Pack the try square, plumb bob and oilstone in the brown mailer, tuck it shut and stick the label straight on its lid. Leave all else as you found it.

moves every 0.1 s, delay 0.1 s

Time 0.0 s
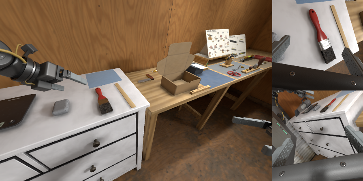C536 R575562288405507530531529591110e646603220 L436553333532573560594468489110e362497257

hold
R500499500 L500499500
R500495500e500495500 L500495500e500495500
R500490500e500490500 L500490500e500490500
R500485500e500484499 L500484500e500484500
R500481499e500481500 L500481500e500481500
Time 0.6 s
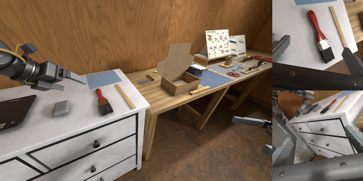C536 R575561288405507530531529591110e646602220 L436553333532573560594468489110e362497257

R500476500e501477501 L500476500e500478499
R500473500e501476502 L500473500e501476498
R500474500e501476502 L500474500e501476498
R500476500e500477501 L500476500e500477499
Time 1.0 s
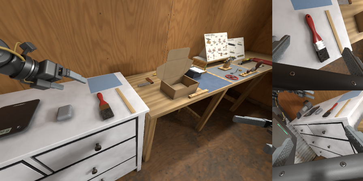C536 R575560288405507530531529591110e647602220 L436552334532573560594468489110e362496256

R500478500e500478500 L500478499e500478500
R499478500e500478500 L500478500e500478500
R499479500e500478499 L500479500e500479500
R500479500e500479499 L500480500e500479501
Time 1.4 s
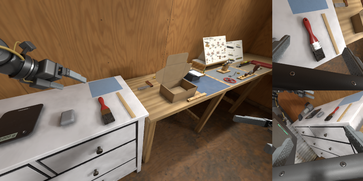C536 R575560288405507530531529591110e647602220 L436551334532573560594468489110e362496256

R500478500e500478500 L500478500e500478500
R500478500e499479500 L500478500e500478500
R500477499e500478500 L500477500e500478500
R500478499e500478500 L500478499e500478500
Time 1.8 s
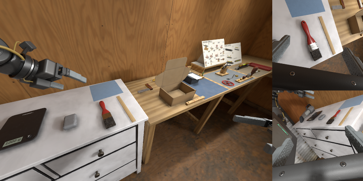C536 R575560288405507530531529591110e647602220 L436552334532573560594468489110e362496256

R500478500e500478500 L500478500e500478500
R500478500e500478500 L500478500e500478500
R500478500e500478500 L500479500e500478500
R500477500e500478500 L500478500e500478500
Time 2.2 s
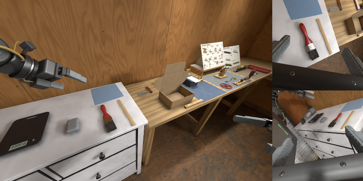C536 R575560288405507530531529591110e647602220 L436551333532573560594468489110e362496256

R500479500e499479500 L500479500e500479500
R500479500e500479500 L500478500e500479500
R500480500e500479500 L500479500e500479500
R500479500e500479500 L500479500e499479500
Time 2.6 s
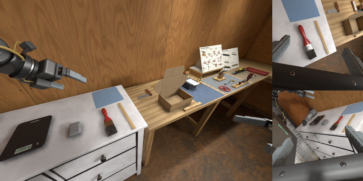C536 R575560288405507530531529591110e647602220 L436551333532573560594468489110e362496256

R500479500e499479500 L500479500e499478500
R500477500e500478500 L500478500e500478500
R500478500e500478500 L500478500e500478500
R500479500e500479499 L500479500e500479500
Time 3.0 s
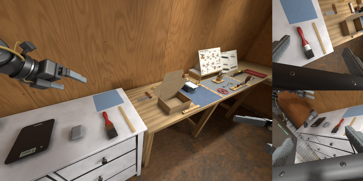C536 R575560288405507530531529591110e647602220 L436552334532573560594468489110e362496256

R500482500e498481498 L500482500e499480501
R500486500e498483497 L500486500e498482503
R500492500e498490498 L500492500e499488502
hold
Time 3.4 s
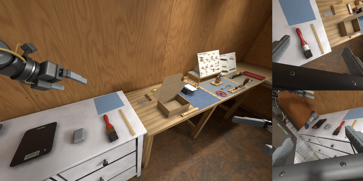C536 R575562288405507530531529591110e646603219 L436553334532573560594468489110e362497257

hold
R500499500 L500499500
hold
hold
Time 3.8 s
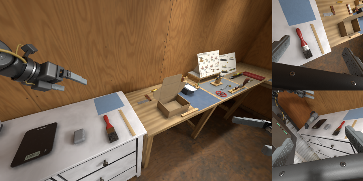C536 R575561288405507530531529591110e646603220 L436553333532573560594468489110e362497257

B500500499
B501500494
B503500485
B506500475
B508500465
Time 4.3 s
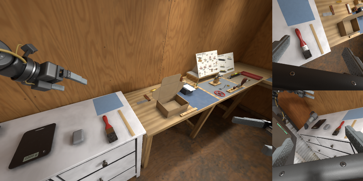C536 R575561288405507530531529591110e647603219 L436553334532573560594467489110e363497259

R502500501 L502500502 B510500457
B511499449
R501500499 B513499441
B514499434
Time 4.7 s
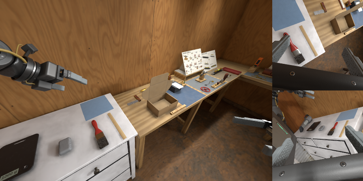C536 R576561288405507530531529591110e647603217 L436553334532573560594467489110e364497261

L501499500 B516499429
B517499424
B518499421
L501500500 B519499417
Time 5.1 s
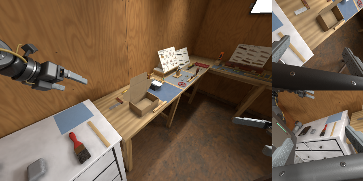C536 R576561288405507530531529591110e647603216 L436553334532573560594467489110e364497262

B519498416
B518498416
B518498416
B518498418
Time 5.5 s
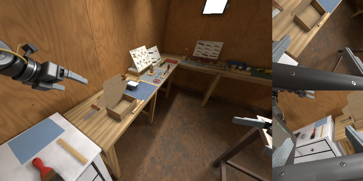C536 R576561288405507530531529591110e647603215 L436553334532573560594468489110e364496262

B518499422
B517499427
B516499431
B514499436
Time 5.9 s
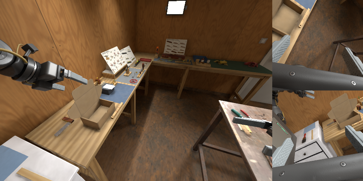C536 R576561288405507530531529591110e646603216 L436553334532573560594468489110e364496261

B512499443
B511499450
B509499459
L498500500 B507499469
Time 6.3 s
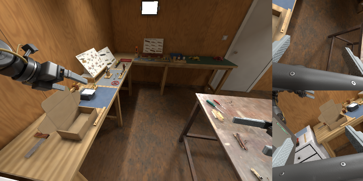C536 R576561288405507530531529591110e646603218 L436553334532573560594468489110e363496259

L498500499 B505499478
R498499500 B503500487
L499499498 B502500495
B506500501
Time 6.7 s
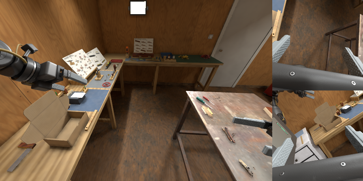C536 R575561288405507530531529591110e646603219 L436553333532573560594468489110e362497257

L499500500 B514500504
B523500508
B532500511
B539500514
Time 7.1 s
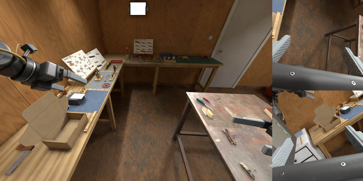C536 R575561288405507530531529591110e647603223 L436553334532573560594468489110e362497259

B547500516
B553501518
B560501519
B564501519
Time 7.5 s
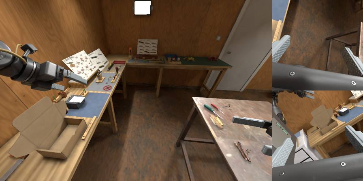C536 R575561288405507530531529591110e647603224 L436553334532573560594468489110e362497260

B568501519
B570501521
B573502522
L499500500 B573502522
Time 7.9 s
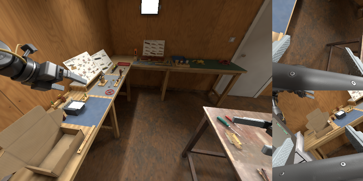C536 R575561288405507530531529591110e647603225 L436553333532573560594468489110e362497259

B574502521
R499500501 B572501519
B569501520
B566501519
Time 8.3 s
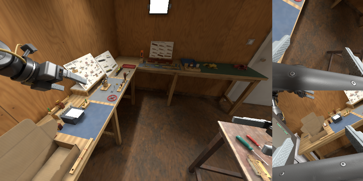C536 R575561288405507530531529591110e647603224 L436553333532573560594468489110e362497259

B561501518
B556501516
B549501515
B543501512
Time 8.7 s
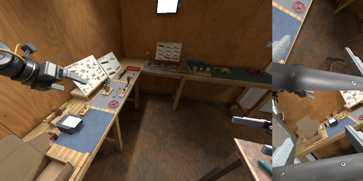C536 R575561288405507530530529591110e647603222 L436553333532573560594468489110e362497258

B535501509
B527501506
B517500504
B509500501
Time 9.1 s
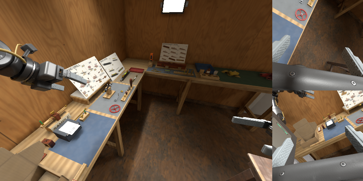C536 R575561288405507530530529591110e646602219 L436553333532573560594468489110e362497256

B503500502
B500500508
B500500516
B501500525
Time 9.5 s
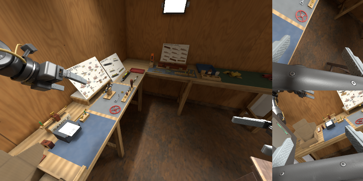C536 R575561288405507530531529591110e646603221 L436553334532573560594468489110e362497256

B502500533
B502500541
R499500500 L499500499 B502500547
B502501555
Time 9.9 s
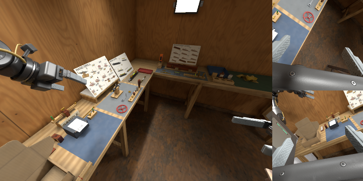C536 R575561288405507530531529591110e646603222 L436553333532573560594468489110e361497254

B503501561
L499500500 B503501567
R499500502 B504501572
B504501575
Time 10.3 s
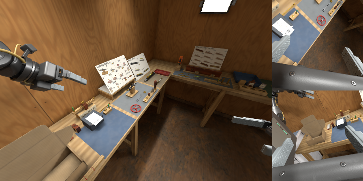C536 R575561288405507530531529591110e646603224 L436553333532573560594468489110e361497253

B504501580
L499500499 B504501581
B504501584
B504501586
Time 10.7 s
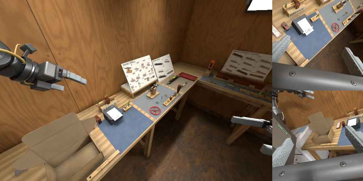C536 R575561288405507530530529591110e646602225 L436553333532573560594468489110e360497252

B504501585
B504501585
B504501583
B503501582
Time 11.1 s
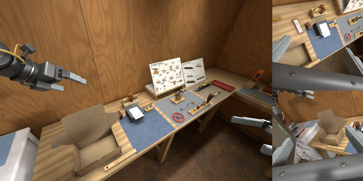C536 R575561288405507530530529591110e646602224 L435553333532573560594467489110e360497252

B503501580
B503501577
B503501570
B503501566
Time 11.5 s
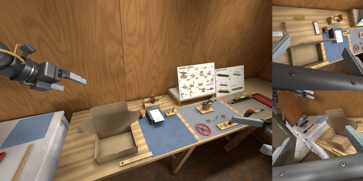C536 R575561288405507530530529591110e646602224 L436553333532573560594467489110e361497253

B503501560
B502501554
B502501547
L501499500 B502501541
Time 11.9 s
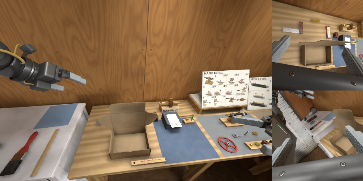C536 R575561288405507530530529591110e646602222 L436553333532573560594467489110e361497254

R501500499 B501501532
R501500499 B500501524
B500501517
L501500499 B501501509
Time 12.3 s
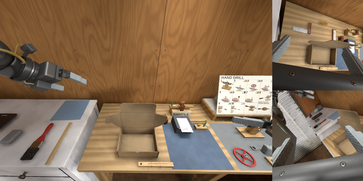C536 R575561288405507530531529591110e646603220 L436553333532573560594467489110e362497256

L501500500
hold
R501500500
hold
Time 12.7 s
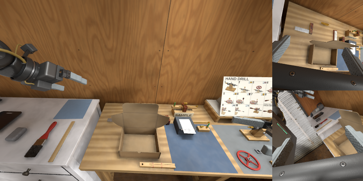C536 R575561288405507530531529591110e646603219 L436553333532573560594467489110e362497256

hold
hold
hold
hold
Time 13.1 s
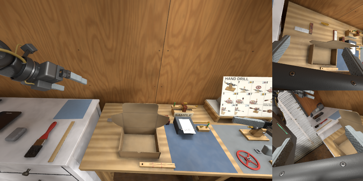C536 R575561288405507530531529591110e646603220 L436553333532573560594468489110e362497257

B502500499
B513500492
B528500482
B540499469
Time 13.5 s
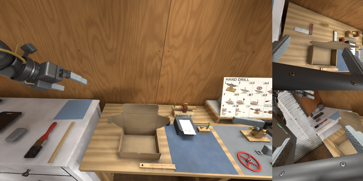C535 R575561288405507530531528591110e647603222 L436553334532573561594468489110e363497259

L502504510 B544498462
R503502506 B538498467
B523498478
hold
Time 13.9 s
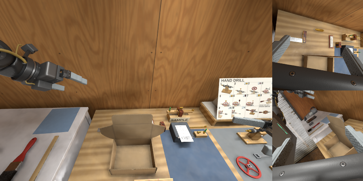C536 R575562287405507530530530590110e646602216 L436554333532574559594468490110e362496253

L497495486
hold
hold
R500502508
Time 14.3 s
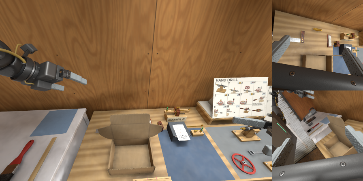C536 R576561288405507530531529591110e647603221 L436553334532573560594467489110e363497258

hold
hold
hold
hold
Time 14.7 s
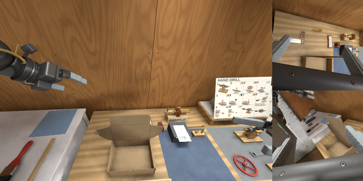C536 R575561288405507530530529591110e646603220 L436553333532573560594468489110e362497257

hold
B500500500
L500501503
L497499501500499499500
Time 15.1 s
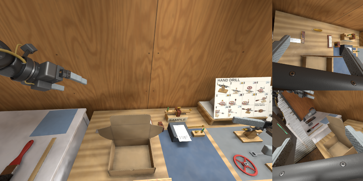C536 R575561288405507530531529591110e646603219 L436553333532573560594468489110e362497256

L490499502501497498500
L483499505502495497500e490511493
L476500509502494496500e487516490
L470502511502492495500e483521489
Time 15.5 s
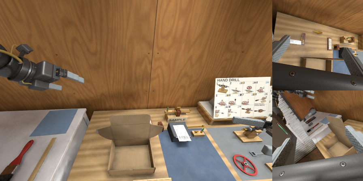C536 R575561288405507530531529591110e646603220 L430553336531571563593464494110e359501255

L465505513502491493500e480529489
L462509513501490492500e478534489
L460515513501490491500e479540491
L460522513500490491500e479545493
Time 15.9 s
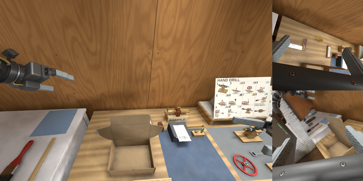C536 R575561288405507530531529591110e646603220 L416556341531566568589454505110e350514250

L463530514499491491500e482550499
L469538515497492491500e483555504
L479544516496494492500e487557512
L489550517495496493500e491559519
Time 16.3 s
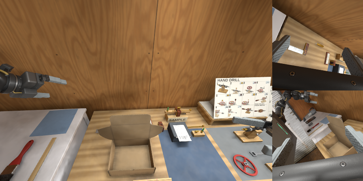C536 R575561288405507530531529591110e647603220 L404570346532565569581444515110e343536251

L501555518494499494500e497557526
Re500500501 L514558518494502496500e503555533
L526559518493505498500e509552541
L538555519494508500500e515548546
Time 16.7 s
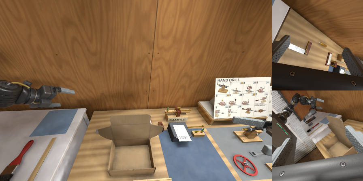C536 R575561288405507530531529591110e647603220 L408592354537568563578440518110e344558264

L546551517494511502500e521539550
L553547515494513505500e526531554
L556541512496515508500e531520556
L556535510497516511500e534513555
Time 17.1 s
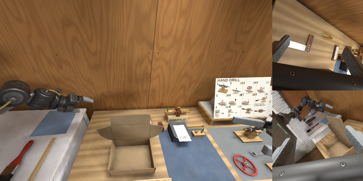C536 R575561288405507530531529591110e647603220 L427611360543575551584446509110e354571284

L552529507499517513500e536505552
L547524506500516514500e538500549
L542520505501516515500e537493545
L535515505502515515500e537489540
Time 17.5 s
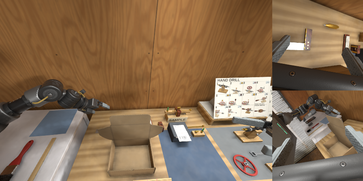C536 R575561288405507530531529591110e646603220 L446622363539583541592462489110e368571304

L528511505503514515500e532485533
L522508505503512514500e530485528
L516505505503510513500e526485523
L511503504503509511500e523486518
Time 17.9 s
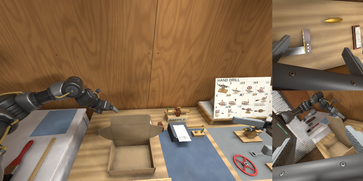C536 R575561288405507530531529591110e646603220 L456626365529588538594481472110e380566316

L508502504503507509500e516488513
L505501503502504506500e512490509
L503500502501502504500
hold
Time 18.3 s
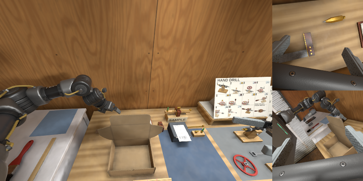C536 R575561288405507530531529591110e646603220 L458626366523589539593491465110e385562320

hold
hold
L499510498497495501481e507498504
L498519497494490503467e516494509
L498523496492486504500e522492512
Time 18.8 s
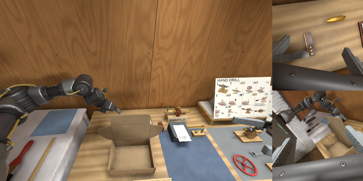C536 R575561288405507530531529591110e647603220 L458628366520591537595492469110e389561322

L498521497491485505460e523490513
L497520496491485505472e523491512
L497520496491485505500e524491512
L497522496492485504500e526492511
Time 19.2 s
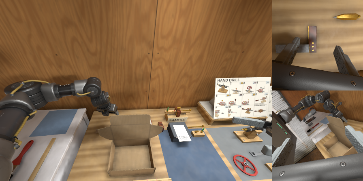C536 R575562288405507530531529591110e646603219 L457638364508595529599495489065e397558326

L498525497492486504500e525497510
L499527498495491503500e517507506
L499529499e510513503
L499521499e502513500
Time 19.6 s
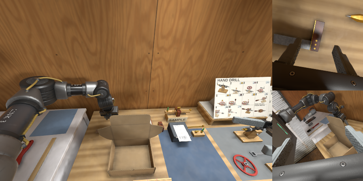C536 R575562288405507530531529591110e646603219 L456648363499598521600500505065e404560329

hold
hold
hold
hold
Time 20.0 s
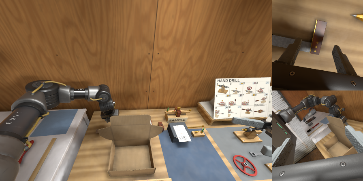C536 R575562288405507530531529591110e646603220 L456651364499598521600500505065e405561329

hold
L501516501
L502531502499501500500
L502541501
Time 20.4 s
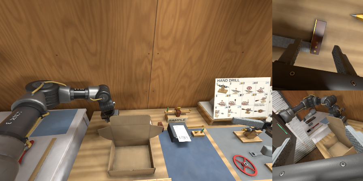C536 R575562288405507530531529591110e646603220 L457655364499598521600500505065e406565329

L501536502
L500529500
L500520500
L500510500
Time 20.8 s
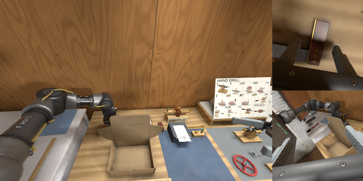C536 R575562288405507530531529591110e646603219 L457668364499598520600500504065e408573328

L500504500
hold
L499500500501500500460
L500500500501500500460
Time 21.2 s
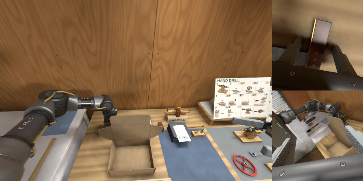C536 R575562288405507530531529591110e646603219 L457670364499598521600500504065e408573328

L500500499500500500460
hold
L500499500500500500460
L500499501500500500465
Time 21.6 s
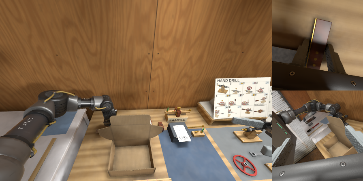C536 R575562288405507530531529591110e646603220 L457670364499598521600500504030e408574328

hold
hold
L500498499
L500493499
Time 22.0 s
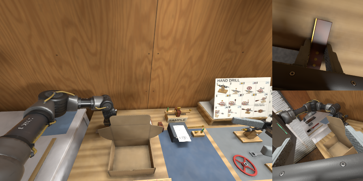C536 R575562288405507530531529591110e646603219 L457670364499598521600500504029e408573328

L500485500
L500475500
L500467500
L500462500e494474502
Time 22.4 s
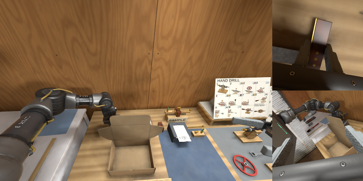C536 R575562288405507530531529591110e646603219 L457662364500598521600500504029e407568329

L499462500e496474502
L499475499e497481501
hold
hold
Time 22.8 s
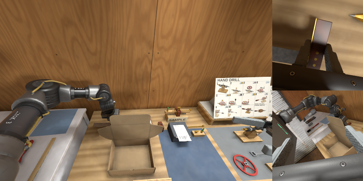C536 R575561288405507530531529591110e646603220 L457650364499598521600500504029e405560329

hold
hold
L503480499
Re500500499 L505460497e502467501
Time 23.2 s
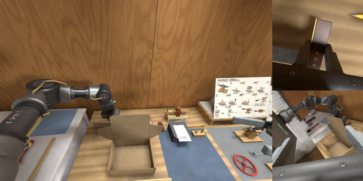C536 R575561288405507530531529591110e646603220 L457649364499598520600500504029e406559329

L508444496e506449501
L510442493e509439498
L512440492e511439495
L512440492e511440491
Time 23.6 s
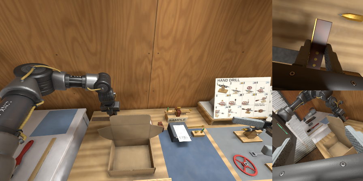C536 R575561288405507530531529591110e646603220 L461627362500598521600500504029e408538329

L512440491e512443488
L513440490e514442484
L515442487e514448483
L517443483e513454482
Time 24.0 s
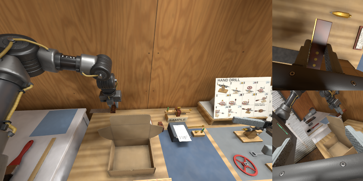C536 R575561288405507530531529591110e646603220 L466604358500598521600500504029e413516323

L519448477e515455479
L521451471500499500500e516457478
L524460464e517464480
L527469457e518472484
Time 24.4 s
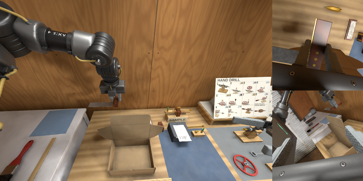C536 R575561288405507530530529591110e646603220 L474585347499598521600500505029e418500315

L528480451e520478487
L528489448e523483490
L528499448e527488493
L529508448e533492496
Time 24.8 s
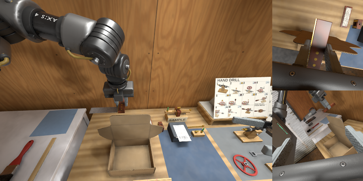C536 R575561288405507530530529591110e646603220 L485580328499598522600500505029e427493311

L529518451e540498500
L529527456e545505504
L528538464e550515509
L526547472e551525512
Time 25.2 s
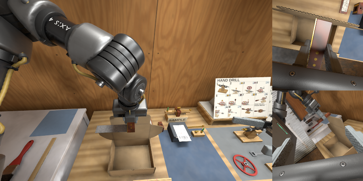C536 R575561288405507530531529591110e646603220 L497590311499598521600500505029e445494312

L521553482e548533515
L518555490e543539516
L516556495e540543515
L515558497e536550515
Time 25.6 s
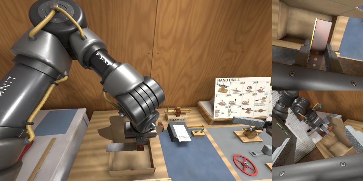C536 R575561288405507530531529591110e646603220 L504611306499598521600500505029e463509318

L513559499e531556515
L512559501
L509559503
L506559504
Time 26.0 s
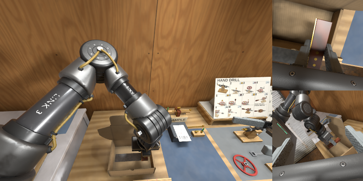C536 R575561288405507530531529591110e646603220 L509635306499598520600500505029e473531323

L503558505
L501557505e500561508
L499550505e495556507
L498542503
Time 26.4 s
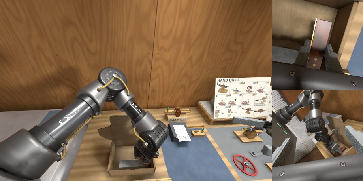C536 R575561288405507530531529591110e646603220 L510657307499598520600500505029e475553326

L498531502e496533501
L499522500e494531500
L500515500500499500500e492523502
L500511500
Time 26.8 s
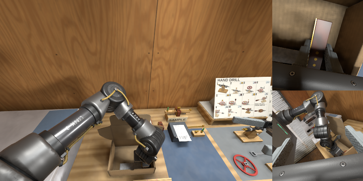C536 R575561288405507530531529591110e646603220 L510667308499598521600500505029e473565326

L499506500
L499502500500500500510
L499501500500500500509
hold
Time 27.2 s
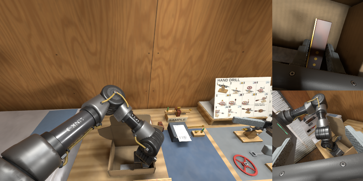C536 R575561288405507530531529591110e646603220 L510668308499598520600499506039e472566326

hold
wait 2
R499509518497502497494 L499481500
R497518537494504493488 L499461499
R496526551491506490500 L501446499e503452501
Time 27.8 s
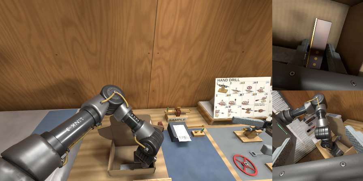C536 R575563292405510531532531589110e649598223 L510664308500598520600499506038e472561327

R495528553490508488483 L500444498e505439497
R494529552489509487500 L499441496501501501500e504435494
R492529549488510486495 L497440494501502500503e498440492
R489527545488510485500 L494440496503504499500e492437490
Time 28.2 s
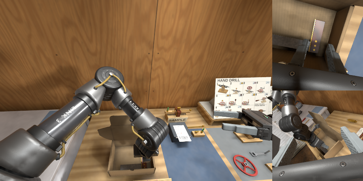C536 R572574312412529537545536581088e652587239 L510641306500598521600499505038e473537325

R485526541488510485495 L489442500504506499505e487434486
R481526537488510485500e486486557 L485442503506509498500e480437485
R479527532488510485496e486479553 L484442504506510498504e471444486
R479528527488510485500e485475549 L483444507507511497500e463450487
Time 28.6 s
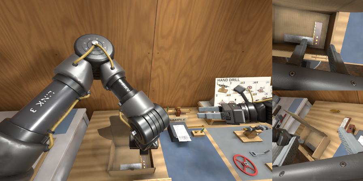C536 R566585327424551540562538568079e647582260 L506619306505596528600497495047e465513320

R478529523487509485495e482475548 L481445509508512497500
R477531521487509485500e478475548 L479445514509513497500
R477531520488510485495e475473547 L476449518509513497506
R477532519488510485500e471474546 L474452524509514496500e428475487
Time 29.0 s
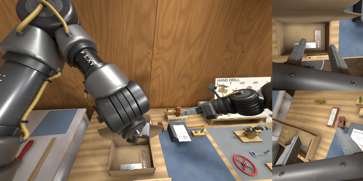C536 R558597337441571538577535554069e639573279 L498597311514592537597494478053e445497314

R477532517488509486497e467473545 L471456528509514496503e424468472
R476533516488509486500e462473544 L470458531510515496500e421473467
R476534514488509486500e457473542 L470461533511515496503e418493475
R476535514488509485500e451472541 L470463535511516495500e413517485
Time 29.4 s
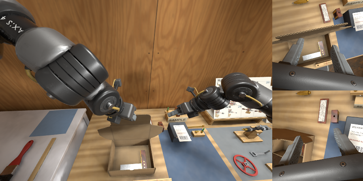C536 R549610343460587531588527538066e625563296 L487579322527585545591493458059e415488304

R475536515488509485500e446470539 L467468538510515495503
R473539516488509486500 L463474539510515496500
R472541515488509486500 L459482536511515496500
R471544514488508487500 L456494528511516496500
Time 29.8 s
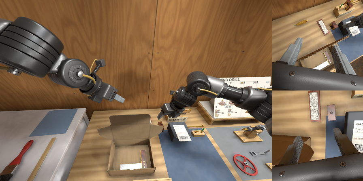C536 R539624349481596519596515523066e602556310 L474567336542577549580495440062e382503298

R473545514490507488500e422476523 L453509519511515496500e431562473
R475547513492506490500e429481516 L453523510510515496500e437566467
R481542513495504493500 L456533502510514496503e447566462
R486536506497502497500 L460540495510513496500
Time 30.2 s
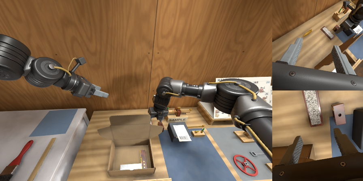C536 R529643355498600507599501513066e574554317 L456572343556567549565500424062e357529286

R494522503 L466542492509513497500
R500511501 L470543488508512497500
L471544486508511497500
L472544485507509497500
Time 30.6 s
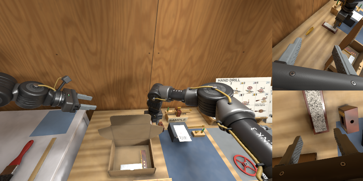C536 R526651356499600505599500512066e570558317 L442589340567559546552507415065e345550267

L474542485506508498500
R499500500 L479536487504507498500
L485528490503505499500
L492515495
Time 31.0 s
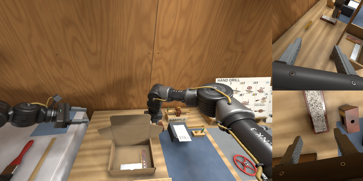C536 R526651357499600505599500512066e571558318 L433604335573553543543512411065e343557256

L497506498501501500500
hold
hold
hold
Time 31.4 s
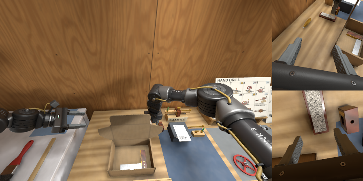C536 R526651356499600505599500512066e570558318 L431607334574552542542513410065e342558255

R500515499500501500500
R500531499500502500500
R501540498
R500536500500501500500 L501500500
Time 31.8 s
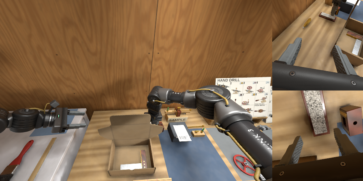C536 R526658356499600505599500510066e568565317 L431607334574552542542513410065e342558255

R500529500
R500520499
R501510499
hold
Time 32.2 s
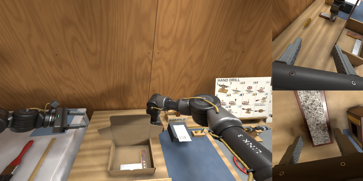C536 R526669356499600505600500510066e567571316 L431607333574552542542513410065e342557255

hold
R500500500500500500460
R500500500500500500460
R500500500500500500460
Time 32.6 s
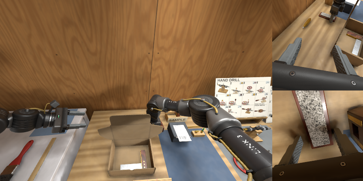C536 R526669356499600505600500510061e566571316 L431607334574553542542513410065e342557255

R500500500500500500460
R500500500500500500460
R500500500500500500490
R500498500500500500490
R500493500500500500490
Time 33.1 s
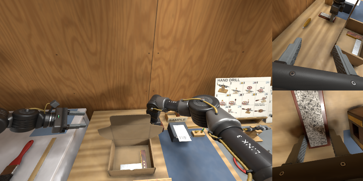C536 R526669356499600505600500510047e566571316 L431607334574553542542513410065e342557255

R500485500
R500474500
R500466500
R500462500
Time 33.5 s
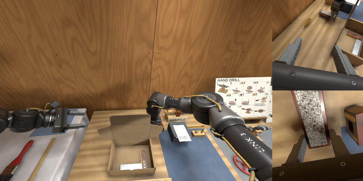C536 R526661356499600505600500510047e568565317 L431607334574552542542513410065e342557255

R501463499
R500475499
R500489500
hold
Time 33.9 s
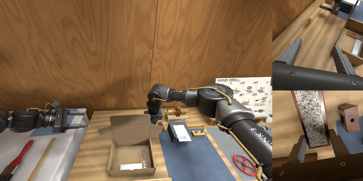C536 R526650356499600505600500510047e571559318 L431607334574552542542513410065e342557255

hold
hold
hold
R508482496
R517464493e523466498
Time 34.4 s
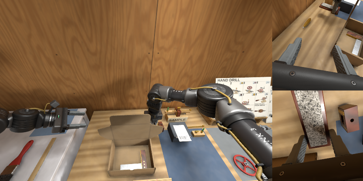C536 R526650356499600505600500510047e572558317 L431607334574553542542513410065e342557255

R527452490e532455495
R534453485e535453491
R539455483e540454486
R540455483e540459483
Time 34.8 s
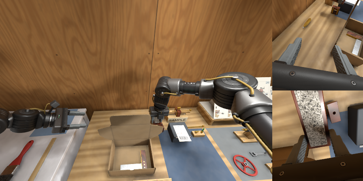C536 R537633352499600506600500510047e586540314 L431608334574552542542513410065e342558255

R541456482e541465480
R540456480500501500500e539462476
R538458475e536459472
R533459469e534463470
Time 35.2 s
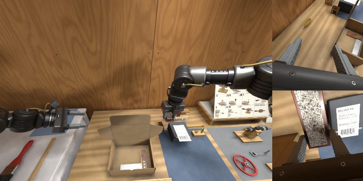C536 R552616344499600506600500509047e601524305 L431607333574552542542513410065e342557255

R521464460e531472472
R507471452e521472475
R489484448e505473483
R476495448e491480494
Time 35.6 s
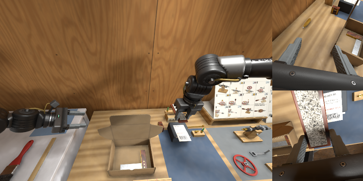C536 R559603329499600506600500509047e609513295 L431607334574553542542513410065e342557255

R465505450e480490506
R460510455e470497514
R456514458499500500500e460500520
R454516460e451502522
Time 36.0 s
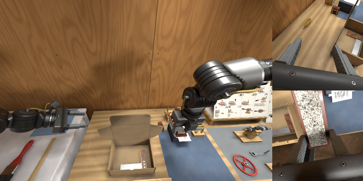C536 R546605310500600506600500509047e599511300 L431607334574553542542513410065e342557255

R453518464e444505522
R451520469e439509521
R449523476e435516520
R448525482500501500500e436525519
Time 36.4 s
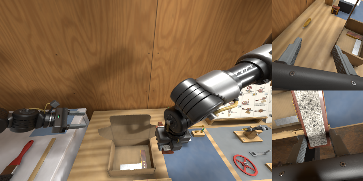C536 R527613297500600505600500509047e575514308 L431607334574553542542513410065e342557255

R447527491e440529515
R447529499e444530510
R450532506e448530505
R453536509e455533504
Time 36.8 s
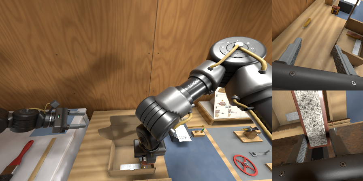C536 R506624294500600505600499507047e552526312 L431607334574553542542513410065e342557255

R460541511e463536503
R469547512e471543503
R484553511e488554506
R495556509501500501500e496558505
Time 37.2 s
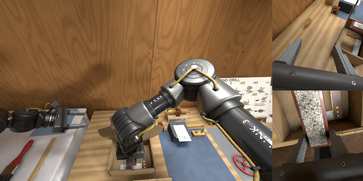C536 R491641298500600505600499508047e540543314 L431607334574552542542513410065e342558255

R501552505e504557503
R502543503e504547501 Le501498500
R502533501e503535499
R502524501
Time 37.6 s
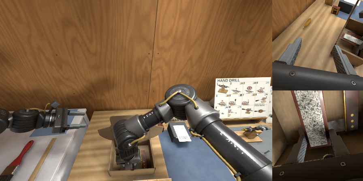C536 R490661299500600505600500507047e540563314 L431608334574553542542513410065e342558255

R501516501
R501512500e503514499
R501506500e503512499
R501502500500500500510e503506500
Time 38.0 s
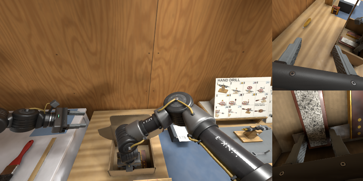C536 R490667299499600505600500507047e541568314 L431607334574552542542513410065e342557255

R501500500500500500509
hold
hold
hold
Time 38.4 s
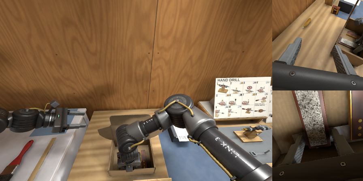C536 R491667300500600505600500507056e541568314 L431607334574552542542513410065e342557255

hold
R500480500 L513507514500500500496
R500460499 L525514528500500501492
R500445499 L534520538499501502500
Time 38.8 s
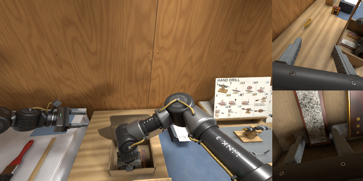C536 R491660300499600506600500508056e542563315 L435610339574553542542513410057e344556264

R502443499500499500500 L536523541497503504496
R504440498502497501500e505445500 L536524542496504507500
R507440499504494502500e509435497 L536524541495506510495
R513443504507491504500e520439496 L535524540494507512500
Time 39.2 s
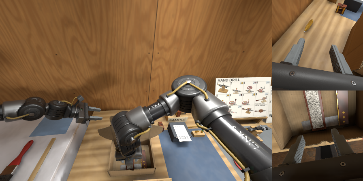C536 R492637299498600508599502512056e544543314 L449619354571561535536512407048e356552291

R518445510509488506503e532448495 L535525540493507513496
R522449515511486507500e541457495 L538525539493508513500
R523454517512484507500 L541525536493508514500
R523459517512484507500 L543523532493508514500
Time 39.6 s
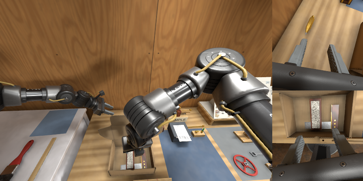C536 R499617304486597521595507530059e558525313 L463629370563575521523507403044e379548315

R522461516512485507500 L544521529494507513500
R522463516512485507500 L545522527494507512500
R522466516512485507503 L544524526495506511500
R523469518512485507500 L541529523496505508500
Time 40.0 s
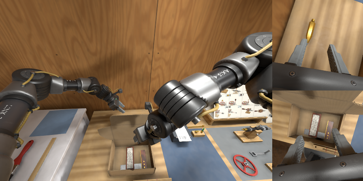C536 R508602310471590532586509551059e580518309 L481638381551586508513501401044e409550331

R525472519512485507504 L534532519498503506500
R527475519512485507500 L521529512
R527478519512485507500 L509520507
R529484520512484507500 L501511502
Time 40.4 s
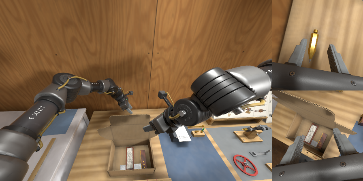C536 R518592318456581539573507568063e607523302 L490649386547588504510500400044e427558334

R531491522512484507500
R534501523512484507500e566550461 L500500500500500500500
R536509523512485507500 L500500500
R536516523512485507500
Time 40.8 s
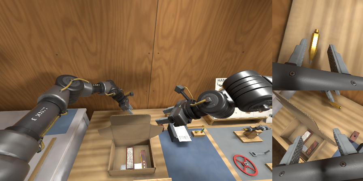C536 R531591327440570539556501583063e633542288 L490650387547588504510500400044e427559334

R536521523513485508500
R536526524513485507500
R536528523512486506500
R532527520509489505500
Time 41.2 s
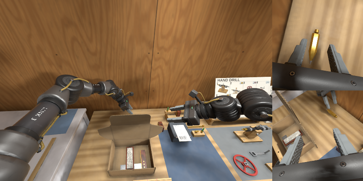C536 R545600336427558536539491592063e645559272 L490650387547588504510500400044e427559334

R525523515506492504500
R514514508504496502500
R505505503
hold
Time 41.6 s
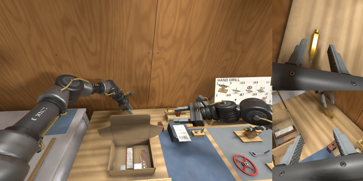C536 R552607340422553534532487594063e647564268 L490650387547588504510500400044e427559334

hold
hold
L503516502
L505531503
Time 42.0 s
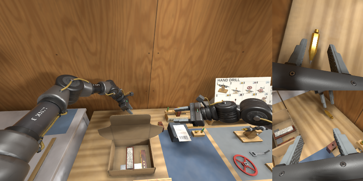C536 R552607340422553535533487594063e647564268 L490651387547588505510500400044e428560334

L505541502
L503536502
L500530501
L500520500
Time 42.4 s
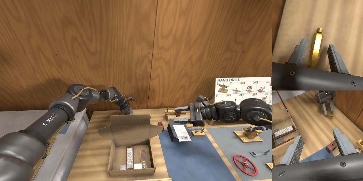C536 R552607340422553535533487594063e647564268 L492666388547588504509499400044e435572333

L499510499
L500504499
hold
L500500500500501500460
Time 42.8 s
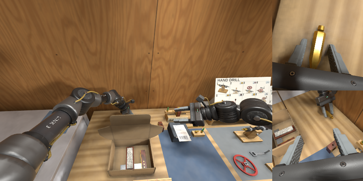C536 R552607340422553535533487594063e647564268 L492669388547588504510500400044e436574332

L500500500500501500460
L500500500500500500461
hold
L500498500
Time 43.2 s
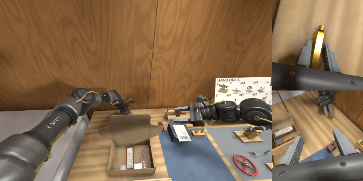C536 R552607340422553535533487594063e647564268 L492669388547588504509500400023e436574332

L500492500
L500484500
L500474500
L500466499
L499460500
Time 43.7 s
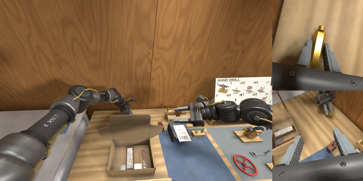C536 R552607340422553534533487594063e647564268 L492662387547588504509500400023e433567333

L500461500
L500474500
hold
hold
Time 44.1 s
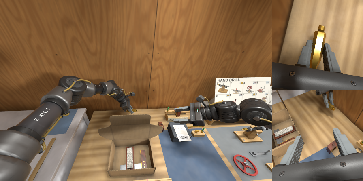C536 R552607340422553535533487594063e647564268 L492650388547588504509500400023e430559334

hold
L500480494
L501460488500498500500
L501444482501495500500
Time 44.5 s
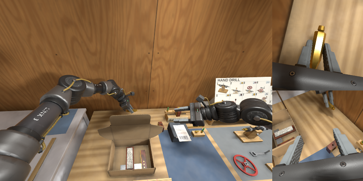C536 R552607340422553534533487594063e647564268 L492646386547588504510500400023e426554333

L501444476500493500500e471456493
L501443474500491500500e473458491
L501444473499489500500e476459489
L502445473499488500500e479463488
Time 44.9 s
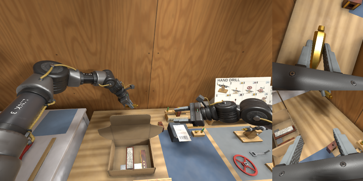C536 R552607340422553534532487594063e647564268 L492624378546588510520501402023e415537331

L502445472500487499500e481462486
L502445471500486500500
L501445470500485500500
L502446470499485500500
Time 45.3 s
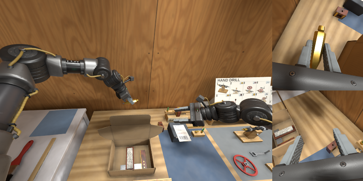C536 R552607340422553534532487594063e647564268 L493603367543588518538500407023e409523325

L504447469499484500500
L507450467499484500500
L509452464500483500500
L512455460500483500500e517458479
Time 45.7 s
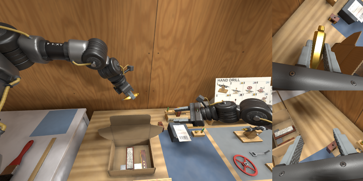C536 R552607340422553534532487594063e647564268 L495583354539588527557500418023e410509318

L516460457500483500500e525457478
L521469453500482500500e535459479
L525480451499482500500e544464480
L528495450499482500500
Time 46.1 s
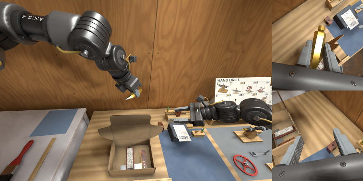C536 R552607340422553534532487594063e647564268 L501569337532588536575500434023e422493310

L528509451499482501500
L521525454500483500500
R500500500 L512537460500483500500
L499548469500483500500e557506496
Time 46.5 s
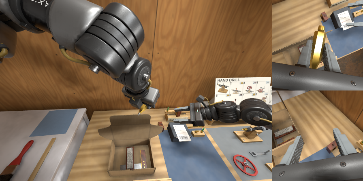C536 R552607340422553534533487594063e647564268 L510574319522588542588500453023e445487306

L490554478499483500500e554514500
L482556486499484500500e547522506
L478556491500485500500e544529509
L476556494500486500500e542535510
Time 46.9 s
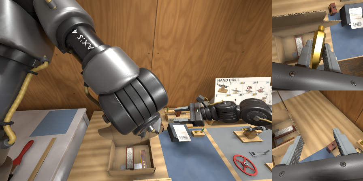C536 R552607340422553535533487594063e647564268 L507595310512588545597500474023e465495307

L475557495500486500500e541540511
L475556496500487500500e539545511
L476556497500488500500e536551511
L478556498500490500500e532555510
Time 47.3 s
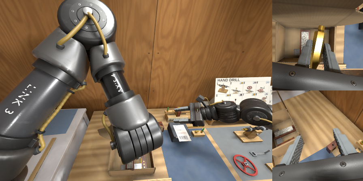C536 R552607340422553535533487594063e647564268 L497618309504588547600500492023e480513312

L480557500500491500500e527559509
L486558503500493500500
L493557505500496500500e504567516
L497553505500498500500e496567516
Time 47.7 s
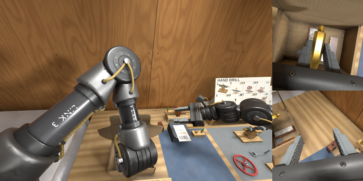C536 R552607340422553535533487594063e647564268 L491641310499588547600500504023e487537317

L498545503e495555511
L499535502
L500525500
L500517500
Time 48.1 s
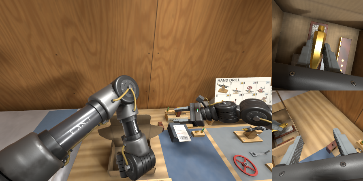C536 R552607340422553535533487594063e647564268 L490658310498588547600499505023e485555320

L500512499
L500506500
L500502500500500501511
hold
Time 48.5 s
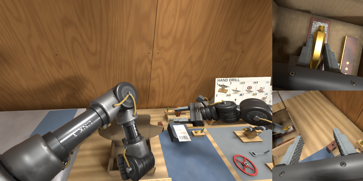C536 R552607340422553535533487594063e647564268 L490663311498588547600499504023e485558320

hold
hold
hold
L499500500
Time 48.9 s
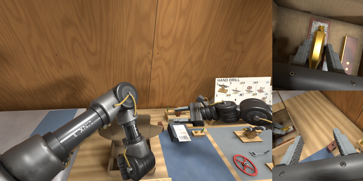C536 R552607340422553535533487594063e647564268 L490663311498588547600500505034e485558320

hold
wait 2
R516500511500503500500 L500480500
R533500522500506500500 L500459499
R548499531500510500500e506494490 L501443497
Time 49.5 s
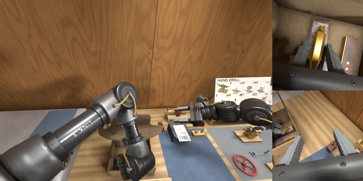C536 R556607343423553536535487593063e648564267 L490658311498588547600500504034e486551320

R550500531500511500500e505494491 L502441494
R545499529500510500500 L504438496
R535500522500508500500 L508439499500500500506e489432486
R518500513 L512441502e485426479
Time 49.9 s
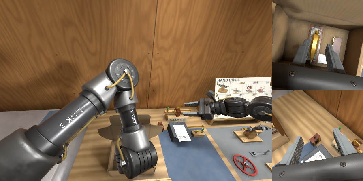C536 R574607354428552546546487588063e649562265 L491635309498588547600500504034e483527317

R507500505 L515440505500500500510e478428477
L518441507e471437481
L519441510500501499504
L516441514502506499500
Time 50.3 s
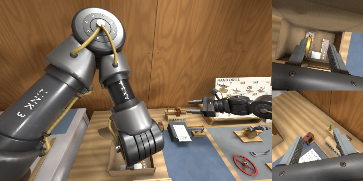C536 R577607357429552548549487586063e650562264 L497612311498588547600500504048e474502309

R499501501 L511443520504512498504
L501447526506516497500
L492454531507518496503
L483464534508519496500e428492507
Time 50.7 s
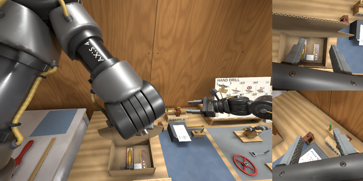C536 R577607357429552548549487586063e649562264 L500590320509585552599497488055e452490307

L477474534508520497503
L474481533509520497500
L473487531508520497503
L472493530508520497500
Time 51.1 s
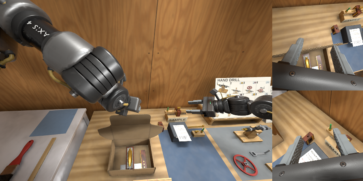C536 R577607357430553548549487586063e650562264 L492579332527578556592496462061e421494312

L472496530508520496503
L472501529508520496500
L473505528508520497500
L475510528508520497500
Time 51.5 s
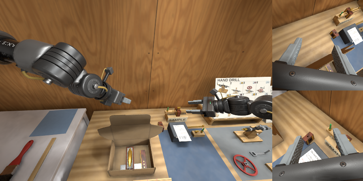C536 R577607357430553548549487586063e650562264 L481579344545571554578497438064e388516312

L476514527508520496500e441557479
L476518527508520496500
L476521527509520496500
L477526526509520496500
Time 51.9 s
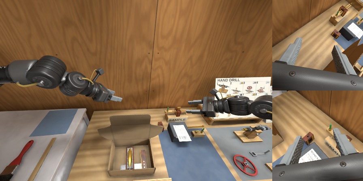C536 R577607357430553548549487586063e650562264 L471585355562564546559501419064e368537304

L477530527509520496500
L477535528508519497500
L478538527507517497500
L481536523506514497500
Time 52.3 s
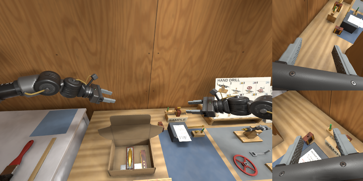C536 R577607357430553548549487586063e650562264 L462597366575556535536509407064e363550301

L486528518505510498500
L492517510503506499500
hold
L500501500
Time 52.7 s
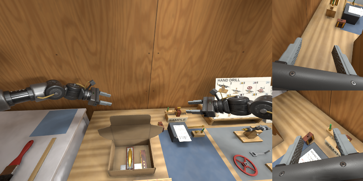C536 R577607357430553548549487586063e650562264 L457607372581552528525513404064e364554302

hold
hold
B496500503
B484500513
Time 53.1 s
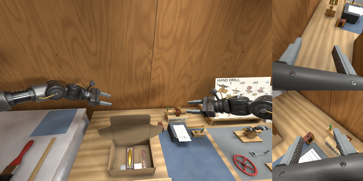C536 R577607357430553548549487586063e649562264 L457607372581552528525513404064e364554302

B468499527
R498496495 L497496494 B455498538
B449498542
R496495493 L496496493 B450498540
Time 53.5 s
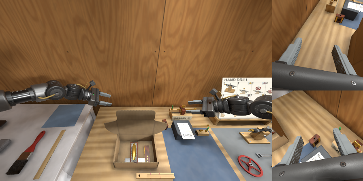C536 R577607356429553547549487586063e648562262 L457607371580553528525513404064e362554296

B458499534
R503504505 B473499522
R505506507 L506504507
R504504505
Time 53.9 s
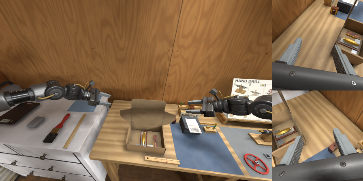C536 R577606357430552548549486586063e650563266 L457606372581552528525514404064e365555304

hold
hold
hold
hold
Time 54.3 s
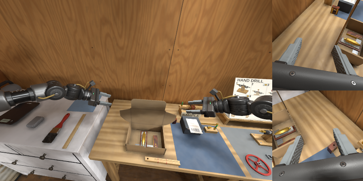C536 R577607356430553548549487586063e650562264 L457607372580552528525513404064e364554302

hold
hold
hold
R500500500
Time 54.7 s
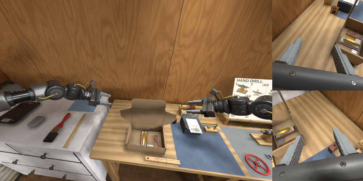C536 R577607356430553548549487586063e650562264 L457607372580552528525513404064e364554302

hold
R494497500499499499486 L502502497499502500494
R479490505496497496500 L509510493497508501500
R463482511492494494474 L516519488495514502488
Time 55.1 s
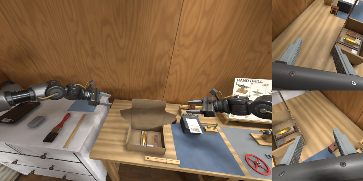C536 R576606357430554547548487587052e648561268 L458607372581553526523513403064e365555304

R454478514490493492500 L520525485493518502500
R452479514490493492482 L522526483493519502481
R452480512491493492500 L522525484494517502500
R452482510492494493490 L523522486495514502479
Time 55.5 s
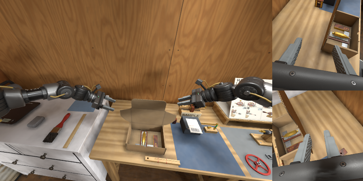C536 R559598361432565533539494592017e636552285 L466617365583556502499504400052e375556312

R451486508494495494500 L524520489497509502500
R450492508495497496500 L523518493498504501493
R449497507497498498500 L521515496
R446500506499499499497 L518513497500500500497
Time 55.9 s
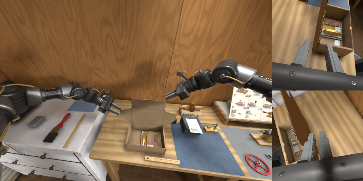C536 R539594365435572523533500594009e619546300 L475625362581557491489500401031e383560318

R446503506 L514509498
R446504505500500500495 L509506498
R450505504e463500519 L504503499
R453505503e465499516
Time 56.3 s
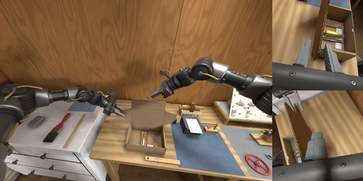C536 R518595367435573522532500595000e605546308 L480628361581557491489500401028e385562320

R459505502
R463507500
R467507499
R472506498
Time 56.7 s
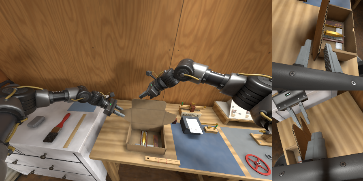C536 R502597368435573522532500595000e593547313 L480628361581557491489500401028e385562320

R484503499
hold
hold
R501500499 L501499500500500500472
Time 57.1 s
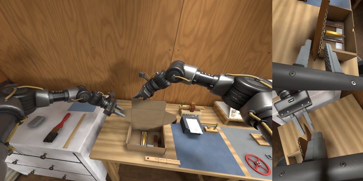C536 R496599368435573522532500595000e590547314 L480628361581557491489500401028e385562320

hold
hold
hold
hold
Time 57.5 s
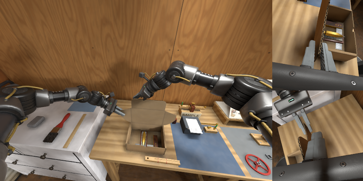C536 R496599368435573522532500595000e590548314 L480628361581557491489500401003e385562320

hold
R500500496
R498499485
R497499475
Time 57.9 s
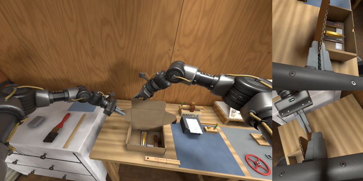C536 R496599365435573522532500595000e591548314 L480628361581557491489500401002e385562320

R497500469
R496502467 L500500500500500500500
R496506468
R496511470
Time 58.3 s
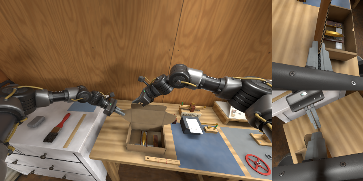C536 R494599354435573523533499594000e596549312 L480628360581557490487502401003e385562320

R496519474
R497525479
R498530486
R499533492
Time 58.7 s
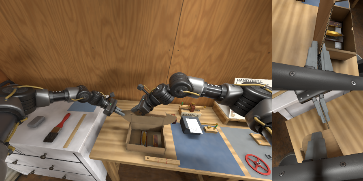C536 R493608347435573523533499594000e597556312 L480628361581558490487502401003e385562320

R500534501
R501530505
R501520504
R502506501
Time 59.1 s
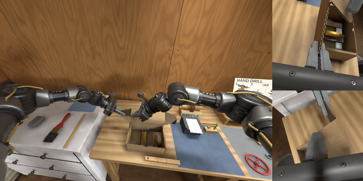C536 R494618347435572523532500595000e597563312 L480628361581558491488501401002e385562320

R509487499
R518474498500500499510
R531469500500500499508
R541473500500500499514
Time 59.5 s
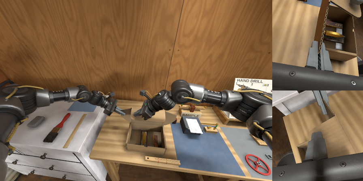C536 R500610346435573522532500595000e603557310 L480628361581557491489500401002e386562320

R550477502500500500500
R555483503500499501509e544488475
R557489504500498502500e544493472
R557496504500496503508e542500471
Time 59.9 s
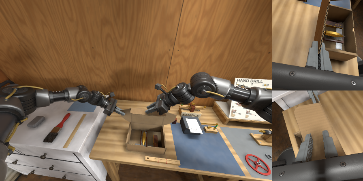C536 R520603347434572522531500595022e619553300 L480628361581557491488500401002e385562320

R556503504501494505500e539509470
R555509505502493507507e535514470
R556514505502492509500e531515471
R554517505502492509507
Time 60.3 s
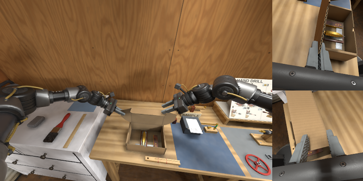C536 R542606349426566517522500597037e633557288 L480628361581557491488500401002e385562320

R550519504501492508500
R541521504501493506496
R527527503501495504500
R512532503501497503490
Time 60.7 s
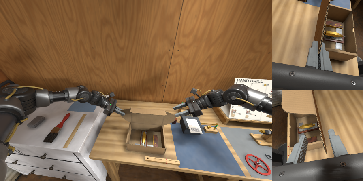C536 R559614351419558511513500599040e638562283 L480628361581557491489500401002e385562320

R500536501
R493533501500500500494
R488525501
R489514502
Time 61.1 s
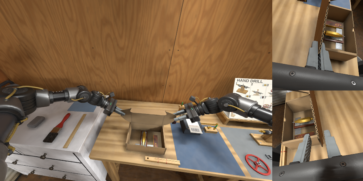C536 R557627352419557510512500599028e635568285 L480628361581557491488500401002e385562320

R493507500500500500500
hold
hold
R500499500500500500472
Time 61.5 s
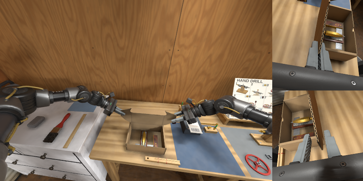C536 R556629352419557510512500599028e634570286 L480628361581557491489500401002e385562320

hold
hold
hold
hold
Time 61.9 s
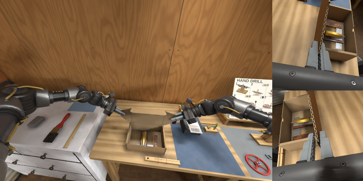C536 R556629352419557510512500599003e634570286 L480628361581557491488500401002e385562320

hold
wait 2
R499500497500508500500 L500500497500492500500
R498500494500516500500 L500501494500484500500
R497500491500520500500 L501501491500480500500
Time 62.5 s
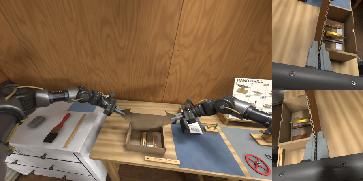C536 R556629351420558515518500598002e637571281 L480628360582558496495500400002e381563317

R497499490500521500500 L501501490500479499500
R496499492500521501500 L502501492499479499500
R496500493500521501500 L503501492499479499500e487505489
R495500494500520501500 L503501492499479499500
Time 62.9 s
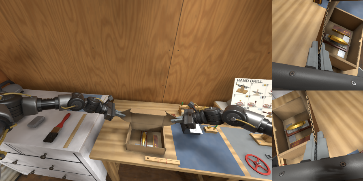C536 R555628348427558537545499589002e643576272 L480628357580557519523501403002e375566312

R495500494500520501500 L504501492499479499500
R494500494499520501500e501505495 L504501492499480500500
R494499494499520501500 L505501492499480500500
R493500495500521500500 L505501493500480500500
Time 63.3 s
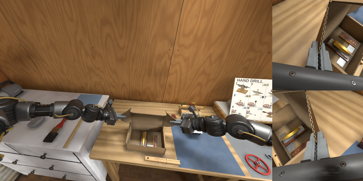C536 R553628345440557556568500573002e644578269 L481628354571557541549500413002e374569310

R493500495500521500500 L506501493500480500500
R493500496500520500500 L506501493500480499500
R493500497500520500500 L507501494499480500500
R492500497499520500500 L507502494499481500500
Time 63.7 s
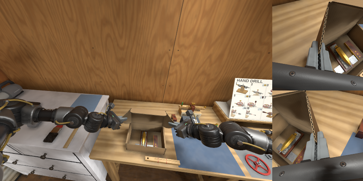C536 R550629343459557571586499551002e640583272 L483628352557557560572500431002e380573314

R492500497499519500511 L507502495499482500511e535496524
R495500499500512500500 L505501497500488500500e526495519
Le513496510
hold
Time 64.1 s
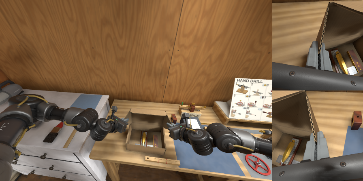C536 R548628342475557578595500530012e634584280 L485629350543557570585500448013e390572321

R497500499500498500513 L502500498500502500513
R489500496500493500500 L508500493500507500500
R482500492500488500508 L515499487500512500508
R478500490500483500500 L520499484500517500500
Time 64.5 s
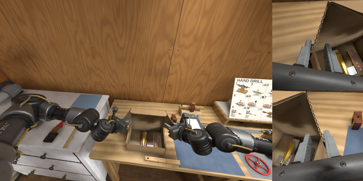C536 R546628341471557577593500536033e634585279 L487629349546557568582500443033e389574320

R478499490500480500507 L520499485500520499507
R479499492500479500500e505494497 L519499488500521499500e491500496
R481499493500479500500 L517499490500521499500
R484499496500481501500 L514499492500519500500
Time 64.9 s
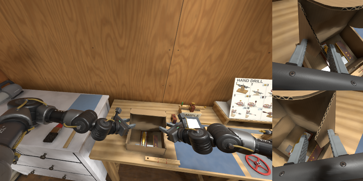C536 R538628338453557567581499558042e636584278 L494628343562557553565500424042e386574318

R489500497500483501503 L509500495500516500503
R501500497501486500500 L498499497501514500500
R515499496502487499500 L485499499502514500500
R529498496503486499500 L471497503503514500500
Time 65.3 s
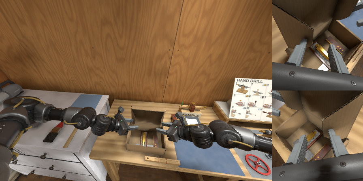C536 R535628336439557555567499575045e639582275 L496628341572557539547501412045e382572315

R537496498504485499504 L463496507504515500504
R543494503504485499500 L459494514504514500500
R546493509504487499505 L458494520504513500505
R545494517504487499500 L461495527505513500500e483485486
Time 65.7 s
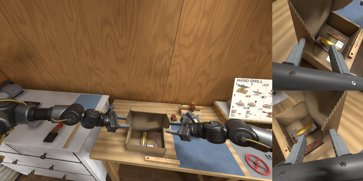C536 R550626337430555545551494586054e647576265 L482626345579555528529506405054e369568306

R538497523504488499504 L468496532505513500504
R528497532505488498500 L480498538505512501500
R516499536505489498505 L492499539504511501505
R500499532505490498500 L508499531505510501500
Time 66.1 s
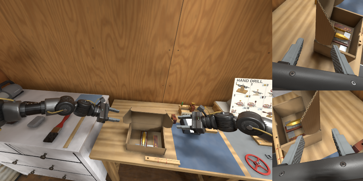C536 R564625347424554537536487593063e646573269 L471625358582554518513513402063e370564308

R486500522505491498505 L519499518505509501505
R476499506505490497500 L526499499506510501500
R472497493505489496500 L526497486506511502500
R470496487505488496500e491493515 L525497479506512502500
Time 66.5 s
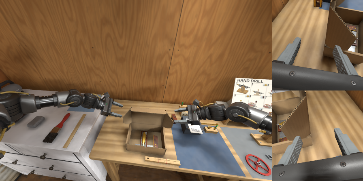C536 R558625353421554529522480595068e640572277 L478625363583554510499520402068e378563314

R470497487505488496500 L525497480506512502500
R471498491504487497500 L526498484505513503503
R472499493503488497497 L526498487504513503497
R474498496503488496500 L525498490504512503495e524490516
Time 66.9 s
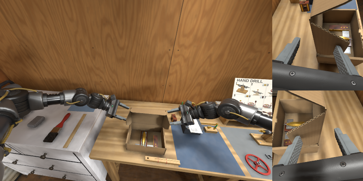C536 R547624349420557519504473596068e636570284 L488624356582557500481527405071e385561319

R477499496503490496500 L522499490504510502500
R485499497503494498500 L514499494503506501500
hold
hold
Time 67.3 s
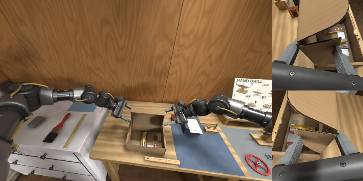C536 R539624348421559513492469595065e632569288 L495624353580559493470530410066e390560323

R499500500500500500500
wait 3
R499502495502499500493 L500502494502501500493
R498505489503499499490 L499504489504501500490
R498508484505499499500 L498507485505501500500
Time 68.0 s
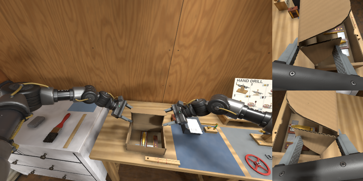C536 R539624347420559513491468594056e633569287 L495624352580559493469532410065e389560322

R499510483506500499496 L497509484506501500494
R500512483506500499500 L497511483506500499500
R501514483506501499496 L496512484506499499497
R502513483505502500500 L495512485505497498500
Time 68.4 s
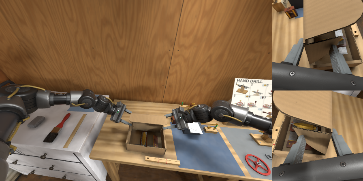C536 R539628341421559518491460591049e636573282 L494628346581559498469539413050e385563320

R502513483504503501505 L495512485504497498503
R502513483501503501500 L495511484502497498500
R501511482499503501513 L495510484500497499512
R501509482497502501500 L495509482497498499500
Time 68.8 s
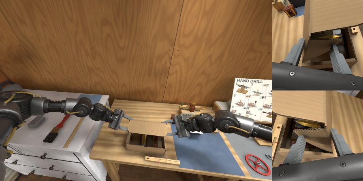C536 R539633334421557523495456590061e640577277 L492632340582557503473544414060e381567316

R500507483496501501500 L497508482496498499500
R499505489497501501500 L498505487
hold
R500500499
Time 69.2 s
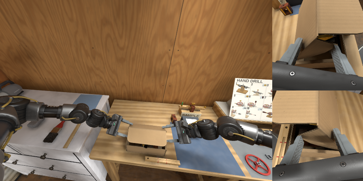C536 R539635329421557523497460591063e641578274 L490635335582557504476541412062e379570314

R500500500500500500497
R500500500500500500496
R500500500500500500490
R500500500499500500503
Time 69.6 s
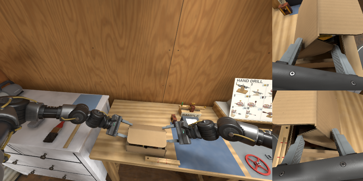C536 R539635329421557523497459591053e641578274 L490635334582557503475541412062e379569314

hold
hold
hold
L491498500499500500500
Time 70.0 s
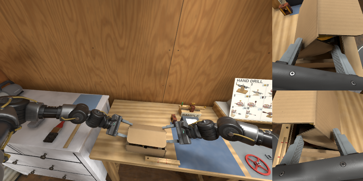C536 R539635329421557522497460592062e641578274 L490635335582557503476541412062e378569314

L482495501497500501507
L480491499492498501500e488486493
L487487495487496501515
L494485492483495501500
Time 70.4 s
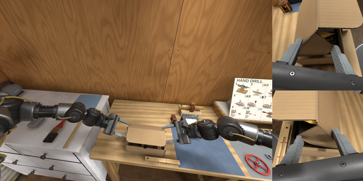C536 R539634329421557522497460592063e641578274 L485632334582557501477534409070e375565312

L498484491481495502508
L500485490480494502500
L501485490480494502507
L503486490481495501500
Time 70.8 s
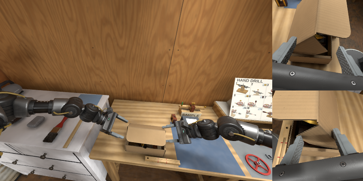C536 R539634329421557522497460592062e641578274 L484626330581558492484509402091e374561311

L509486490483496501500
L521492490489497501500
L533497492
L537504493
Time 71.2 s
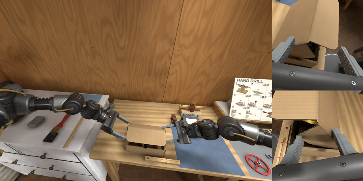C536 R539634329421557522497460592063e641578274 L489622327581557485489490401092e379561316

L534509495501500500490e528508518
L526513497503500499500e522509513
R501500499 L518514500504500499477
R510496499 L509514503506500499500
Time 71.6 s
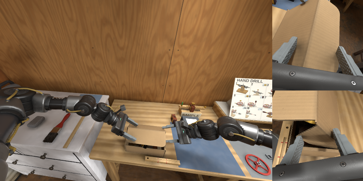C536 R539635329421557522497460592062e641578274 L501625325581557486489492401075e388565321

R521490498 L504512506508500499494
R530485497499501501500 L502512507511500499500
R533482497498502502500 L501512506512500498497
R530481498493506505500 L501511505514500498500
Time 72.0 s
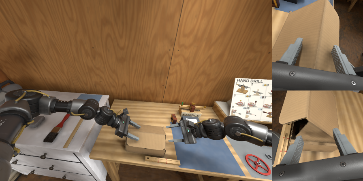C536 R548630328421557522498461592062e647573267 L503630327582557493489504401060e389568321

R524480499489510508500 L500511504515500498500
R519479500486512511500e511490480 L500509504515500498497
R516480500486512511500 L500509503515500498496
R515481501485512511500 L499508503514499498500
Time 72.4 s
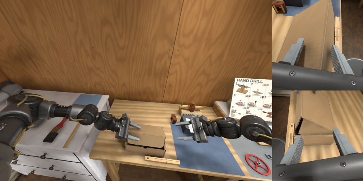C536 R557623327418551525514476596062e651570259 L504634329584555503489523403056e387573319

R513484501485512511500 L499509502512499498500
R513484501486512511500 L499508502511499499500
R513485501486512510500 L499507501510500499500
R513486501486512510500 L499507499509500499497
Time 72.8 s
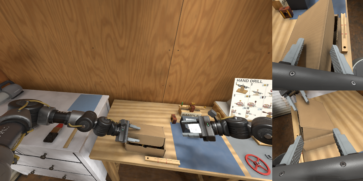C536 R563616327415545529532498595062e654568252 L504637329585552512490538408056e386578317

R513488501486512511497 L499508498508500499496
R513489501486512511500 L499510497507500499500
R515490502486512510500 L499510496505500499505
R515492502486512510500 L499509494498500500500
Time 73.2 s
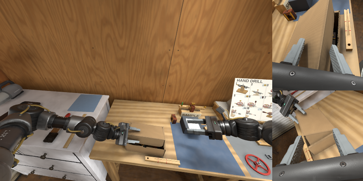C536 R568611328415539535546522586059e656568246 L503639328586549517490548413053e385583315

R516493503486512511500 L498506492490500502513
R516495503486512511500 L498503491484500503500e505487508
R516497502486512510500 L499501491481500503497
R516498503486512510500 L499500490479500504500
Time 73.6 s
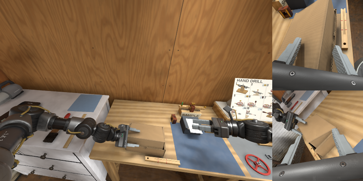C536 R574609329416534542554545572059e657567241 L503641325585552511490536407067e386580316

R516499503486512511500 L498501490478500504494
R516502503486512511500 L498503491479500504500
R516503503486512510500 L498506491481500503500
R516504503486512510500 L499509490485500502500
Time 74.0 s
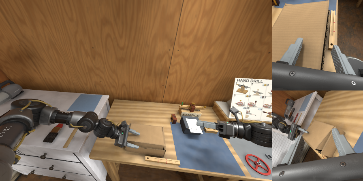C536 R581609330419531549556565551059e658567236 L502642322582557495489507401061e388577319

R515505503487512510500 L498513490490500502500
R515507503486512510500 L498513492494500501500
R514508503486512510500 L499511494
R514509503486512511500 L500508497
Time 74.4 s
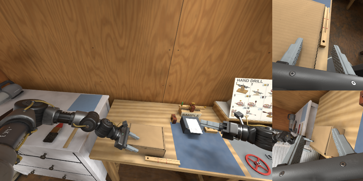C536 R587611331423530556553580529059e658567233 L502646318581557488489495401061e389579319

R514510503486513511500
R514511503486512510500 L499498501
R513512503486512510500 L498492502500500500497
R513513502486512510500 L495483507
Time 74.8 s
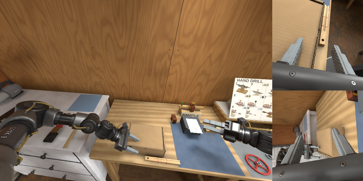C536 R592615332429531563543590504059e658567231 L502647318581557488489494401061e388579318

R512514502486512510500 L491477512501499500482
R512515502486512510500 L486478522501498500500e488479498
R511517501486512510500 L481483532501497500484e488480497
R511518502486513510500 L477488540502496500500e487483495
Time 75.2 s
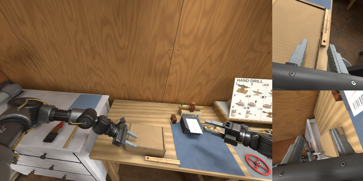C536 R597621333435534568528594480059e658568231 L497639324581557490491495400036e384572318

R511519502486512510500 L476489541502495500484e487486494
R511521502485512511500 L475488542502495500500
R511523501486512511500 L476488541502495500486
R510526501486512510500 L477489540502495500500
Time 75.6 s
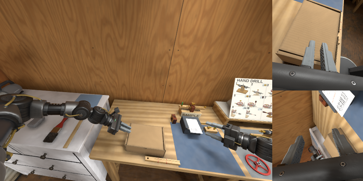C536 R602629334441539571510590458059e658570231 L488634340582557497497498400006e380567315

R510528501488511509500 L479491535502495500500
R508530501491508506500e497510509 L486494523
R506528501495504503500e497510509 L495497509
R503518500e498506507
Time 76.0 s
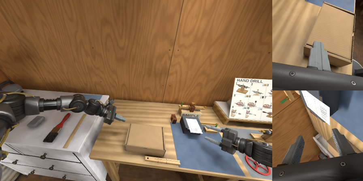C536 R605640334446544572494583445059e657574234 L481631352582557502503500400000e378565314

L501500500
R500501500
hold
R499500500
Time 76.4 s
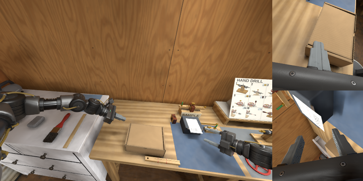C536 R606643334446544572493583444059e656575235 L481631352582557502503500400000e378565314

hold
R500500501
R498504510
R495507519500501500500
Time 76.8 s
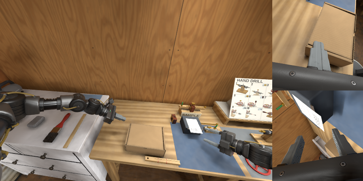C536 R606643336446544572493583444059e656575236 L481631352582557502503500400000e378565314

R491510524
R490511522
R490510517
R492507512
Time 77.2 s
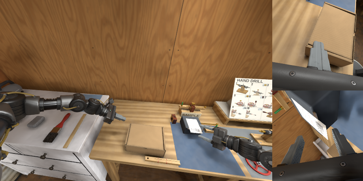C536 R602648344446544572493583444059e654581243 L481631352582557502503500400000e378565314

R495503506
hold
hold
R500500500500500500460
R500500500500500500460
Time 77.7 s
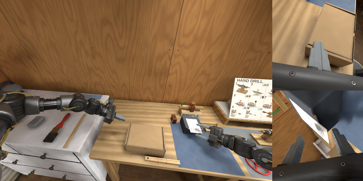C536 R601648346447544572493583444059e653582245 L481631352582557502503500400000e378565314

R500500500500500500460
R500500500500500500460
R500500500500500500462
hold
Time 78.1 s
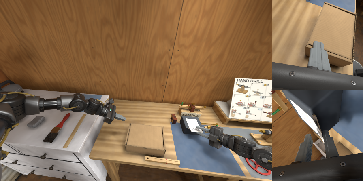C536 R601649346446544572493583444009e653582245 L481631352582557502503500400000e378565314

hold
R500501499
R500499499
R501493500
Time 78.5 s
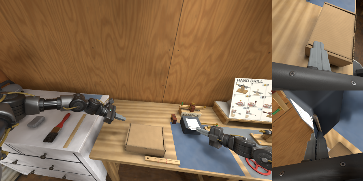C536 R601648346447544572493583444000e653582245 L481631352582557502503500400000e378565314

R501484502
R501479505
R501478507
R501479509
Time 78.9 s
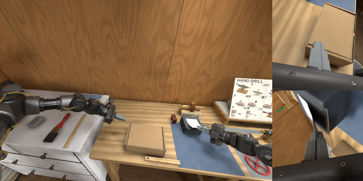C536 R601642348447544572493583444000e654579244 L481631352582557502503500400000e378565314

R501480510
R501478510
R501475507
R500470504
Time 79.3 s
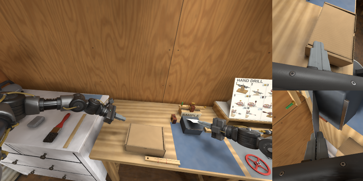C536 R601633351447544572493583444000e654576245 L481631352582557502503500400000e378565314

R500468501
R500477500
hold
hold
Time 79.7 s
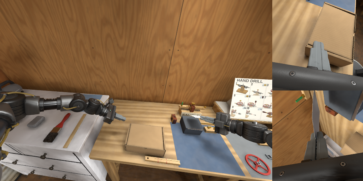C536 R602624352447544572493583444000e656572244 L481631352582557502503500400000e378565314

hold
hold
R477500495
R454500490e497505508
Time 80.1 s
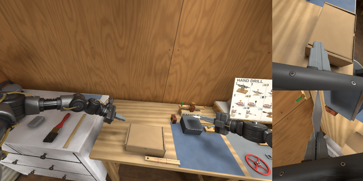C536 R599624351447544572493583444000e655573244 L481631352582557502503500400000e378565314

R440500486e496507511
R441499487500501500500e494509515
R440500486500501500500
R442501486
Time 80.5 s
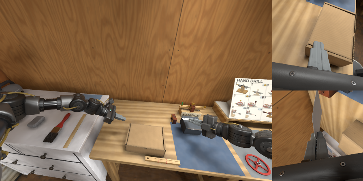C536 R576625346447544573493583444000e653576250 L481631352582557502503500400000e378565314

R441500486
R441500487
R440500486
R441500486500501500500e475525533 L499500500
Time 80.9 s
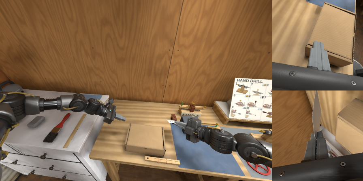C536 R553625340447544573493583445000e646585260 L481631352582557502503500400000e378565314

R441501486e470527535
R441500487 L501500500
R441501486 L508503499
R442500487 L517506498
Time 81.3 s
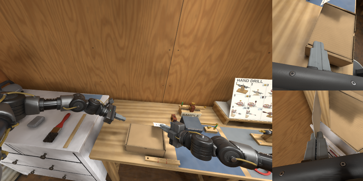C536 R529625335448544573492583445000e633597274 L482631352582557502503500400000e379565315

R451506488 L525510497
R465511492500501500500 L530511497
R482516495e477532491 L532512496
R493518497e488524486 L533512495
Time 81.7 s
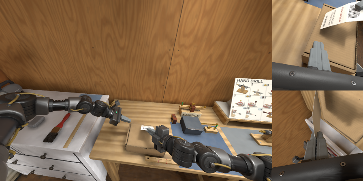C536 R514629331449544573492583444000e619611276 L493636351582557502503500400000e387570319

R500517496e495518484 L532511496
R499516493e496518483 L532512496
R499515492 L532511496
R499516491 L532511495
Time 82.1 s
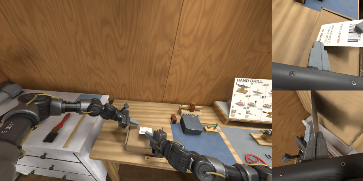C536 R513635329449544573492583444000e617618270 L506641349582557502503500400000e396574324

R499517491 L532510495
R499517492 L530510495e526509508
R499515495 L521512496e519508505
R500511497 L510513498e510508501
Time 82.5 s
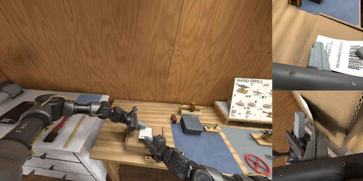C536 R513642326449544574492583444000e615624264 L517645347582557502503500400000e406578327

R499507498 L501510497e503507499
R499502499 L499506494e499505498
L497504489e496503498
R500499499500500500516 L497504487
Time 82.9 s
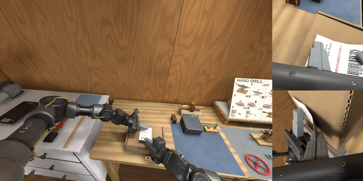C536 R513644326449544574492583445000e615625263 L518647345582557502503500400000e406580326

L498504491
hold
L499504499
hold
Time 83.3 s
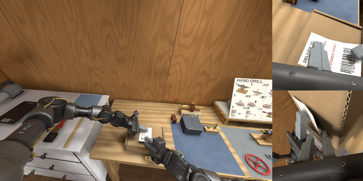C536 R513643326449544574492583445016e615625263 L517647343582557503503501400000e405580326

hold
hold
R507495494 L496504495
R514489488500499500505 L493504489
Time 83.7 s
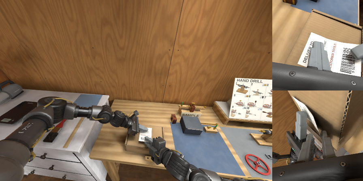C536 R514643325449544574492583445016e615625262 L517647343582557503503500400000e405580326

R522482487500496500500 L491505486
R526476490501491501513 L492505484
R531472494500487501500 L492505484
R535471496499485500508 L492505484
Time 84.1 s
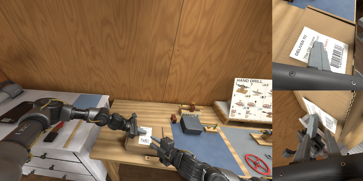C536 R524634321441543569496583445029e631610263 L514647337583556503503501400000e401581324

R538471498499486499500 L491505483
R539472500499487500509e540433489 L491505481499500501500
R540472504499489500500 L492505480
R540473507499490500504 L494505481
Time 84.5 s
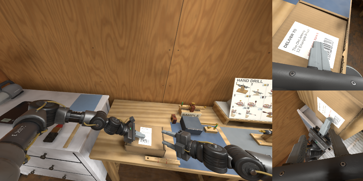C536 R539622321431543558506583445046e647584260 L512647330583556502503500400000e397583322

R533479507499492500500 L498505484
R524485505500494500500 L504505486
R513492503 L513505491
L519504495
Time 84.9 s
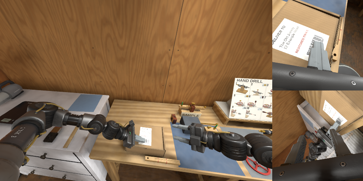C536 R549616322426544552511583445050e653574253 L513647325583556503503500400000e398584322

L520504503
L516504511e519498508
R500500501 L510504520e515494508
L506503526
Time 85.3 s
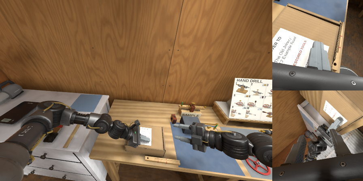C536 R549616323426544552511583445050e652574253 L520647328583556502503500400000e404584324

L504503530
L503503531
L503503531
L503503529
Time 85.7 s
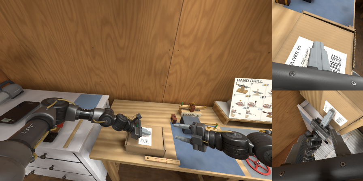C536 R549616323426544552511583445050e653574253 L522647340583556502503500400000e408582327

L502503519
hold
L499504501
hold
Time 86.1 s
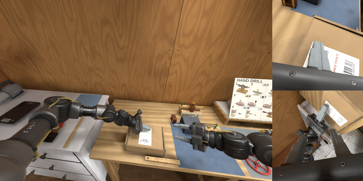C536 R549616323426544552511583445050e653574253 L522647345583556502503500400000e410581327

hold
L496493500
L492481501500500501511
L482469503
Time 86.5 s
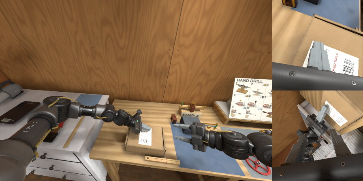C536 R549616322426544552511583445050e652574253 L521644345582557502503500400000e408579327

L470467504500500500523
L460468504
L454470504500500500536
L450475503e458475483
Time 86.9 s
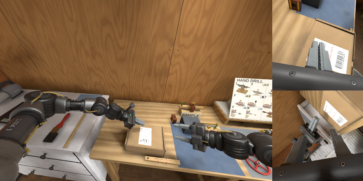C536 R549616322426544552511583445050e653574253 L507631346582557503503500400016e395570324

L447480501500501500532
L445483499
L445484498499500500515
L444484498
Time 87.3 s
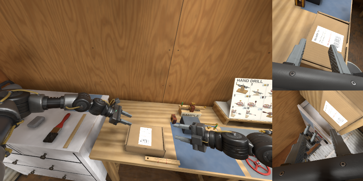C536 R549616322426544552511583445050e652574253 L486624346582557503503500400060e377562314

L448485498
L466490499500501500500
hold
hold
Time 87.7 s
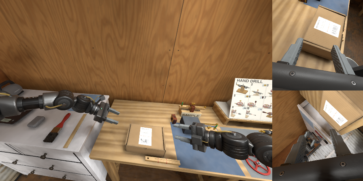C536 R549616323426544552511583445050e653574253 L472620346582557502503500400060e368559306

hold
hold
L499500499
hold
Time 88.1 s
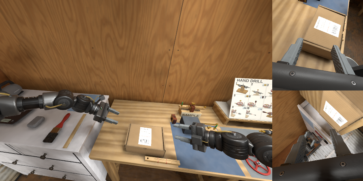C536 R549616322426544552511583445050e652574253 L472620346582557502503500400060e368559306

hold
hold
hold
hold
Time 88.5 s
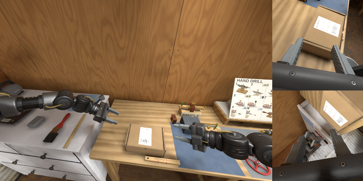C536 R549616322426544552511583445050e652574253 L472620346582557502503500400060e368559306

hold
hold
hold
hold
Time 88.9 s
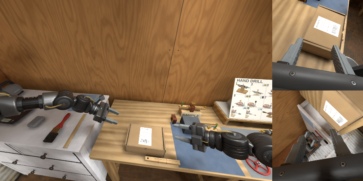C536 R549616322426544552511583445050e653574253 L472620346582557502503500400060e368559306

hold
hold
hold
hold
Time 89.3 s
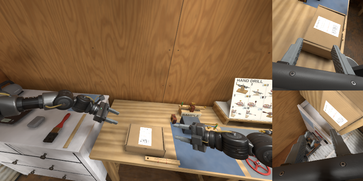C536 R549616322426544552511583445050e652574253 L472620346582557502503500400060e368559306

done
